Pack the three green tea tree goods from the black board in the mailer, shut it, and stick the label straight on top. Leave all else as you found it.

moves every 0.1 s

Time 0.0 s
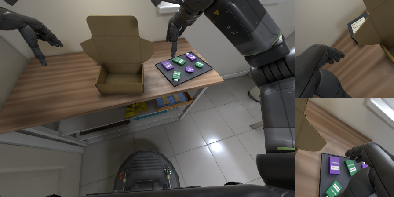C557 R523555355500600500495500600096t515488623i521606624m504606625r487607622l472604602e589543303 L409551337500600500505500400096t515512623i521394624m504394625r487393622l472396602e369547262

R501499499 L501499499
R501496499 L501496499
R501490498e502486496 L501489498e503497502
R501482497501500500500e503474492 L501481497501500500500e505492502
R502474497e503466489 L501474497e506486501
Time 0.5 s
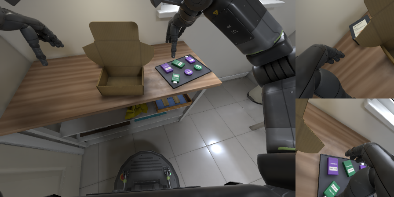C556 R523554357500600501495499600096t515488623i521606624m504606625r487607622l472604602e590542303 L409551339500600500505500400096t515512623i521394624m504394625r487393622l472396602e370550264

R501471497e501465490 L501472497e507482503
R501472499e499468492 L501473499e507481503
R501477500e499473493 L501477500e506482502
R501481500e499477493 L501480500e505483500
R501480499e500476493 L502479500e505482499
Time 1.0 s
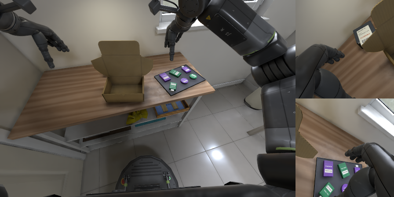C552 R523555363500600500495500600096t515488623i521606624m504606625r487607622l472604602e589539306 L409551345500600500505500400096t515512623i521394624m504394625r487393622l472396602e373553272

R500477499e499473493 L501476499e505480499
R501477499e499472493 L501476499e505480499
R501477500e499472494 L501477499e505480500
R501479500e499475494 L501479500e505482500
R501479500e499475495 L501479500e505482501
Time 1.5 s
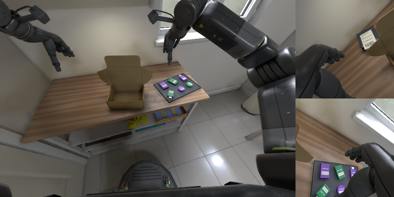C550 R522557369500600500495500600096t515488623i521606624m504606625r487607622l472604602e589537308 L408553351500600500505500400096t515512623i521394624m504394625r487393622l472396602e375555277

R501480500e499476495 L501479500e505482501
R501480499e499476495 L501480500e505483501
R501484499e500477496 L501483499e505485500
R501490500e501483497 L501490499e503491499
Le503499501
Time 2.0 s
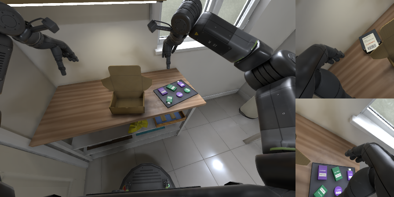C548 R522561373501600500495500600096t515488623i521606624m504606625r487607622l472604602e588538310 L408557355500600500505500400096t515512623i521394624m504394625r487393622l472396602e377559281

R501500500499500500500
hold
L501497499
hold
hold
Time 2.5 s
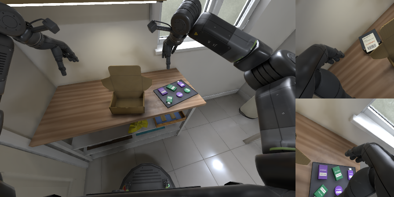C548 R522561373501600500495501600096t515488623i521606624m504606625r487607622l472604602e588537310 L408557355500600500505500400096t515512623i521394624m504394625r487393622l472396602e377560281

B505500507
B512501519
L501500502499500500500 B517502526
R500501502500500500500 L500501503 B514502521
R500500501
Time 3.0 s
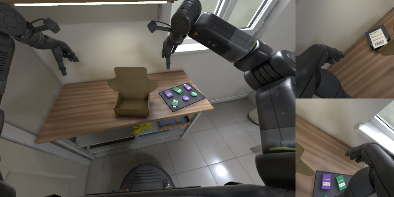C548 R522561373501600499495501600096t515488623i521606624m504606625r487607622l472604602e589537308 L408558355500600499505499400096t515512623i521394624m504394625r487393622l472396602e378560280

hold
hold
hold
hold
hold
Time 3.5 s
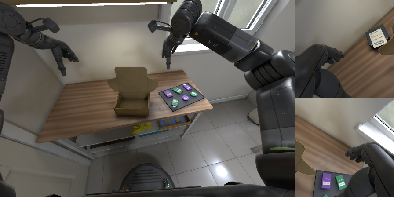C548 R522560373500600500495500600096t515488623i521606624m504606625r487607622l472604602e588537310 L408557355500600500505500400096t515512623i521394624m504394625r487393622l472396602e377560282

hold
hold
hold
hold
hold
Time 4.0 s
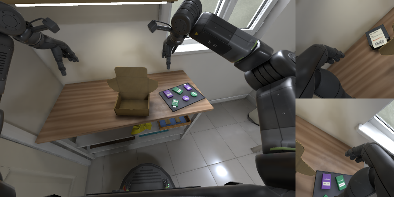C548 R522561373500600500495500600096t515488623i521606624m504606625r487607622l472604602e588537310 L408557355500600500505500400096t515512623i521394624m504394625r487393622l472396602e378560281

R500500499
R498501499499501502500
R496502497499501505500
R494503495498502508500e504502499
R492505493497503511500e505502498
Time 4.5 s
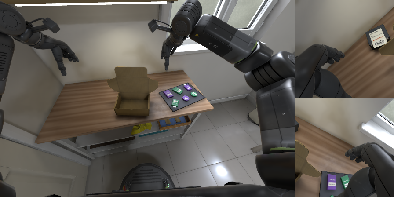C548 R520562372494600498497501600096t515488623i521606624m504606625r487607622l472604602e589538309 L408557355500600499505499400096t515512623i521394624m504394625r487393622l472396602e378560281

R489506491496504514500e507502497
R486506489494505516500e507504497
R484507487493506519500e509506496
R482506486491508521500e509506496
R480505483488509524500e509507496
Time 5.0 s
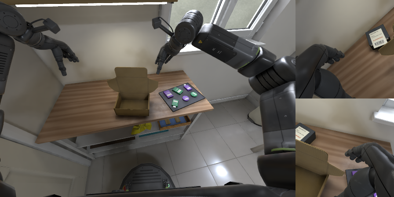C548 R510566366461591489506515599096t515488623i521606624m504606625r487607622l472604602e593540308 L408557355500600500505500400096t515512623i521394624m504394625r487393622l472396602e378560281

R479504480485511526500e512508494
R478500478483512528500e513508493
R477496475478513532500e514509492
R475489473473512535500e512510493
R476480474471509535500e510510494
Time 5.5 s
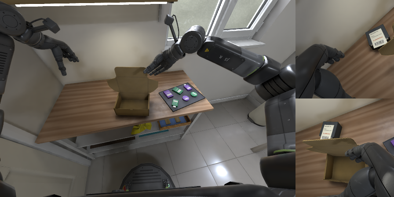C548 R497563355421556476509549587096t515488623i521606624m504606625r487607622l472604602e599544304 L408557355500600500505500400096t515512623i521394624m504394625r487393622l472396602e378560281

R478470478471508535500e508509495
R483463483470508535500e509509494
R488459488468509536500e507508495
R495456495466510536500e508508494
R502456502464510535500e508509494
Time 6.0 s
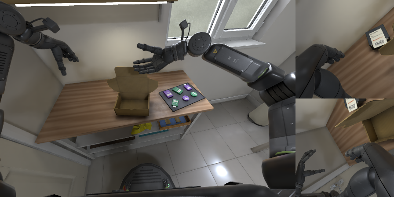C548 R488540348404477483472585544096t515488623i521606624m504606625r487607622l472604602e603548301 L408557355500600500505500400096t515512623i521394624m504394625r487393622l472396602e378560281

R509456510461511536500e509509493
R516461517459512535500e507509494
R523466524457513534500e509509492
R529474530455513534500e510509491
R532485533455512533500e507509493
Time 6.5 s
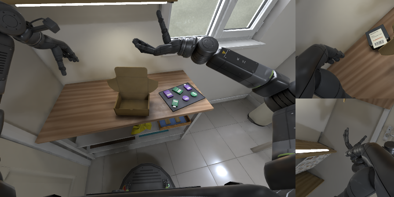C548 R499522362437433539426567494096t515488623i521606624m504606625r487607622l472604602e608552297 L408557355500600500505500400096t515512623i521394624m504394625r487393622l472396602e378560281

R533494535455512531500
R532503534457511528500
R531511532459510526500
R530519530459510525500
R528525525460509523500e505504495
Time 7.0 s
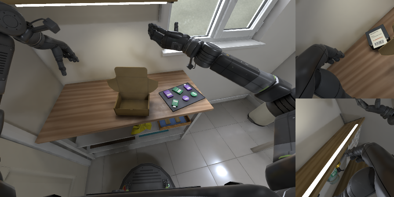C548 R517528381477464590403512480096t515488623i521606624m504606625r487607622l472604602e611556294 L408557355500600500505500400096t515512623i521394624m504394625r487393622l472396602e378560281

R525531520460509521500e505505495
R522535515461508520500e502505497
R519538509461507519500e503504496
R518543504462508517500e503504496
R520552501460509516500e504505495
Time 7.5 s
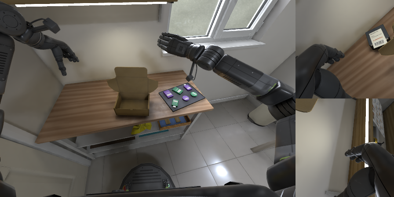C548 R528551388493527596404471501096t515488623i521606624m504606625r487607622l472604602e613558292 L408557355500600500505500400096t515512623i521394624m504394625r487393622l472396602e378560281

R524560498458512514500e505505494
R529566493457514512500
R529566486458514511500
R527562480461514510500
R525556476463514508500
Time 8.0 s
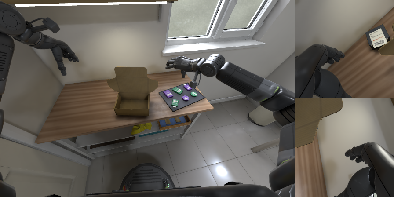C548 R542586380500584555417469547096t515488623i521606624m504606625r487607622l472604602e616560288 L408557355500600500505500400096t515512623i521394624m504394625r487393622l472396602e377560281

R524551473465514506500
R523543472470513504500
R521535473475511503500
R517528476479510502500
R514521480483508501500
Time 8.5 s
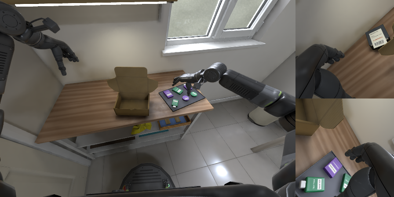C548 R552607366500599510431493572096t515488623i521606624m504606625r487607622l472604602e618562284 L408557355500600500505500400096t515512623i521394624m504394625r487393622l472396602e377560281

R510515484487506501500
R507509489492504501500
R503504494496502500500
R501500498
L500499499
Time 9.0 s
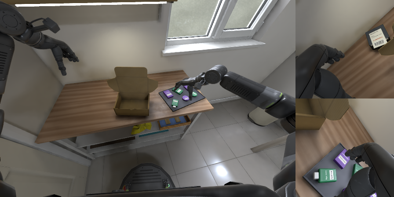C548 R555610362500600500435500576096t515488623i521606624m504606625r487607622l472604602e619563283 L408557355500600500505500400096t515512623i521394624m504394625r487393622l472396602e377560281

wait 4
R500498498
hold
hold
R500498499
hold
hold
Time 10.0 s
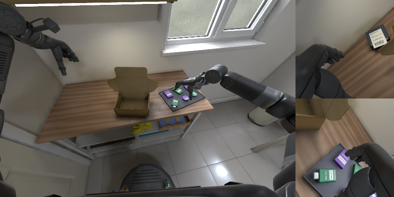C548 R555610362500600500435500576096t515488623i521606624m504606625r487607622l472604602e619562283 L408557355500600500505500400096t515512623i521394624m504394625r487393622l472396602e377560281

R496507506500487500500t500505501i500495501m500495500r500495500l500497502
R492515512500474500500t500510501i500490501m500489500r500489500l500492504
R489522516500468500500t500511501i500488501m500488500r500488500l500491504
R489527515500469500500t500512500i500488500m500488500r500488500l501492504
R492541511500476500500t500509500i500493500m500493500r500494500
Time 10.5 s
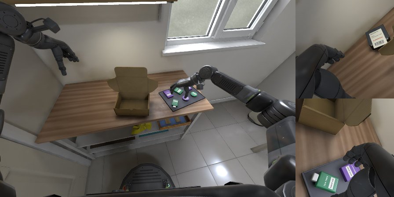C548 R550620368500600499409500541074t515502624i521590626m504592625r488592622l472595607e611568291 L408557355500600500505500400096t515512623i521394624m504394625r487393622l472396602e378560281

R496550505501485500500t500507500i500498500m500498500r500494500l500495502
R499537500t500503500i500499500m500498500r500498500l500494502
R500513499t500502500m500499500r500496500
Rt500509500i500495500m500497500r500497500
Rt500502500i500499500r500498500
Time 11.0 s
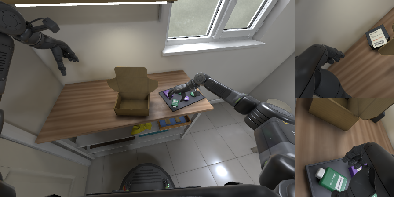C548 R550632369500600500406500533062t515511624i521586626m504588625r488586622l472588609e605575294 L408557355500600500505500400096t515512623i521394624m504394625r487393622l472396602e377560281

Rt500503500i500498500r500499500
R501505500t500497500i500499500m500497500
R502515499
R502522499e495507502
R501522499
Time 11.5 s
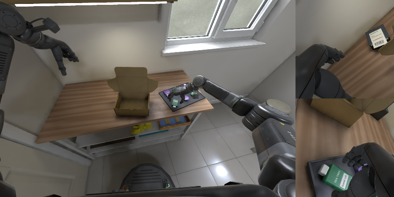C548 R550639369500600500406500534061t515509624i521585626m504585625r488586622l472588609e604577294 L408557355500600500505500400096t515512623i521394624m504394625r487393622l472396602e377560281

R500516499t500506500i500495500m500495500r500495500l500495500
R500508498t500511500i500489500m500489500r500489500l500489500
R501501500t500512500i500489500m500488500r500488500l500489500
Rt500511500i500488500m500488500r500488500l500490500
R500499499t500502500i500499500m500500499r500495500l500496500
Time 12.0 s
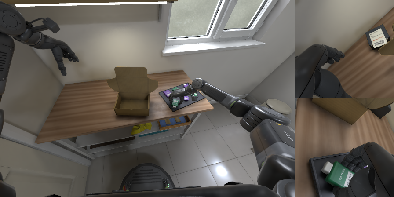C548 R550642369500600500406500534042t515516625i521574626m504574626r487573622l472574610e603579294 L408557355500600500505500400096t515512623i521394624m504394625r487393622l472396602e378560281

Rt500511498i500496499m500500499r500499500
Rt501521495i500493498m500499498r500498499
Rt501522495i500491498m500496499
Rt500522495i500487498m500492499l500498500
R500490499i500486497l500497500
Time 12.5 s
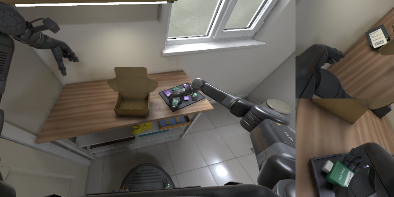C548 R550642369500600500406500534041t516519624i521575626m504575625r487575622l472573610e603579294 L408557355500600500505500400096t515512623i521394624m504394625r487393622l472396602e378560281

R500475499
R499456498
R496442496500501499500
R484446488500506499500e513475498
R467462476500514500500
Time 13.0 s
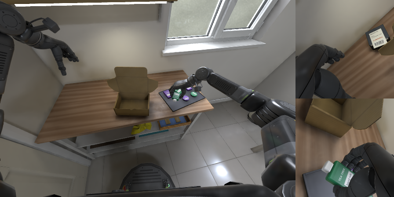C548 R546620366501600500408501539041t516519624i521575625m504575626r487574622l472571610e608570293 L408557355500600500505500400096t515512623i521394624m504394625r487393622l472396602e377560281

R452481469499521500500
R442490472499525501500
R435495480500528501500
R433497490500529501500
R432497497500530501500
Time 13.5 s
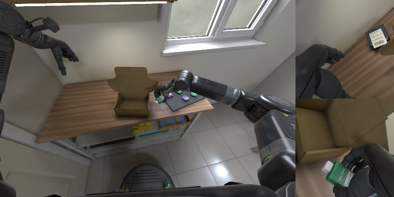C548 R515616356501600500434501575041t516519624i521575625m504575626r487574622l472571610e603568299 L408557355500600500505500400096t515512623i521394624m504394625r487393622l472396602e378560281

R432496499500530500500t498522495r501497499
R432496499501531500500
R433496500501531500500e423507527
R434497500500530500500e418503521
R433497500500530500500e412500513
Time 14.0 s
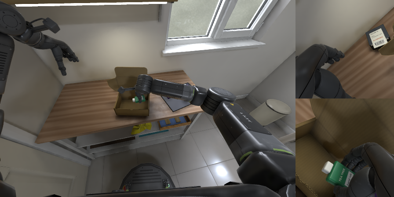C548 R481615357501600499481501598041t515519624i521575625m504575626r488575622l472571610e568573314 L408557355500600500505500400096t515512623i521394624m504394625r487393622l472396602e378560281

R437504506501525500500e415500504
R442513516501517500500e422491498
R459517519500509500500e444490495
R482508512
hold
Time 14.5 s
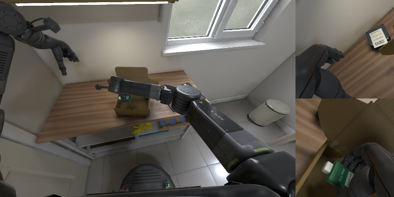C548 R460620362501600499503501600041t515519624i521575625m504575626r488575622l472571610e536570314 L409557355500600500505500400096t515512623i521394624m504394625r487393622l472396602e379560281

R504499500501500501500t501522495i499488498r500497500
hold
hold
hold
hold
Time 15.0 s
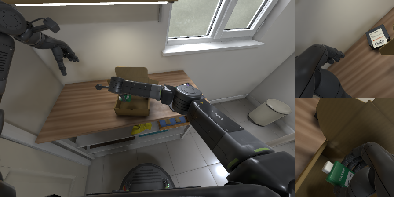C548 R460620363500600500503500600041t515519624i521575625m504575626r488575622l472571610e536570314 L409557355500600500505500400096t515512623i521394624m504394625r487393622l472396602e378560281

R500513500
R500528502
R500537501500501500500
R501535500
R501532498
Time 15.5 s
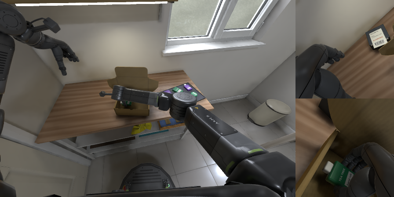C548 R460635363501600500504500600041t515519624i521575625m504575626r488575622l472571610e534577311 L409557355500600500505500400096t515512623i521394624m504394625r487393622l472396602e378560281

R501528499
R501521499e495507495
R501513499t500516497i500491499m501494499
R501505499t500506499i500497499m500498499r500499500
R501500499t500499500i500501500m500501500r500501500l500501500
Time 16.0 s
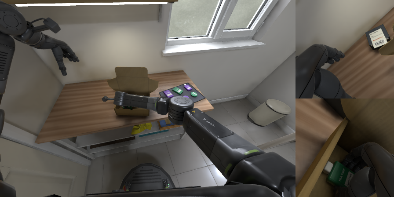C548 R460644364500600500504500600043t515518624i521576625m504576625r488575622l472571610e532581309 L409557355500600500505500400096t515512623i521394624m504394625r487393622l472396602e378560281

Rt500499500r500502500l500502500
R501498499t500499500i500502500m500502500r500502500l500503500
Rt500498500i500502500m500503500r500503500l500503500
Rt500494500i500506500m500506500r500505500l500507500
Rt500495500i500505500m500504500r500505500l500510500
Rt500497500i500502500
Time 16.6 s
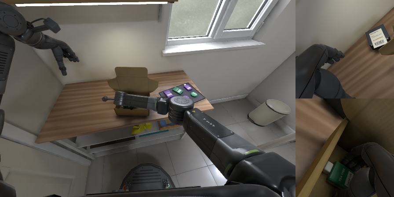C548 R460644363500600500504500600055t515512625i521582625m504581626r487582622l472581610e532581309 L409557355500600500505500400096t515512623i521394624m504394625r487393622l472396602e378560281

hold
R502499499
hold
hold
hold
R501472499
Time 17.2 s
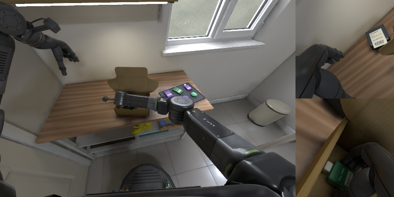C548 R460644363500600500504500600055t515512625i521581625m504581626r487582622l472584610e533581309 L409557355500600500505500400096t515512623i521394624m504394625r487393622l472396602e378560281

R503447498
R509434492e518471515
R520442485t500498500i500503500m500502500r500502500l500503500e526475514
R537458484500504500500t500493500i500508500m500507500r500507500l500507499e537484511
R553476487499509500500e546494506
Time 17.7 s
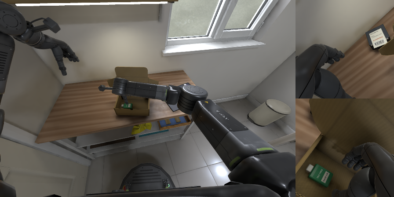C548 R468618359500600501506499600060t515509625i521584626m504584626r487585622l472587609e545570315 L409557355500600500505500400096t515512623i521394624m504394625r487393622l472396602e379560281

R563491492499512500500e550501502
R567498496499514500500l501501500e551504498
R568503498499515500500e550505494
R567503498499515500500e549503491
R567502498500515500500e548502488
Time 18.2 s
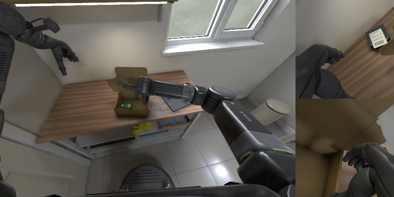C548 R500616357500600500529500596069t515505625i521589625m504588626r487589622l473591609e570572313 L408557355500600500505500400096t515512623i521394624m504394625r487393622l472396602e378560281

R567502499500515500500e547502486
R566502502500514499500e545500484
R565503508499514499500e540498483
R559502522499513500500e531495486
R550501536500511500500
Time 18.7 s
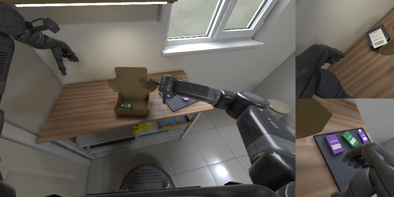C548 R532618361499600500552501586069t515505625i521589625m504588626r487589622l473591609e591571306 L408557355500600500505500400096t515512623i521394624m504394625r487393622l472396602e378560281

R542501547500508500500
R536500553500507499500
R534500556501507500500
R533500556501507500500e481492512
R533503555501507500500
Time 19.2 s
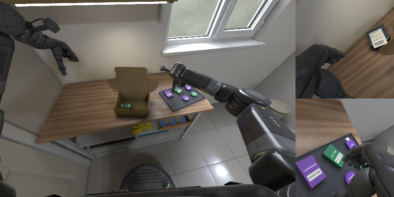C548 R551619387499600499563501578069t515505625i521589625m504588626r487589622l473591609e589568308 L408557355500600500505500400096t515512623i521394624m504394625r487393622l472396602e378560281

R530507552501506499500
R522526539501504499500
R512542523
R505536509501501500500
hold
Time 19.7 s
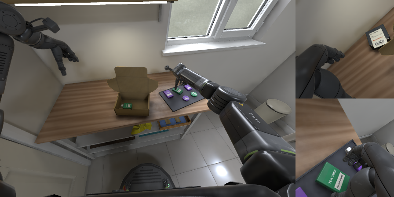C548 R561632404500600499568501573069t515505625i521589625m504588626r487589622l473591609e574572312 L408557355500600500505499400096t515512623i521394624m504394625r487393622l472396602e378560281

hold
hold
hold
R500500499
hold
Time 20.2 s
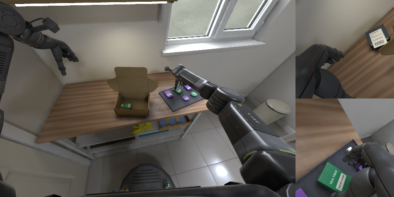C548 R561633404500600499568501573069t515505625i521589625m504588626r487589622l473591609e573572312 L408557355500600500505500400096t515512623i521394624m504394625r487393622l472396602e378560281

R499500499
R499500499
hold
hold
hold
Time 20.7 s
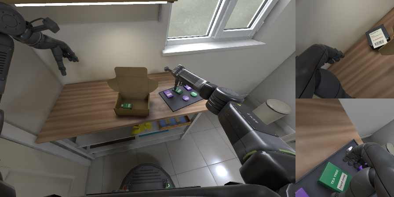C548 R561633404500600499568501573069t515505625i521589625m504588626r487589622l473591609e573572312 L408557355500600500505500400096t515512623i521394624m504394625r487393622l472396602e378560281

R502509500501501500500
R503519500
R503523500
R502518500501501500500t500502500i500498500m500497500r500498500l500497501
R501511499t500508500i500492500m500492500r500492500l500492501
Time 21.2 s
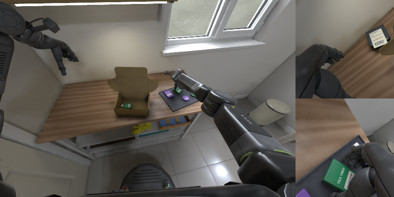C548 R562642405500600501569500572067t515506625i521588625m504587626r487588622l473589609e569576312 L408557355500600500505500400096t515512623i521394624m504394625r487393622l472396602e378560281

R500504499t500511500i500488500m500488500r500489500l500489500
R501500499500500500500t500511500i500489500m500488500r500489500l500491499
Rt500510500i500490500m500495500l499492499
Rt500498500i500499500m500499500r500494500
Rt500507499i500497499m500498499r500499499
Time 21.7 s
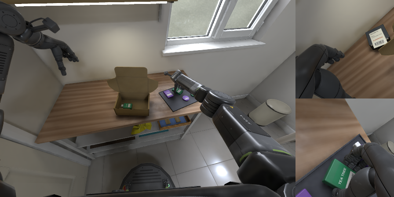C548 R562643405500600501569500572050t515512625i521577626m504577626r487576622l472575609e568576312 L408557355500600500505500400096t515512623i521394624m504394625r487393622l472396602e378560281

Rt501516497i500493498m500496498r500498499
Rt501523496i500490498m500494498r500498499
hold
R501498498t500522496i500488499m501492499l501498500
hold
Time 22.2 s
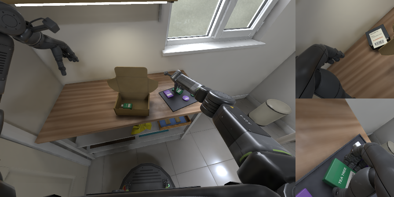C548 R562642405500600501569500572046t516515624i521576625m504577625r487577622l472573609e568576312 L408557355500600500505500400096t515512623i521394624m504394625r487393622l472396602e378560281

hold
Ri500488498m500492498l500499500
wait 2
R501482498
R500465498e515483502
R499447496
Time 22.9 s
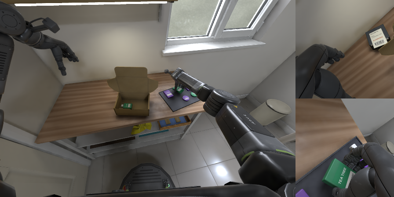C548 R562636404500600501569500572046t516515624i521576626m504576625r487576621l473572609e572573312 L408557355500600499505499400096t515512623i521394624m504394625r487393622l472396602e378560281

R495442490500498500500
R487453475500496500500
R478470460499493500500
R472486449499492500500e531500487
R468493445499491500500e526502487
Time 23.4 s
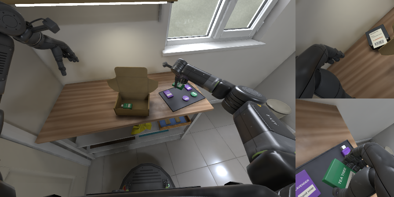C548 R553617391500600501563499578046t516515624i521576626m504576625r487576621l473572609e588567308 L408557355500600500505500400096t515512623i521394624m504394625r487393622l472396602e378560281

R466499441499491500500e519504489
R465499441499490500500
R463498443499489500500
R459498448499488500500
R450499460499486500500e485505507
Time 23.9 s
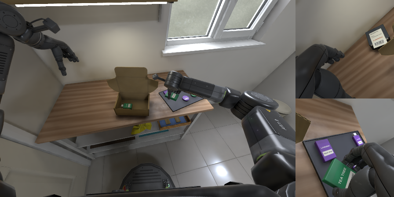C548 R535616363501600501548499587046t516515624i521576626m504576625r487576621l473572609e594570305 L408557355500600500505500400096t515512623i521394624m504394625r487393622l472396602e378560281

R441498474499483501500e472502514
R436497487499481500500e462500518
R433496495499481500500e457500518
R434497499499481500500e455499516
R435498500500481501500t499522496i499488498r501498500e454498513
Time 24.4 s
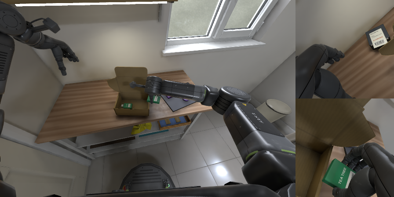C548 R503615356501600500519500598046t516515624i521576626m504576625r487576621l473572609e575570312 L408557355500600499505499400096t515512623i521394624m504394625r487393622l472396602e378560281

R440505508500486501500
R447515519500491501500
R466515517
R487507508
R500500502
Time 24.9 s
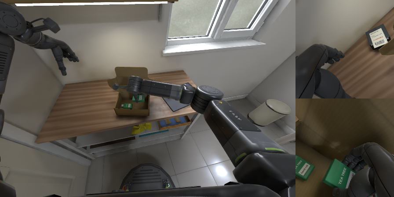C548 R481620362501600499503501600046t515515624i521576626m504576625r488577622l473572609e557572315 L409557355500600499505499400096t515512623i521394624m504394625r487393622l472396602e379560281

hold
R502499499
R501499499501500500500
R501500499
R501511500
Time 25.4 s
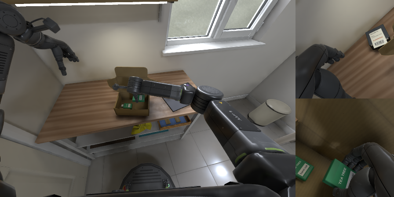C548 R481620362500600500504500600046t515515624i521576626m504576625r488577622l473572609e557572315 L408557355500600500505500400096t515512623i521394624m504394625r487393622l472396602e378560281

R502525500
R501535499e498515495
R501537499e497515495
R501535499
R501530499
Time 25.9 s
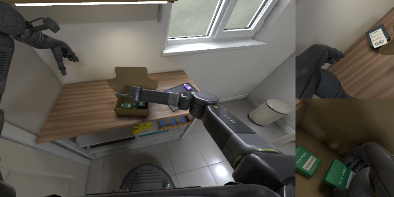C548 R481636363500600500504500600046t515515624i521576626m504576625r488577622l473572609e556579313 L408557355500600500505500400096t515512623i521394624m504394625r487393622l472396602e378560281

R501522499
R501515499t501519497i500490498m500494499
Rt500508499i500496499m500497499r500499500
Rt500499500i500501500m500501500r500501500
Rt500499500i500501500m500501500l500501500
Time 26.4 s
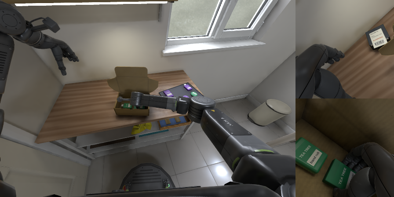C548 R481644363500600500504500600049t515513624i521577625m504577626r488577622l473572609e555583311 L409557355500600500505500400096t515512623i521394624m504394625r487393622l472396602e378560281

Rt500499500i500502500m500502500r500502500l500503500
Rt500498500i500502500m500502500r500503500l500504500
Rt500496500i500505500m500505500r500505500l500506500
Rt500495500i500507500m500507500r500507500l500511500
Rt500497500i500505500m500505500r500505500l500511500
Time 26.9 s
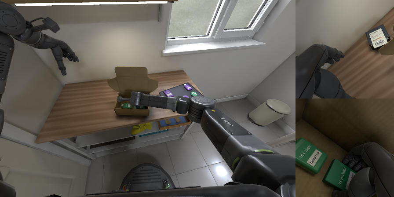C548 R481643363500600500504500600058t515509624i521582625m504583626r488583622l472580609e555583311 L409557355500600500505500400096t515512623i521394624m504394625r487393622l472396602e378560281

R501483499
R501459499e505480508
R506442495e512472510
R513440488e519473508
R527451484500502500500t500497500i500504500m500504500r500504500l500504500e529480503
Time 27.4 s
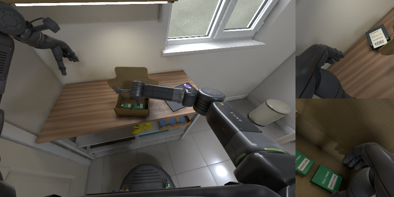C548 R484622360500600501504499600062t515508624i521585625m504585626r488585622l472587609e560574314 L409557355500600500505500400096t515512623i521394624m504394625r487393622l472396602e378560281

R543467484500505500500e540487498
R557484489499508500500e547494493
R564495495499511500500e549498488
R565501499499512500500e548500484
R565502500500512500500e547499481
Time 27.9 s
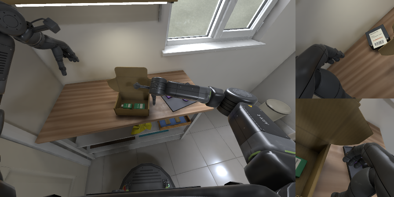C548 R513616357500600501520500598068t515505624i521588625m504589626r488589622l472591608e582571310 L408557355500600500505500400096t515512623i521394624m504394625r487393622l472396602e378560281

R564502502500512500500e543498480
R563502507500512500500e540497479
R562502514499512500500e534495480
R558501522499511500500e527494483
R557501529500511500500e520494487
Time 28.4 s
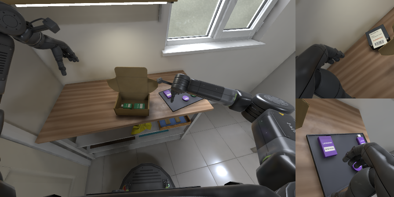C548 R544617364499600500540500592068t515505624i521588625m504589626r488589622l472591608e601569300 L408557355500600500505500400096t515512623i521394624m504394625r487393622l472396602e378560281

R555501532500511500500e515495490
R554501532500510499500e510496493
R554500533501510499500e506495496
R554501533501510500500
R554500533501510500500
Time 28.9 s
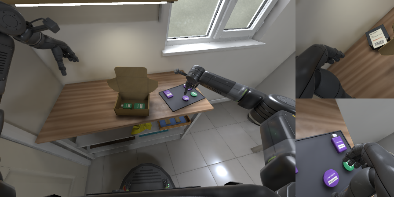C548 R569618379499600500554500584068t515505624i521588625m504589626r488589622l472591608e606566296 L408557355500600500505500400096t515512623i521394624m504394625r487393622l472396602e378560281

R553503533500510500500
R552507532500510500500
R541521525501508500500
R525540516501505499500
R511540507e488513504
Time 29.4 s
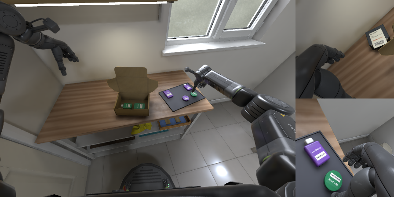C548 R592630393499600499566501575068t515505624i521589625m504589626r488589622l472591608e601569299 L408557355500600500505500400096t515512623i521394624m504394625r487393622l472396602e377560281

R503522501e494507503
hold
hold
hold
hold
hold
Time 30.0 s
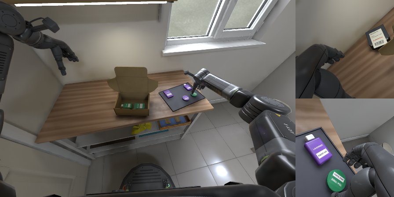C548 R592633394500600500566500575068t515505624i521589625m504589626r488589622l472591608e600571300 L408557355500600500505500400096t515512623i521394624m504394625r487393622l472396602e377560281

R499499500
R498499500
hold
hold
hold
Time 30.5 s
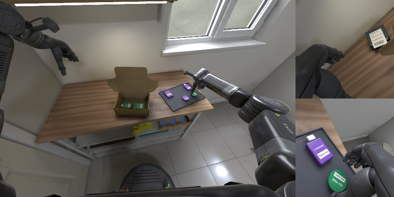C548 R592633394500600500566500575068t515505624i521589625m504589626r488589622l472591608e600571300 L408557355500600500505500400096t515512623i521394624m504394625r487393622l472396602e378560281

R502509498500501500500
R503519497500502500500
R503524497
R501519499t500503500i500497500m500497500r500498500l500496501
R500511499t500509500i500492500m500492500r500492500l500490501
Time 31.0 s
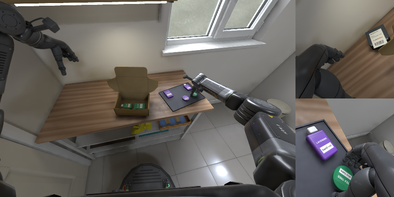C548 R592642393500600500567500574065t515507624i521587625m504587626r488588622l472589609e598575300 L408557355500600500505500400096t515512623i521394624m504394625r487393622l472396602e377560281

R500505499t500512500i500488500m500488500r500489500l500487500
Rt500511500i500488500m500488500r500488500l500489500
R500499499t500510500i500488500m500487500r500488500l500490500
Rt500501500i500499500m500499500r500494500l500497500
Rt501510498i500498499m501498498
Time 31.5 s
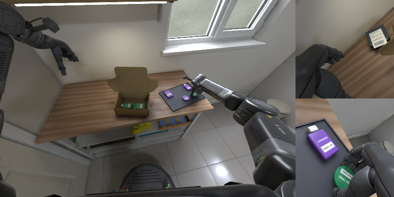C548 R593642394500600500567500574047t515514625i521575626m503577626r488572622l472573609e597575300 L408557355500600500505500400096t515512623i521394624m504394625r487393622l472396602e377560281

Rt501520496i500494498m501497498
R500490499t501522495i500491498m501495498
R500474499t501521496i499488498m500490498r500499500l500499500
R499456499i499487498r500496499l500497500
R495443496500499500500e513475498
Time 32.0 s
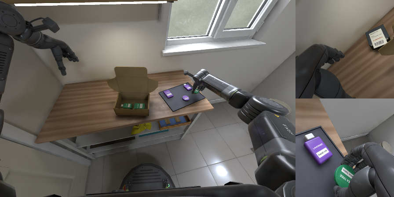C548 R592631393500600500567500574043t516518624i521575625m503578625r488572622l472573609e600572300 L408557355500600500505500400096t515512623i521394624m504394625r487393622l472396602e377560281

R483446488500496500500e515476496
R465462477500493500500
R451481468500490500500
R444491464500489500500
R443496463499489500500
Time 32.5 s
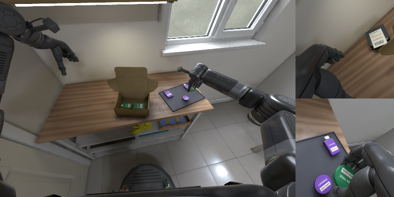C548 R574617382500600501558499582043t516517624i521574625m503577625r487571621l472572609e606566296 L408557355500600500505500400096t515512623i521394624m504394625r487393622l472396602e377560281

R442498463499489501500e497502502
R442498464499489501500t500522495i500490498e493502505
R441498463499488501500e489503508
R442498465499488500500e485505511
R441498467500488500500e479506515
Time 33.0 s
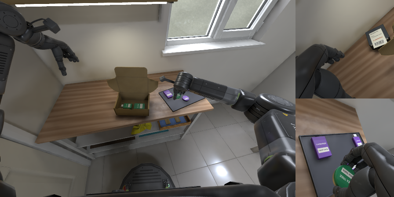C548 R542616363500600500538500592043t516517624i521574625m503577625r487571621l472572609e603568299 L408557355500600500505500400096t515512623i521394624m504394625r487393622l472396602e378560281

R439498474500488500500e471506519
R436497482499488501500e463505522
R435496491499488501500e457504522
R434497495500487500500e453503521
R434498498500487500500t499521495e450502519
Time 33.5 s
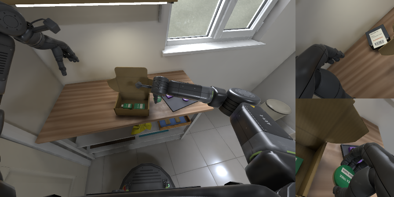C548 R512616356500600500520500598043t516517624i521574625m503577625r487571621l472572609e584570309 L408557355500600500505500400096t515512623i521394624m504394625r487393622l472396602e378560281

R433498499500487500500e449500517
R437503506500489501500e448501513
R442513517501492501500e447504508
R459516519
R480510511
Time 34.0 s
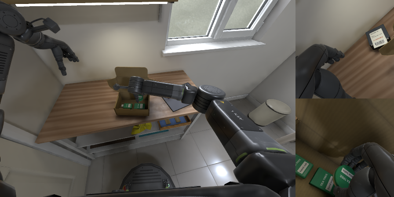C548 R481620362500600499503501600043t515517624i521574625m503577625r487571621l472572609e559571315 L408557355500600500505500400096t515512623i521394624m504394625r487393622l472396602e378560281

R497502503
hold
hold
hold
hold
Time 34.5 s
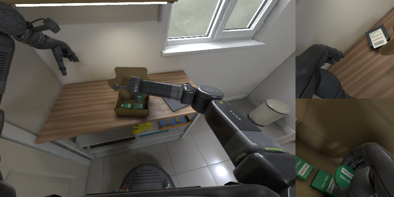C548 R481620362500600500504500600043t515517624i521574625m503577625r487571621l472572609e557572315 L409557355500600500505500400096t515512623i521394624m504394625r487393622l472396602e378560281

hold
R502498499
hold
hold
hold
hold
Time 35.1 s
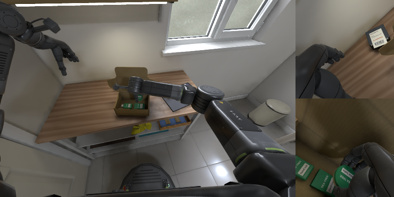C548 R481620362500600500504500600043t515517624i521574625m503577625r487571621l472572609e558572315 L408557355500600500505500400096t515512623i521394624m504394625r487393622l472396602e378560281

R501516500500499500500
R501533500
R501542499
R501538500
R501528499e495511496
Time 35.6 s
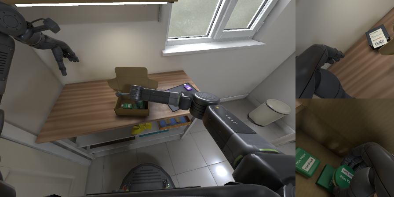C548 R481633363500600500503500600043t515517624i521574625m503577625r487571621l472572609e556579313 L408557355500600500505500400096t515512623i521394624m504394625r487393622l472396602e378560281

R501518499t500516497i499492499m501494499
Rt500506500i500497500m500498500r500499500
Rt500499500i500501500m500501500r500501500l500501500
Rt500499500i500501500m500501500r500502500l500502500
Rt500499500i500502500m500502500r500503500l500503500
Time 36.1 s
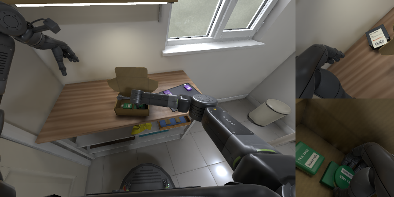C548 R481640363500600500503500600047t515515624i521575625m503578626r487572621l472572609e556581312 L409557355500600500505500400096t515512623i521394624m504394625r487393622l472396602e378560281

R501498499t500499500i500502500m500502500r500503500l500503500
Rt500495500i500506500m500505500r500507500l500507500
Rt500493500i500508500m500507500r500512500l501512500
Rm500505500l501510500
Rt500497500
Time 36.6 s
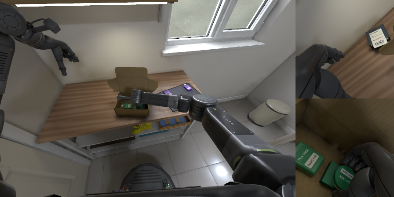C548 R481640363500600500503500600061t515509624i521584625m503586626r487584622l473585609e556581312 L409557355500600500505500400096t515512623i521394624m504394625r487393622l472396602e378560281

R502499499l500503500
hold
Ri500501500
hold
hold
R501472498 L505514512501502489500t500495501i500505501m500506500r500506500l500504502
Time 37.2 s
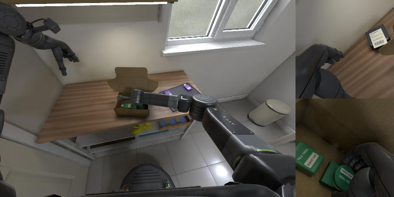C548 R481640363500600500503500600063t514508624i521585625m503586626r487586621l473588609e556581312 L409557355500600500505500400096t515512623i521394624m504394625r487393622l472396602e378560281

R504447496t501503500i500497500m501497500r500497500l500498500 L508530526502504477500t500489501i500511501m500511500r500511500l500508504
R514437489500500501500t501509500i500491500m501491500r500491500l500493500e522472508 L509540533502506471500t500489501i500512501m500512500r500512500l500508504
R528444483500500504500t500512500i500488500m500488500r500488500l500489500e539478503 L509540534503506470500t500487500i500512500m500512500r500512500
R543452487501499513500t500511500i500488500m500488500r500488500l500490500e562486493 L510539533503505470500t500488500i500511500m500512500r500512500l501506503
R554457496501498522500t500510500i500489500m500488500r500489500l500490500 L511540533503505470500t500488500i500511500m500512500r500512500l501510503
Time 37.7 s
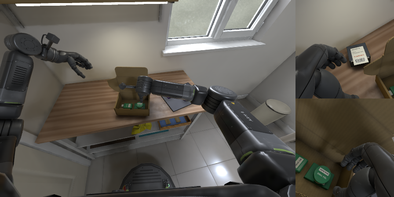C548 R489616358495600501503499600044t515517624i521575625m504576626r487576622l473579610e573571313 L414573369540591500497502400073t515497624i521410626m504409625r488409622l472404607e383574281

R560460504502497528500t500509500i500495500m500494500r500495500l500492500 L513540532503505472500t500487500i500511500m500512500r500512500l500514502
R560463507502497530500t500503500i500496500m500496500r500496500l500497500 L516541529502504475500t500489500i500511500m500512500r500512500l500514501
R558465512502497530500t500503500l500497500e569498453 L521537519501502483500t500490500i500512500m500512500r500512500l500511500
R554467520502497530500t500503499i499497499m500498499e556494455 L523530508501501492500t500491500i500511500m500511500r500511500l500511500
R542473535503498527500t500502500i500499500m500499500 L516516501501500498500t500492500i500506500m500505500r500505500l500504500
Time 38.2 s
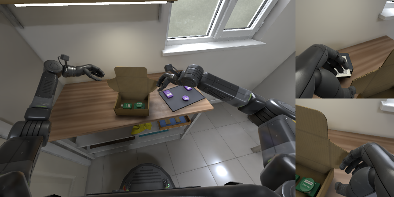C548 R517595363445583502498496600025t515526624i521566625m504567626r487567622l473569610e609570292 L424594383574567498491507401034t515479624i521430626m504430625r488430622l473426609e393586285

R527483547502499523500 L507505499t500497500i500504500m500504500r500504500l500504500
R502502542501499515500 Lt500497500l500503500
R483517526501500508500 Lt500497499i500504499m500502499r500501500
R481516510501500503500 Lt500498500i500501500m500501500
R491507501
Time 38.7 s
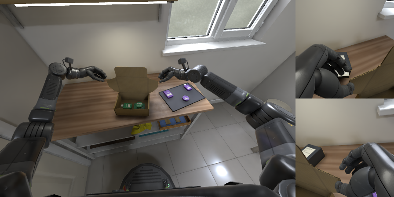C548 R519595380426567503498493600024t515527624i521566625m504566626r487567622l473569610e606575293 L426596383574567499491507401023t515473624i521435625m504434625r488433622l472431609e394588285

Li500498500
Li500499500
hold
hold
hold
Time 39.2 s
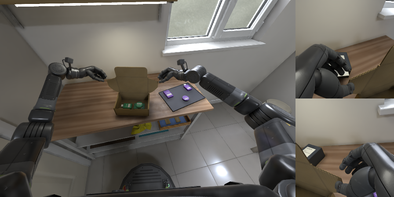C548 R518595380426567504498493600024t515527624i521566625m504566626r487567622l473569610e606575294 L425595383574567499491507401024t515473625i521433626m504434625r488433622l472431609e394588285

R499499500
hold
hold
hold
R494504499500499501500 L507504499
R488510500 L513510499
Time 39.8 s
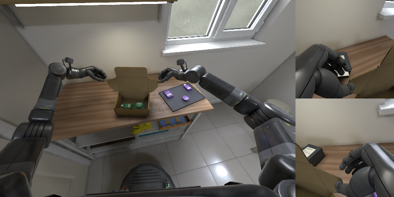C548 R517596380426567503498493600024t515527624i521566625m504566626r487567622l473569610e605575294 L426596383574567499492508401024t515473625i521433626m504434625r488433622l472431609e394588285

R484514500 L517514498
R486513500t500503500i500497500m500496500r500497500l500497500 L515512499500500499500t500497500i500503500m500503500r500503500l500503500
R490508498t500505500i500495500m500494500r500495500l500494500 L510507499t500495500i500506500m500505500r500505500l500505500
R496503499t500505500i500495500m500494500r500495500 L504503499t500495500m500505500r500505500l500506500
R499500499t500505500i500495500m500494500r500495500l500494499 L502500498t500495500i500506500m500505500r500505500l500506500
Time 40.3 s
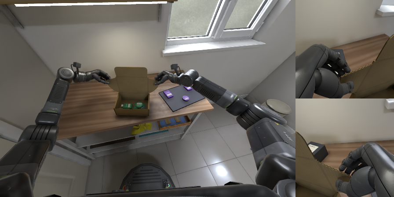C548 R511601380426567503497493600015t515531624i521562625m504561626r487562622l472564610e601579296 L432601383575566498491507401015t515469625i521438626m504438625r488437622l472435609e396592284

R499500499t500505500i500495500m500494500r500495500l500494500 L502500498t500495500i500506500m500505500r500505500l500506500
Rt500505500i500495500m500494500r500495500l500494500 Lt500495500i500506500m500505500r500505500l500506500
R500499498500501500500t500505500i500494500m500494500r500495500l500495500 L500499499500499500500t500495500i500506500m500506500r500505500l500506500
R499500493500509500500t500505500i500494500m500495499r500495500l500494500 L500499494500491501500t500495500i500506500m500506500r500505500l500506500
R498500488500517500500t500505500i500494500r500495500l500496500 L501499489500482501500t500495500i500503500m500505500r500505500
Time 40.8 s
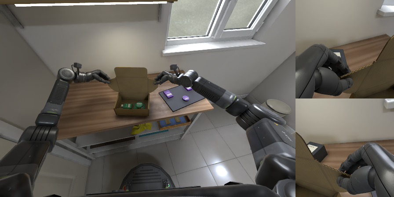C548 R511602380426567506502493600001t515538625i522554626m504553626r487555622l472555609e601580295 L432602382574567502496507400001t515462625i521446626m504446626r488445622l472445610e395593282

R497499485500523500500t500504499i499498499r500493500l500494500 L502499485500477500500t500496498i500504498m500501499r500507500l501505500
R496499485499524501500t501512495i499495497m500496498r500494500 L504500485499477499500t501489496i499507497m500503498r500506500l501504500
R494499487499524501500t502519492i499492496m500494497r501496498 L506500486499477499500t502481492i499508496m500505497r500503499
R493499488499524501500t503521491i499492496r501494497e479520502 L508500486499477498500t503477490i499507496r501504498
R491499486498524503500i499492497m501493497e475519505 L510500485498477497500t503476491i500509497m500505498l500501500
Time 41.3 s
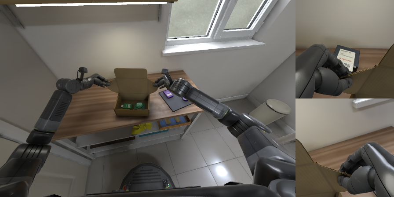C548 R510602375434567534541494591000t515539624i521552625m503552626r487552622l472549609e596591293 L433602377568567530535506407000t515462624i520450625m504448625r487449622l473450610e390601268

R489500483497524505500r501495498e471519505 L512501484497477496500t503478492i500509496
R488501482498523507500i500490496 L513502482497477494500r500503499
R486503482499522508500 L514504481499478492500i498511495
R485504482501522509500 L515505482500478490500
R484504483502521510500 L516506484501478489500
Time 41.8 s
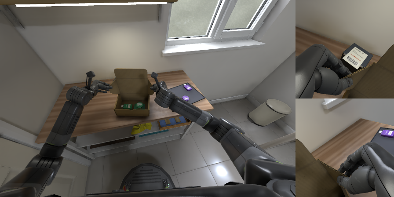C548 R505603368445561558574502567000t516539624i522553625m504551625r487549621l472549609e580601294 L438602369558561554569498428000t515462625i520449626m503449625r487451621l473451610e400613262

R484505486502521511500r500499500e462518498 L516507486501479489500
R483506488503521511500 L517507488502479489500
R483506489504520510500 L517507490504479490500
R483508489505519510500 L516509490505480490500
R486514485505512509500 L513515486508486489500e530517472
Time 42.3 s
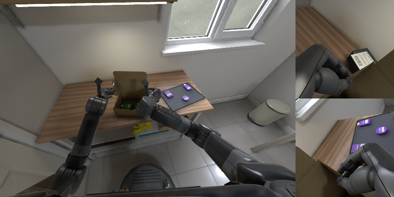C548 R499605363462547579592513537000t516538624i522553625m504553626r487550622l472549609e561610292 L444605364543547577590487458000t515463625i520449626m503449625r487451621l473451610e421625257

R491520481505503507500 L509522482512493490500e510513458
R496526480505496503500 L504529480514498492500t503476490i500509496m501504498e498510448
R498529482504493500500i498491496r501496498 L502531482514502495500e497507450
R498522488501494499500e512510485 L502523488508503498500
Re504506491
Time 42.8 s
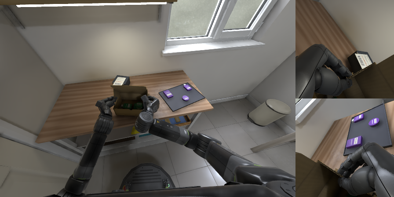C548 R498614355460537584592513537000t512538624i522552625m504554627r487552623l472549609e564616284 L444614356542524587591487460000t513463625i520449626m504447626r487450622l473451610e423629236

L503504501
Rt507522492i499492497m500491495
hold
R497505500496496500500t504511497i499496499m500495498r501497499 L503508501499501500500t506469487i499512495m500507497r501503499
R498504500496494500500t500501500i499500500m501500500r500501500e506502496 L504515501t506468485i499513494m500507496
R499503501496493500500t500499500i500501500m501501500l500501500e506503495 L504518501499500501500
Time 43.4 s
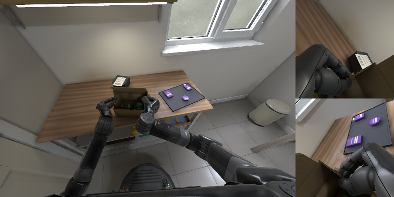C548 R498615354458538582591513540003t511536625i521553625m504554627r487551623l472549609e565617283 L444616356541523588591488460000t513463625i520450626m504448626r487451622l473451610e425630234

Ri500501500m500502500r500502500l500502500 Lt507468485
R498500502t502499499i500501499m500502499r500503500l500503500
R498499500t501498499i500502499m500502499r500504500l500504500e498503495 Lm501508496r501504498l496499500
R498496492t502494500i500506500m500507499r500510500l500510500
R499490480t502496500i500506500m500506499r500507499l500513500
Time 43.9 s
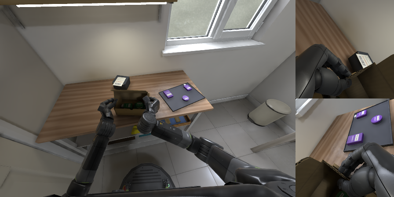C548 R498615353455540580589515543012t513533624i521559625m505560626r487557623l472555609e565618280 L444617356540522589591489461000t513462624i519449625m504447626r487450622l475451609e426630233

R506483475498496497500t502498500i500505500r500506499l500509500e506504491 Lt508469485l494499501
R518477480496489490500t501501500l500505500e521500493
R528473492494482484500t501496500i499505500m499504500r500506500l500507500e536489504 Lt509469486l491499501
R529470504493478480500t501494500i500506500m499506500r500507500l501508500e543476517
R521465515493476479500i500504500e535466530 Ll490499500
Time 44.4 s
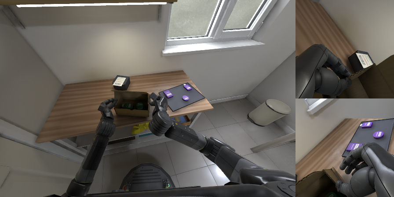C548 R506603345448555566579502561024t515528624i521568625m504567626r487567622l472569609e577615281 L445617356541523588591489461000t513462624i519449625m504447626r487450623l475450610e426630234

R509459524493476479500m500503500l500503500e521459540 L501508502497501499500
R500455530492476479500e508454545 Lt510469485r501505497l488499500
R496453532492477479500e501450544
R491455532492476478500t500494500i500505500m500505499r500506500l500505500 Ll487498501
R482461529492476479500t500489500i500511500m500511499r500511500l500510500
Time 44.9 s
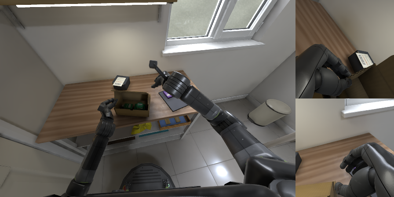C548 R507582358453581535545488588031t515524624i521570625m504570625r487571622l472573609e581591302 L444618356541523588591489460000t513462624i519449625m504447626r487450622l475450609e425630233

R467472524493478481500t500484500i500516500m500515500r501513500l500515500
R450487518495482485500t500484500i500515500m500515500r501514500l500514499 Lt511469485i501513495r501504498l485499501
R439502511496487489500r500510500e454475521
R436510506497490491500m500505500l501504499e456474517 Li500512495l484499501
R436512505498491492500e454477512
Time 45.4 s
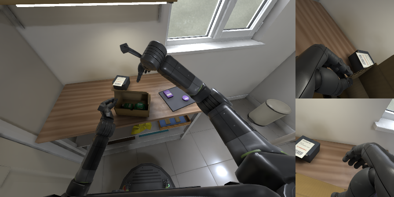C548 R484576365468594514514490598069t515505624i521589625m504589625r487589622l472591609e562573315 L445617356541523588591489460000t516462625i523449626m504447626r488452621l476448610e425630233

R437514505498492493500r500501500e448483506 Li497511495l482499500
R450511503498494495500
R473507501
hold
R501501501501500500500
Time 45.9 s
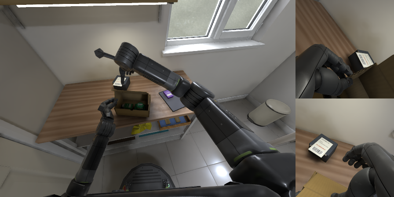C548 R465581366474596509505492600070t515504624i521589625m504589625r487590622l473592608e546569317 L445618356542523588591488460000t516462624i523449626m504447626r488453620l475447609e426630233

Ll481500500
R501501501500500500500
R500501500
hold
R500500501 Lt509469485i497512495m501509496l480500500
hold
R501501501
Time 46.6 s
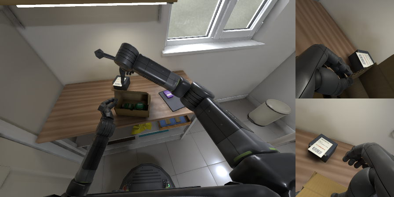C548 R465581366474596510505491599070t515504624i521589625m504589625r487590622l473592608e546569317 L445618356541523588591488460000t516461624i523449626m504447626r488453620l475447610e425630233

hold
Lt509469485l479499499
hold
R500501500
R502506492500502500500
R503513484500504500500
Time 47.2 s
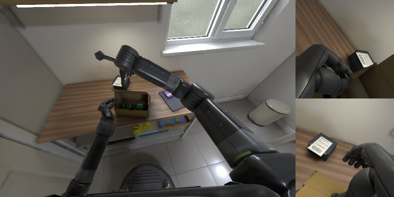C548 R465583364475596510507491599070t515504624i521589625m504589625r487590622l473592608e546570316 L445618356542523588591488460000t516461624i523449626m505447626r488453620l474445609e425630233

R502518480500504500500
R501519481
R500521484
R499525487
R499529492e504513496
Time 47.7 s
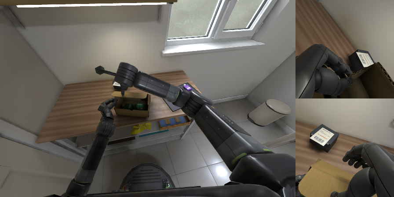C548 R465593355475596511509491599068t516506624i521589625m504589625r487590622l473592608e548578314 L445618356542523588591489460000t516461624i523449626m505447626r488453620l475445609e425630233

R500531497
R501531504t499497500 Lt511469485m500510495l478502500
R501529507
R501519507
Rt498498500
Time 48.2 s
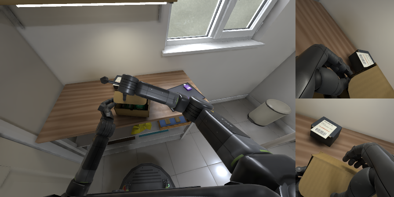C548 R465604356475596511509492599070t516504624i521589625m504589625r487590622l473592608e550583312 L445618356541524588591489460000t516461625i523449626m504447626r488453620l476445610e425630233

hold
R500503501
hold
Rt497499500 L500505502t506484494i498506498m501505498l493501501
L500503502t501500500i500501500m500501500l500500501
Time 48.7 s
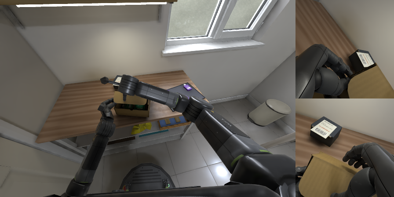C548 R465605356475596511509491599070t515504624i521589625m504589625r487590622l473592608e550583312 L445618356541524588591489460000t516462625i522449626m504447626r488453620l476446610e425630233

Rt497499501 L501500502t500501500i500499500m500499500r500499500l500498500
L501498502t501501500i501498500m499498500r500498500l501498499
Rt498501500 L501496501t501500500i501495501m500497500r500497500l498497499
L501496498t501501500i500496500m500497500r500496500l499496500
L498498488500501501500t501507499i499490499m500492499r499487501l497489500
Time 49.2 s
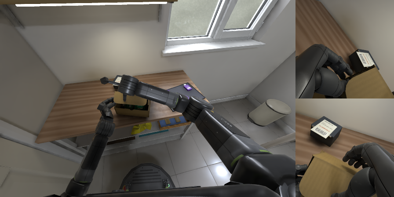C548 R465605356475596511509492599071t514503625i521589625m504589625r487590622l473592608e550583311 L445617355542524587591488460006t515465625i523445626m504443626r488449620l474442610e425630233

Rt499501500 L495500476499503502500t500506499i499492499r499486501
L488502475497509506500t500503500i499494500r500489501l499495499e457487478
L480501488495518511500t499500500i499498500m500499500r500496501e424471495
Rt499503500 L477500503492525516500t499503500i499495500m500495500r500495500l500496500
L482499512491528518500t500509500i499490500m500490500r500490500l500490500
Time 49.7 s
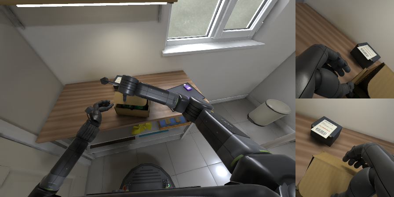C548 R465605356475596511509491599071t514503624i521589625m504589625r487590622l473592608e550583312 L438619349558540571578498437021t515471624i521435625m504435625r487435621l473432609e399619229

L490499517491528518500t500515500i500485500m500485500r500486500l500487500
L497500521492527518500t500513500i500488500m500488500r500488500l500489500
Rt500504500 L500499523492527518500l500493500
L501499523491527518500r500497500
L501499523491527518500
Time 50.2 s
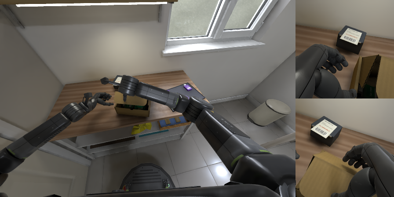C548 R465605356475596511509492599070t515504624i521589625m504589625r487590622l473592608e551583311 L437620358566568532539505408050t515486625i521421625m504421625r487421621l473419609e373590250

L503500523492527518500
L509501521492528518500t500504500i500496500m500496500r500495500l500497500
L518503517491528518500t500510500i500490500m500490500r500490500l500493500
L519502511493522514500t500514500i500485500m500486500r500486500l500489499
L513501504497512507500
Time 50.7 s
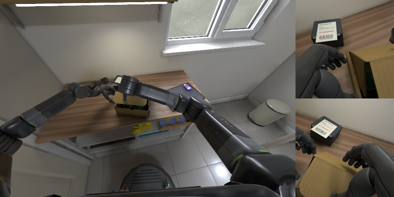C548 R465605356475596510509492599070t515504624i521589625m504589625r487590622l473592608e551583311 L441622365551586496497497400073t515497625i521409626m504409625r487409622l472409608e377578272

Lr500494500
Rt499503500 Ll500496499
hold
hold
hold
L502499500
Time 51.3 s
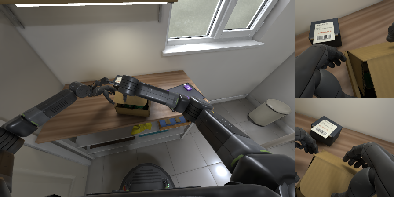C548 R465605356475596510509492599069t515505624i521589625m504589625r487590622l473592608e551583311 L442622365550586495495497400080t515501625i521406625m504406625r487405622l473406607e378578274

hold
Rt500503501
hold
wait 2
L503502502500501500500
L505505504
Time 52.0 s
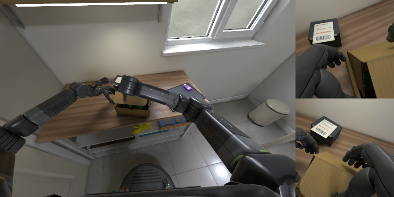C548 R465605356475596510509492599069t515505625i521589625m504589625r487590622l473592608e551583311 L442623366550586495495497400080t515501625i521406625m504406625r487405622l473406607e379579274

L506507505500502501500
L505508504
Rt501502499 L503508502
R501500500501501500500t500501499 L501508500
R502506499504502500500t500502500i500498500m500499500 L501507498
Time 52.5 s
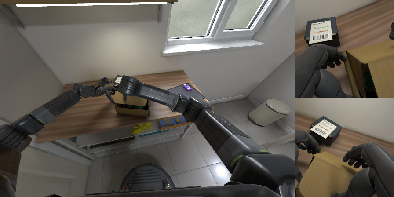C548 R466605356475596512510491599070t515504624i521589625m504589625r487590622l473592608e551583311 L443626368550587494493497400081t517502624i521406625m504406625r487405622l473406607e381580276

R502512499508503499500m500498500r500498500l500498501
R502515500510502499500t500507500i500497500m500499500 L503506498t497498500
R502514502512501499500t500513500i500495500m500498500r500495500l500496501 Lt496498500
R502513503512500499500t500512500i500496500r500495500l500495500 Lt495498500
R502512503511500499500t500508500i500498500 Lt495497500
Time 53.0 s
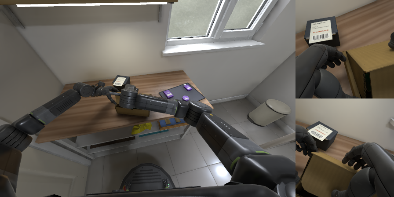C548 R466612357477593529512473596060t516510624i521583625m504587625r487584622l473586609e552588309 L443626368550587494493497400081t517502624i521405625m504406625r487405622l473406607e381581277

R501511502510500499500r500498500 Lt495497500i500501500
R501512500510500499500 Lt494497500
R501513498511500499500e501506497
R501513497511500499500 Lt494496500
R501511497510501499500 Li500501500
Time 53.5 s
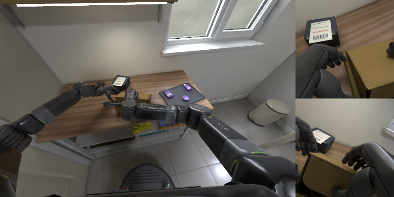C548 R466617357479587544511457590058t516512624i521583625m504587625r487583622l473585609e553591308 L443626368550586494494497400081t517502624i521405625m504406625r487405622l473406607e381581277

R501510497509501499500 L502506498t494496500
R500510497507500499500 Lt493495500
R500509497505500499500
R500506497499500500500t499501500
R501504497493500501500t499499500m500498500 Lt494495501
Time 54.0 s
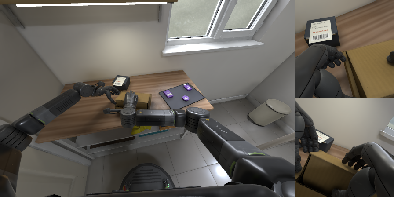C548 R466621355480584551511451586058t516512624i521583625m504587625r487584622l473585609e552594306 L443626368550586494494497400081t515501624i521405625m504406625r487405622l473406607e381580277

R501502499493500501500t499499500m500497500l500501500 Li500501501
Rt499500500r500499500
Rm500497500r500498500
Rm500496500 Lt498498500i500499500
Lt500495500i500502500m500501500
R501502499495500501500t499502501m500495500r500497500 Lt501491501i500504500m501502500
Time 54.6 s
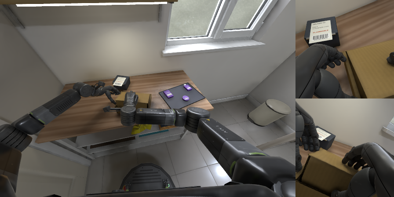C548 R466621355480587546511456589060t515509624i521583625m504586625r488585622l473586609e552594306 L443626368550587494493497400079t514501625i521406626m504407625r487405622l473405607e381580277

R501501499487501502500e498496503 Lt501489501i500505500m501503500
R500502497482502501500t499496500i500506500m500501500r500504500l500502500 Lt501491501m500501500
R498502492482503497500t499495500m500502500r500505500 Lt500493500i500502500
R497503487485503495500t500495500r500505500 Lt500495500i500501500m500499500
R497504485488502494500 Lt500496500
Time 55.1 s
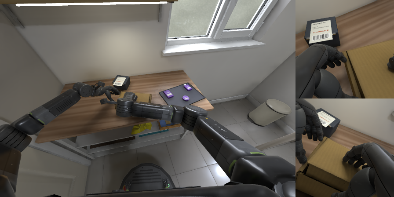C548 R465622350484596523514479597071t514504625i521589625m504592625r488590622l473588609e549592307 L443626367550587494493497400078t516501624i521408626m504408625r487405622l473405607e381580276

R498508487491501495500 Lt500497500i500499500m500498500
R499512492494501497500
R501513496m500495500 Lt499498500
R501511498498500500500m500495500r500499500 Li499498500
R501508500t500504500i500494500m500494500r500494500l500493500 L502498498t499499501
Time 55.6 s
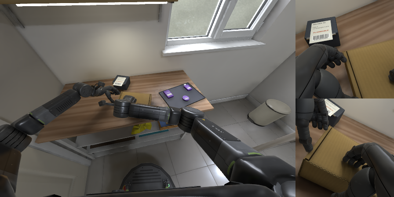C548 R465627348489598516514485598070t515504625i521589625m504590625r488590622l473588609e545593306 L443626368550587494493497400078t515500624i521408626m504406625r487405622l473405607e381580277

R501507500t500509499i500488500m500490500r500489500l500488500 L499485499t499500501i500497500m500498500r500499500l500498499
R504495500499499501500t500510500i500487500m500488501r500488500l500488500e504495503 L495475503504500502500t500493500i500506500m500506500r500505500l500506502
R508474502497497501500t500510500i500488500m499488501r500488500l500488500e509486509 L492472509512499505500t500490500i500511500m500512500r500511500l500511502
R521464510496492502500t500511500i500488500m499489500r500488500l500488500 L491481514520498509500t500490500i500511500m500512500r500512500l499513501
R538472521495484502500t500510500i500488500m500489500r500488500l500495500 L492491517526498512500t500490500i500511500m500512500r500512500l500509500
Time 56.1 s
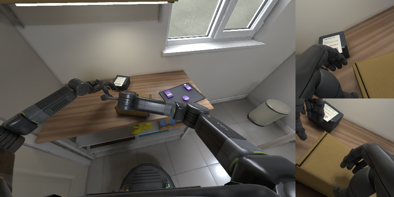C548 R468619349487598513509488599042t515517625i521571625m504577625r488573622l472570609e550589308 L440617371544590508494511401060t515491625i521416626m504416625r487415622l473417610e379578274

R552488529494479502500t500510500i500495500m500488500r500490500l500495500 L493499519529498514500t500491500i500511500m500512500r500512500l500509499
R556495533494477503500t500511500i500495500m500488500r500495500e566486497 L494502520530498515500t500491500i500512500m500512500r500512500l500511500
R556496533494477503500t501506498i500496499m500499499r500497500 L494503521531497515500t500491500i500511500m500511500r500511500
R554496533494477503500t500501500i500498500m500499500 L493504523531497514500t500490500i500507500m500505500r500505500
R543497526495482502500t500502500i500499500m500499500 L494511527526498512500t500496499i500504499r500504500
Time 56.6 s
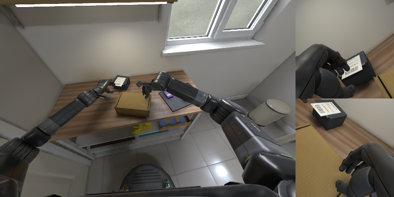C548 R496616366481598495468499595021t515529624i521563625m504566625r488563622l472565609e580583306 L435618385519579559488561422029t515476625i521433626m504432625r487431622l472431609e383592269

R523497513498490502500t501512497i499495498m500495499 L498519532517498509500t501485496i500509497m500505498
Rt500501500i500499500m500499500 L502519527509498505500t500497500i500501500m500501500
R500500499500500500500t500503499i500499500m500499500 L502510514504499502500t501493499i500503500m500502500
Rt501508498i500496500m500498500 Lt500504502i500496502m500498501
Rt500499500i500501500m501500500 Lt500503501
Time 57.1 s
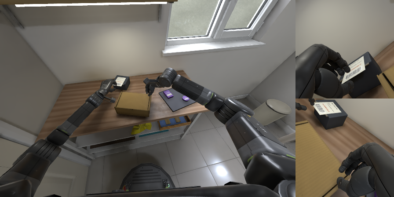C548 R500616368480598493463500593007t516538622i521558624m504562625r488563622l472565609e584581305 L435624394514572568485569429020t515470624i521436626m504434625r487433622l472431609e395603272

Rt500504499i500498499m500498499 Li500497500m500499500
Rt499492502i500504501m500500501
hold
R501499499
R501499498t500498501 L500499499
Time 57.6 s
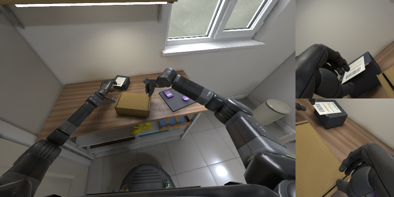C548 R500616367480598493463500593015t515532624i521562625m504562626r488563622l472565609e584581305 L435624394514572568485569429024t515472625i521434625m504434625r487433622l472431609e395603272

hold
hold
hold
L501503507
L502507514
L503507517
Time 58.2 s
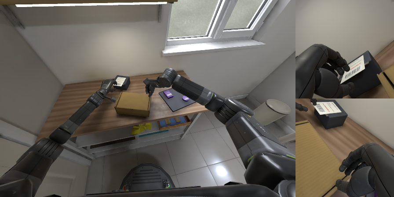C548 R500616367480598493463500593016t515531624i521562625m504562626r488563622l472565609e584581305 L435626398514572568485569429024t515472625i521434625m504434625r487433622l472431609e398603275

L503505515
R501498499 L503502513501500499500
L503502511t500497500i500502500m500502500r500503500l500503500
L502500508t500494500i500507500m500505500r500505500l500505500
L502499504i500504500r500505500l500505500
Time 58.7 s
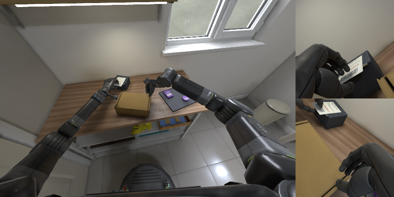C548 R500616367480598493463500593016t515531624i521562625m504562626r488563622l472565609e584581305 L436628404514572568486570430019t515470625i521436625m504436625r487436622l472433609e403602280

L501499501t500495500i500505500m500505500r500506500l500506500
L501499501t500495500i500505500m500505500r500505500l500506500
L500499500t500495500m500505500r500506500l500506500
Lt500495500i500505500m500505500r500506500l500506500
Lt500495500i500505500m500502500r500506500l500506500
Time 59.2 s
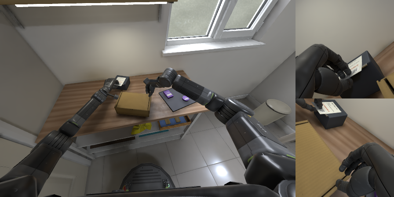C548 R500616367480598493463500593016t515531624i521562625m504562626r488563622l472565609e584581305 L436628405514572568486570430006t515463625i521443626m504442626r487444622l472443609e404602281

Lt500498499i500501499m500501499
Lt500493497i500503498m500502498
L500497500t501487495i499505497m500503498r501503499
L501493501t501484494i499507498m500504499
L501489503t501486495r501504498
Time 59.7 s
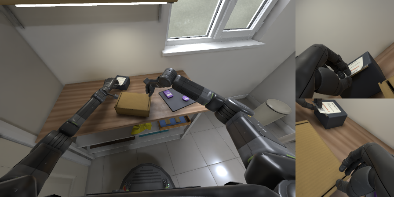C548 R500616367480598493463500593016t515531624i521562625m504562626r488563622l472565609e584581305 L436627405514571569486570430000t515459623i521445625m504444625r488447622l472447609e403602281

L501486504t501490496i500507498r500505498
L501483505
L502480506t501491497m500503499
L502479507r500501500
L502478507i499507497
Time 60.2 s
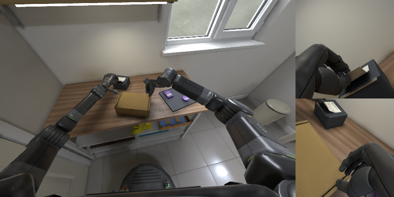C548 R500616367480598493463500593016t515531624i521562625m504562626r488563622l472565609e584581305 L437619408514572568486570430000t515457623i521446625m504445625r487451621l472447609e401596285

L502478507
L502478506
L502474506m501504498l500501500
L502468504
L506465496
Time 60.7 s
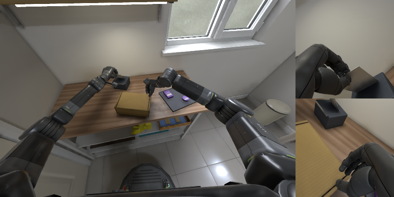C548 R500616367480598493463500593016t515531624i521562625m504562626r488563622l472565609e584581305 L437607412514572568486570430000t515457623i520446625m504445625r487450621l472448609e399588289

L512466483502499500500e487494494
L521476469503499500500e490511485
L527489458504499499500e496527477
L531498454505499499500e502535474
L532501452506499499500
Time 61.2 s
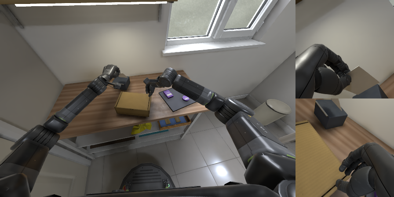C548 R500615367480598493463500593016t515531624i521562625m504562626r488563622l472565609e584581305 L448597396514568572488574433000t515457623i520446625m504445625r487450621l472448609e395595281

L532501453506499499500
L532501453505499499500
L533501452505500499500
L533501452505500499500t501493498i500508497e515526474
L532504453505499499500e517526473
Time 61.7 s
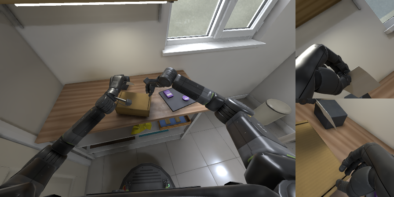C548 R500615367480598493463500593016t515531624i521562625m504562626r488563622l472565609e584581305 L464597373514560578490580440000t515457623i521446625m504445625r487450621l472448609e401611267

L531507455505499500500e520526471
L524515464504499500500e519523471
R500499499 L514524480
L505530491
L500528493
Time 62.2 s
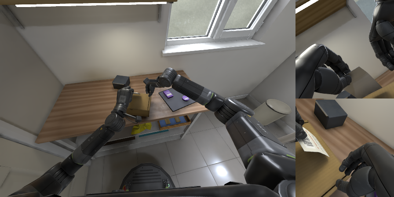C548 R500616368480598493463500593016t515531624i521562625m504562626r488563622l472565609e584581306 L473607358513556582491583445000t516457623i521446625m504445625r487450621l472448609e409621254

L499523490m500505497r500501500
L499520488
L499519489
L499518492e502504486
L500518494
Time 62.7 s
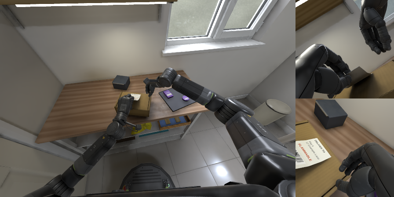C548 R500616368480598493463500593016t515531624i521562625m504562626r488563622l472565609e584581306 L473618354513556582491583445000t515457623i521446625m504446624r487451621l472448609e411624244

L499518494
L499513495
L500506497
hold
hold
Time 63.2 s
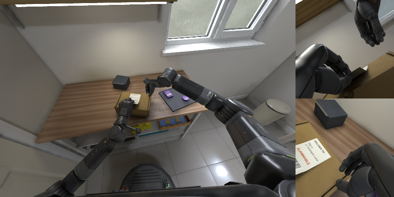C548 R500615368480598493463500593016t515531624i521562625m504562626r488563622l472565609e584581306 L473623352513556582491583445000t516457623i521446625m504446624r487450622l472448609e413625240

R478501503504489495500
R457503507509477490500
R443503509512472488500
R448504508512474489500e455488516
R467508504507483493500 Lt500492497m500503498r501502499
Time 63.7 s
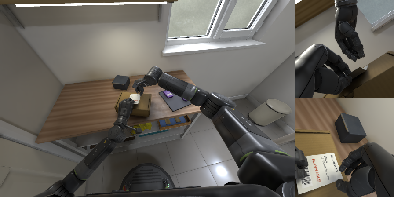C548 R481617371496600502434496575016t515531624i521562625m504562626r488563622l472565609e567578312 L473623352513556582491583445000t516457624i521446625m504446624r487450622l472448609e413625240

R488513501
R500516499501499500500
R502516499
R501513500
R501510499 Lm500503499r500503498
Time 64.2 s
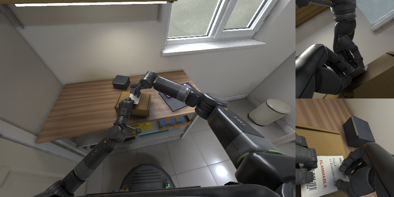C548 R478624372498600505429495571016t515531625i521562625m504562626r488563622l472565609e563580312 L473623352513556582491583445000t516457623i521446625m504446624r488450622l472448609e412625240

R501507499
hold
L500499500
hold
hold
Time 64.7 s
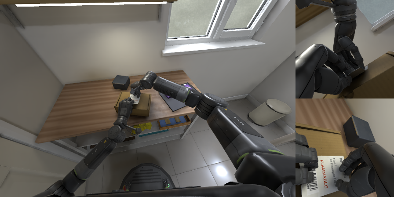C548 R478624372498600505429495570015t514531624i521562625m504562626r488563622l472565609e563580312 L473623353513556582491583445000t515458623i521446625m504446624r487451621l472448609e413625241

R501508500 L500498500t500496499i500504499m500502500r501501499
R501510500 L500497501t499500500i500501500m500501500r500499500
R501511500t501500500 L500497501t500501500i500499500m500499500l500499500
R501512500 L500497502t500501500i500498500m500498500r499498500l500498500
R501513500 L500497502t500502500i500497500m500497500r500497500l500497500
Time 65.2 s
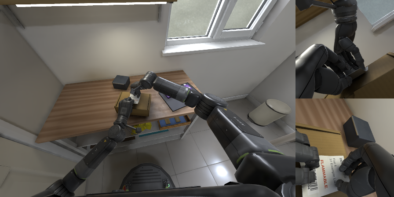C548 R478625373498600505429495570016t515531624i521562625m504562626r488563622l472565609e563580313 L473622353513556582491583445000t515459624i521445625m504445625r487450621l472447609e412625242

Lt500503500i500496500m500496500r500497500l500496500
L499499497t500507500i500496500m500496500r500491501l500492500
L499499493t500507500i500496500m500496500r500491501l500493500
Rt502500501 L498499489t499507499l500493500
L498499486r500496500
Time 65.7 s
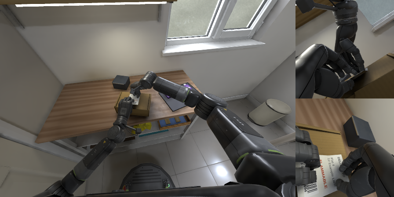C548 R477625372498600505429495570015t518532624i521562625m504562626r488563622l472565609e562580312 L472622351513556582491583445013t517468624i521440625m504439625r487440622l472438609e412625240

Rt498500501 L497499482t498504499
Rt494500501 L497499481t498502500l501500500
Rt494499501 L498500489t500499501m500500501
Rt494498501 Lt500497501e498498497
Rt494497501
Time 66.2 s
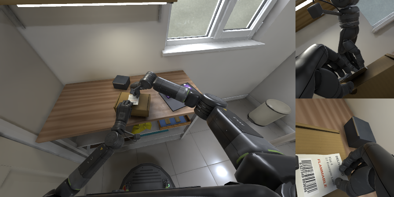C548 R477625373498600505429495570014t518533624i521562625m504562626r488563622l472565609e563580313 L472621345513556582491583445016t515470624i521439625m504439626r487438621l473436609e410625235

Rt493497501
Rt493497500
Rt492497500
hold
Rt492496500 L500501503
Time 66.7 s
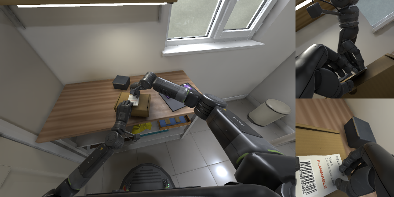C548 R477625372497600505429495570015t517532624i521562625m504562626r488563622l472565609e563580313 L472622345513556582491583445014t515468624i521439625m504439626r487438621l473436609e410625235

Rt491496500 L500501504
hold
hold
Rt491496501
hold
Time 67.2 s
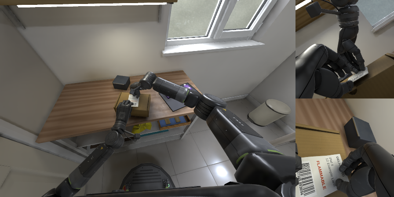C548 R477625372497600505429495570015t517532624i521562625m504562626r488563622l472565609e563580313 L472622346513556582491583445014t515468624i521439625m504439626r487438621l473436609e410625235

Rt490496501
hold
hold
hold
Rt490495500
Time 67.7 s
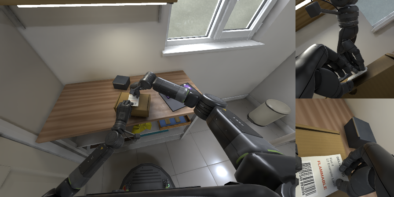C548 R477625372497600505429495570015t516532625i521562625m504562626r488563622l472565609e563580313 L472622346513556582491583445014t515468624i521439625m504439626r487438621l473436609e410625235

hold
hold
hold
Rt490495500
Rt489495500
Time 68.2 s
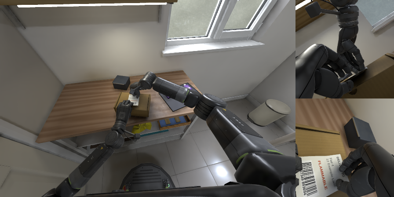C548 R477625372497600505429495570015t516532624i521562625m504562626r488563622l472565609e563580313 L472622345513556582491583445014t515468624i521439625m504439626r487438621l473436609e410625235

R506513503500501499500
R506512503500503499500
R506512503500505499500
R505512502501506500500
R505512502501506500500
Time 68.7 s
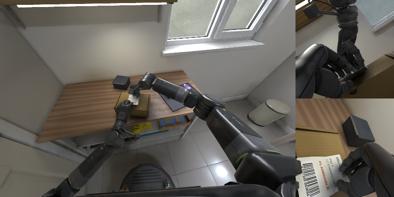C548 R477625372497600505433495574015t513531624i521562625m504562626r488563622l472565609e562581313 L472622345513556582491583445014t515468624i521439625m504439626r487438621l473436609e410625235

Rt492495500
R506512503500502499500t494494501
hold
Rt495494501
hold
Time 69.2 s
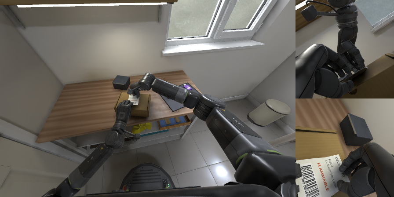C548 R477625372498600505436494576016t512531624i521562625m504562626r488563622l472565609e562581313 L472622345513556582491583445014t515468624i521439625m504439626r487438621l473436609e410625235

Rt496495501 L502501506
L504501512
Rt497494501 L505501517
L505501518t500499500m500502500r500501500l500501500
Rt497494501 L504502513t500495500i500504501m500504500r500505500l500504500
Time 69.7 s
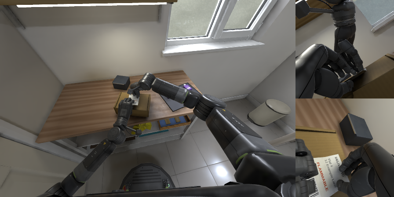C548 R477625372498600505436494576016t514531624i521562625m504562626r488563622l472565609e562581313 L473622351513556582491583445013t515467624i521439625m504440626r487438621l473437609e413626239

L502502507m500505500l500505500
Rt497495501 L501502503t500495500i500505500m500506500r500505500l500505500
L500502502t500495500i500507500m500506500r501505500l500505500
L500502502t500495500i500507500m500506500r500505500l500505500
Rt497495501 Lt500495500m500504499r500505500l500505500
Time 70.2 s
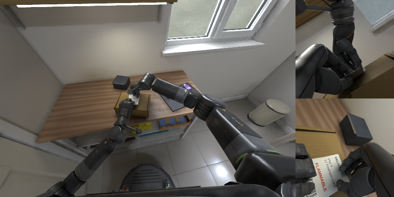C548 R477625372498600505436494576016t514531624i521562625m504562626r488563622l472565609e562581313 L473623352513556582491583445000t515461625i521447626m504448626r487447622l472445610e414626240

L500501503500501500500t500496498i499504498m501502498r500507500l500507500
Rt498495502 L498500503500502500500t501491496i499506497m501503498e492497503
L497500502500503500500t501486494i499509496m501504498
L496500501500504500500
Rt497494501 L495500501500504500500r501502499
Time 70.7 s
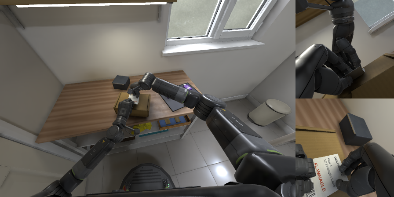C548 R477625372498600505436494576015t515532625i521562625m504562626r488563622l472565609e562581313 L473623352518556581489583446000t516459624i521447626m505448625r487452622l472451610e410625241

L495499502500504500500r501502499
L495499502
L495499502500501500500r500501499
hold
hold
L496500501
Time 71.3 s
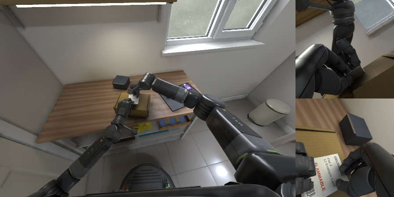C548 R477625372497600505436494576015t516532625i521562625m504562626r488563622l472565609e562581313 L472623353521556581487583446000t517459624i521447626m505449625r488453621l472451609e408624241

R503511500500499499500
R502506499500498499500
R501501499500496499500t496493501
R500497499500496499500
R500492498500495500500t497493500
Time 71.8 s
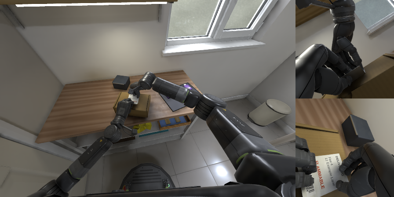C548 R477624371499600505432496573019t513528625i521562625m504562626r488563622l472565609e563580312 L472623352520556581487583446000t516459624i521447626m505449625r488452622l472451609e408623240

R499488498500495501500
R499488498500496501500t502504499
Rt503506500
hold
Lt499489496
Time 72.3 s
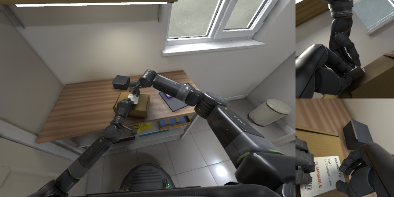C548 R477621371498600505428495570017t514530625i521562625m504562626r488563622l472565609e563579313 L471623352520556581487583446000t516459624i521447626m505449625r488452621l472451609e408623240

hold
R504499498
R519499495500502500500
R535500491501503500500
R538506491501503500500e536503491
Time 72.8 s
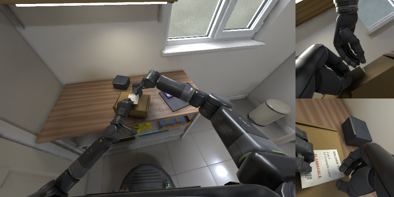C548 R484621369498600505430495571016t515531625i521562625m504562626r488563622l472565609e570580311 L472623352520556581487583446000t515459624i521447626m505449625r488452621l472451609e408623240

R529510493500502500500
R516512495
R507511496 L500498500
R502506498 L500494501
L501490503
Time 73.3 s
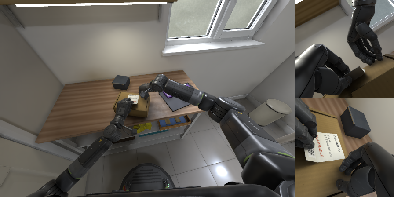C548 R491625367498600506431494572014t515533624i521562625m504562626r488563622l472565609e578581308 L471623353520556581487583446000t515459624i521447626m505449625r488453621l472451609e407623241

R501505499t501498500 L501486505
L501484506
L501483508
L501483509
Rt501497501 L500482510
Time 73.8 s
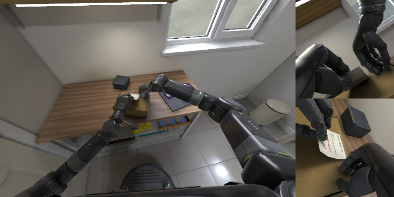C548 R492625367498600505431495572014t515533624i521562625m504562626r488563622l472565609e578581308 L472615356520556581487583446000t515459624i521448626m505448626r488454621l472451609e404621248

Rt501496501 L500481509
L501480508
Rt500495501 L501480506500501500500e491489518
L500479504
L499477503500501500500
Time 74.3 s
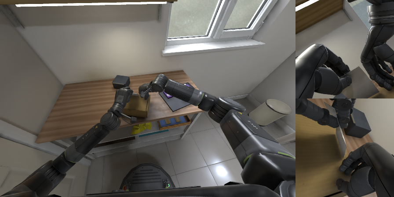C548 R492625367498600505431495572014t515533624i521562625m504562626r488563622l472565609e578581308 L472605360520556580486583446000t515459624i521448626m505448626r488454621l472451609e401616256

L500476502500502500500
Rt501495502 L500478502
L501486500t501489496
Rt501494502
hold
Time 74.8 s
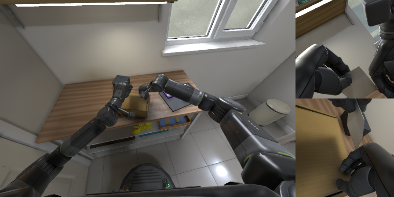C548 R492625367498600505431495572014t515532624i521562625m504562626r488563622l472565609e578581308 L472597360522556580485583446000t515459624i521448626m505448626r488454621l472451609e398612261

L500499500
hold
R501501499
R503494499t501493501
R506488499 L500505498
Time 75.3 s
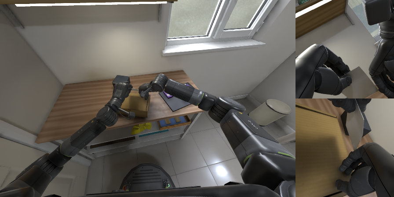C548 R492624367498600505431495573018t516529625i521562625m504562626r488563622l472565609e578581308 L472597360522556580485583446000t515459624i521448626m505448626r488454621l472451609e398612261

R511484497t500499500 L499515496500501500500
R515484495t499504499 L499523495
R517485494t499505499 L498525494500501500500
R514488496 L499524493500501500500e502507483
R507494498 L499522491
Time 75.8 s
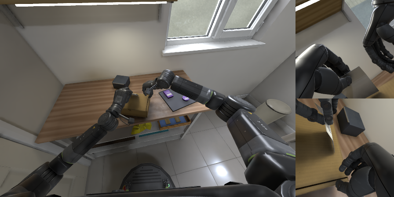C548 R499617366498600505431495573017t515530625i521562625m504562626r488563622l472565609e584578307 L471608358523556580485583446000t515459624i521448626m505448626r488454621l472451609e399616254

L499520490
L498519489
L498518490
L499517492
L500516494
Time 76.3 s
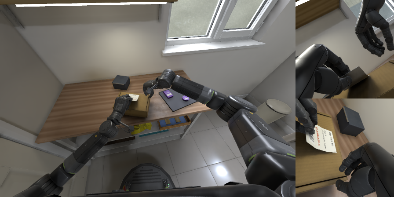C548 R499617366498600505431495572016t515531625i521562625m504562626r488563622l472565609e585578307 L470618354523556580485583446000t515459624i521448626m505448626r488454621l472451609e403620244

L500517494
L500514495
hold
hold
hold
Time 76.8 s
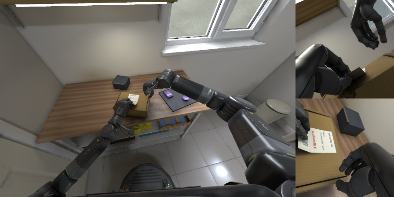C548 R499617366498600505431495572016t515531625i521562625m504562626r488563622l472565609e585578307 L470623352523556580484583446000t515459624i521448626m505448626r488452621l472451609e406623239

hold
hold
R500498499
hold
hold
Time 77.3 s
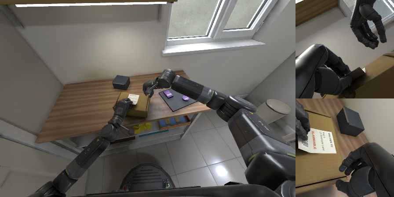C548 R499617365498600505431495572016t515531625i521562625m504562626r488563622l472565609e585578307 L470623352523556580484583446000t515459624i521448626m505448626r488452621l472451609e406623239

Lt501490496r501503499
hold
hold
R479500504
R458501509
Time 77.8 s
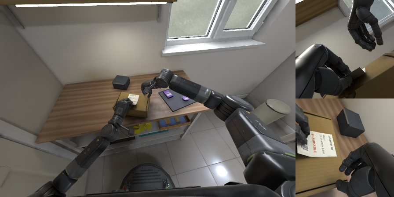C548 R493617367498600505431495572016t515531625i521562625m504562626r488563622l472565609e582578308 L470623352523556580484583446000t515459624i521448625m505448626r488453621l472451609e406623240

R446501511
R448501511
R457504509e459497508
R469508506501500501500
R484512504
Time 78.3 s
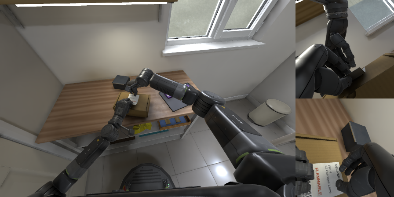C548 R472620372498600505431495572016t515531625i521562625m504562626r488563622l472565609e560577313 L470623352523556580484583446000t516459624i521448625m505448626r488453621l472451609e407623239

R495514501
R500513500 Li499507497r500503498
R501513499
R501512499
R501512499
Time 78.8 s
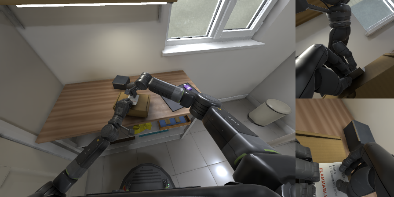C548 R471625372497600506431494572016t514531624i521562625m504562626r488563622l472565609e558580313 L470623353523556580484583446000t515459624i521448625m505449625r488454621l472451609e406623240

R501513499 L500500500
hold
hold
Rt502500501
hold
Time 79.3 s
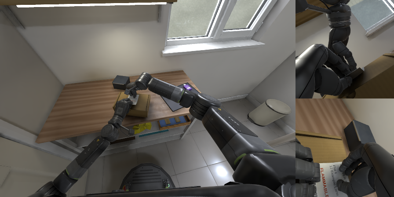C548 R471625372497600506431494572015t514532624i521562625m504562626r488563622l472565609e557580313 L470623353523556580484583447000t515459624i521448625m505448625r488454620l472451609e406623240

Rt503500501 L500499501t500495499i500504499m500502499r500501499
L500498502t501500500i500501500m500501500r500499500
L500497503t500501500i500499500m500499500l500499500
Rt503499501 L500497503t500501500i500498500m500498500r500498500l500498500
L500497503t500502500i500497500m500497500r500497500l500497500
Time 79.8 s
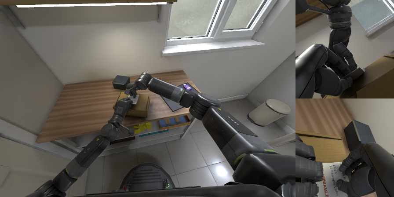C548 R471625372497600506431494572015t514532624i521562625m504562626r488563622l472565609e557580313 L470622353523556580484583447000t515461624i521446626m504447626r488452620l472450609e406623241

Rt504499501 L500497503t500503500i500497500m500496500r500497500l500496500
L500498501t500508500i500493500m500492500r500492500l500490500
L499499496t500509500r500492500l500487500
L498500491t499508500r500490501l500491500
L498499488t499505500r500493501l500495500
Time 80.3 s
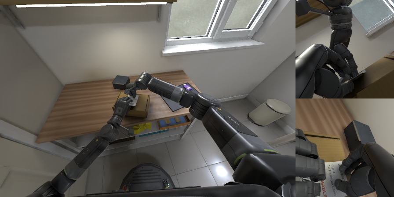C548 R471625372497600505431494572016t519531625i521562625m504562626r488563622l472565609e557580313 L469622351523556580485583446017t514471624i521439626m504439626r488441621l472437609e405622240

L498499484e492497488
Rt497500500 L498499480e491496485
L498499482e492497486
Rt493501500 L499500491t501497500e496499492
Rt492501500 Lt501495500e499500498
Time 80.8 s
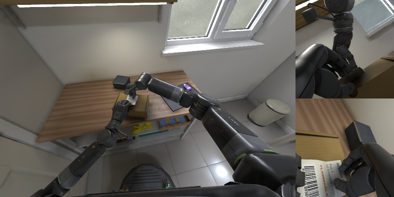C548 R471625372497600505431494572016t520531625i521562625m504562626r488563622l472565609e557580314 L469621345523556580485583447018t515471624i521439626m504439626r488438621l472436609e402621235

Rt492501500
Rt491501500
Rt490501499 Lt500499500
Rt489501499
R505509504t489501499 L499503495499497500500
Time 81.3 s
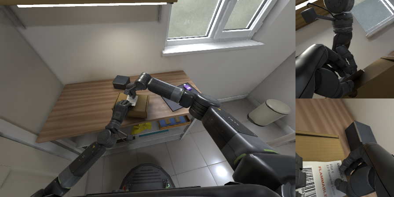C548 R471625372497600505431494572014t516533624i521562625m504562626r488563622l472565609e557581314 L469621345523556580485583446014t515468624i521439626m504439626r488438621l472436609e403621235

R505501504t489501499 L498508481497491501500
R506495503 L498515474497488501500
R507491502t495498501 L498522477498489501500
R507491501t503498501 L499526487499493501500
R508497502t506499501 L500527496
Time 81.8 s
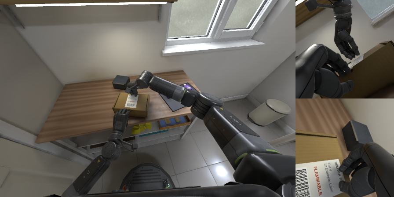C548 R473622372497600506431494572015t510531624i521562625m504562626r488563622l472565609e559579313 L467631335510559580492581442014t515468624i521439626m504439626r488438621l472436609e411625220

R506504502t506500501 L501521503499499500500
R503509501t504500500 L501511506
R500509494 L501503505
R499505483
R498504473e510505497
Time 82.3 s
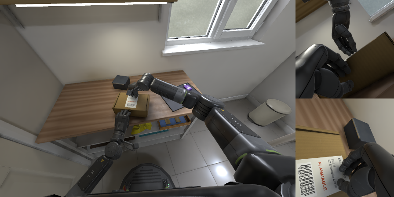C548 R474625369497600506431494572013t513534623i521562625m504562626r488563622l472565609e561581312 L467636336509559580493580441014t515468624i521439626m504439626r488438621l472436609e414626220

R497504470t503497501
R497504470t503496502
R497504470t503495502
R498504469t503494502
R497504469
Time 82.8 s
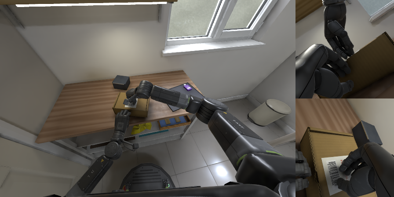C548 R472625355497600506431494572012t515534624i521562625m504562626r488563622l472565609e565584310 L467636337509559580493580441014t515468624i521439626m504439626r488438621l472436609e414626220

R497500475t503493501
R499493485t502492501
R499488505t501495501
R495489530t499501500
R492494547t498504500e479484510
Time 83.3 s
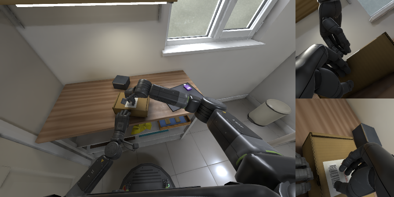C548 R470622357497600505431494572019t516528625i521562625m504562626r488563622l472565609e564584311 L467636337509559580493580441014t515468624i521439626m504439626r488438621l472436609e414626220

R491496553t498504499
R494501544
R498510526
R500514503
R499509485
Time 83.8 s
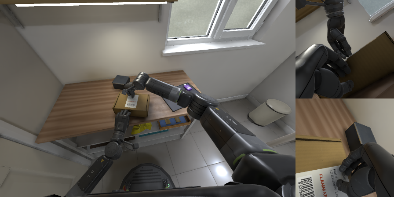C548 R468625371497600505431494572014t513533624i521562625m504562626r488563622l472565609e555580313 L467636336509560580493580441014t515468624i521439626m504439626r488438621l472436609e414626220

R498504474
R498504469t503497501
R498504469
R497504469t503495502e507506497
R497504469
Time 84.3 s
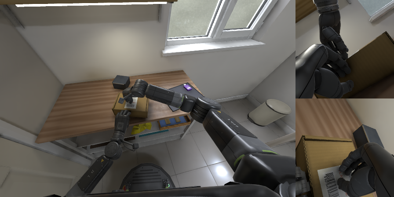C548 R466625357497600506431494572012t514535623i521562625m504562626r488563622l472565609e559584311 L467636336509559580493580441014t515468624i521439626m504439625r488438621l472436609e414626220

R497504468t503493502
R498504474t503493502 Lm499499500
R500504486
R501504495t503493502
Rt503493501
hold
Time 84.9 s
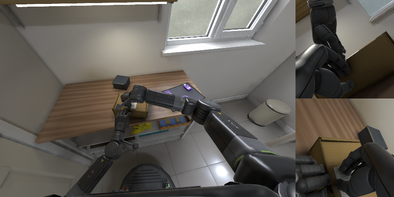C548 R465625349497600506431494572015t516532625i521562625m504562626r488563622l472565609e560586310 L467636337509559580493580441014t515468624i521439626m504439625r488438621l472436609e414626220

Rt502494501 Lm501500500
hold
L500499500
Rt500496501 L500499499
hold
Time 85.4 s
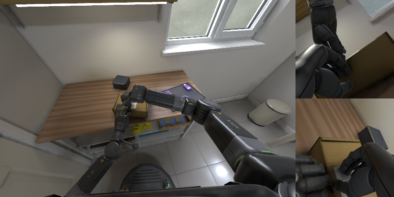C548 R465625349497600506431494572017t516530625i521562625m504562626r488563622l472565609e560586310 L467636336509559580493580441014t515468624i521439626m505439625r488438621l472436609e414626220

Rt500497501 L501499500
hold
Rt499498501
R501503499t499498500 L500500500
R501496499 L500500495e496498497
R503486500t499496500i500502500m500502500r500502500l500502500 L498499491t500503500i500497500m499497500r500497500l500498500
R510469503499502501500t499491500i500508500m500508500r500507500l500508500 L493495489t500508500i500491500m499492500r500491500l500492500
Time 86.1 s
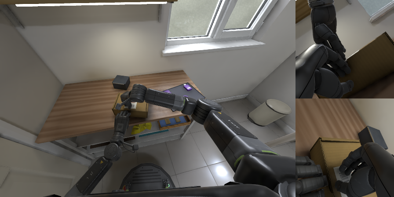C548 R466623349498600505431494572019t515528625i521562625m504562626r488563622l472565609e560585310 L467636334510559580493580441015t515468624i521439626m504438625r488438621l472435609e413625219

R522457505498504501500t500489500i500513500m500513500r500513500l500512500 L485490490t500513500i500486500m500487500r500489500l500489500
R538459508496509503500t500486500i500517500m500514500r500512500l500516500 L471480493t500517500i500483500m500485500r500488501l500487500
R551469508493513505500t500487500i500515500m500515500r500515500l500515500e541487497 L459471497t500516500i500485500m500485500r500487501l501487500
R558476509491516506500 L452467499r500488500
R555479508492515506500 L452466499l501494500e452467499
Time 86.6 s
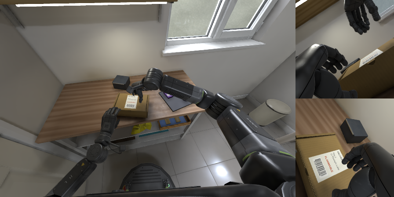C548 R485606352491600498445497584057t515511625i521583625m504582626r488583622l472586609e576578310 L451625332510560580493580441057t515489624i521417626m504418625r488419622l473417610e397616215

R536487505494510504500 L452466499m500498500l500496499e453461498
R515494501 L455468499e459460497
L471479500e475474497
L488492500e491491499
hold
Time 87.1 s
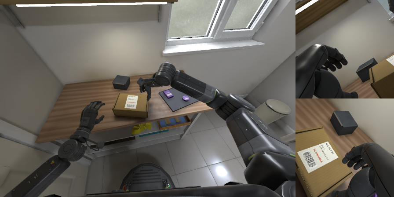C548 R494603353487599493453500588060t515509625i521584625m504584626r488585622l472587609e584577308 L433613331510560580493580441060t515491624i521416626m504416625r488415621l473413609e381602215

L502499500
hold
hold
hold
hold
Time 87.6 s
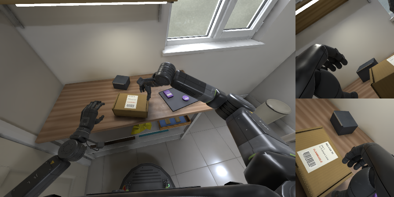C548 R494602353487599493453500588060t515509625i521584625m504584626r488585622l472587609e583577308 L433613331510560580493580441060t515491624i521416626m504416625r488415621l473413609e381602215

hold
R501500500
hold
hold
hold
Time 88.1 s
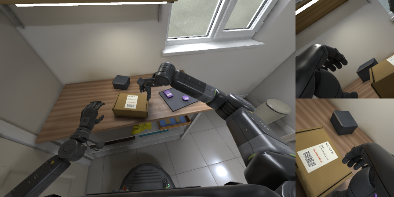C548 R494603353487599493453500588060t515509625i521584625m504584626r488585622l472587609e583577308 L433613331510560580493580441060t515491624i521416626m504416625r488415621l473413609e381602215

done
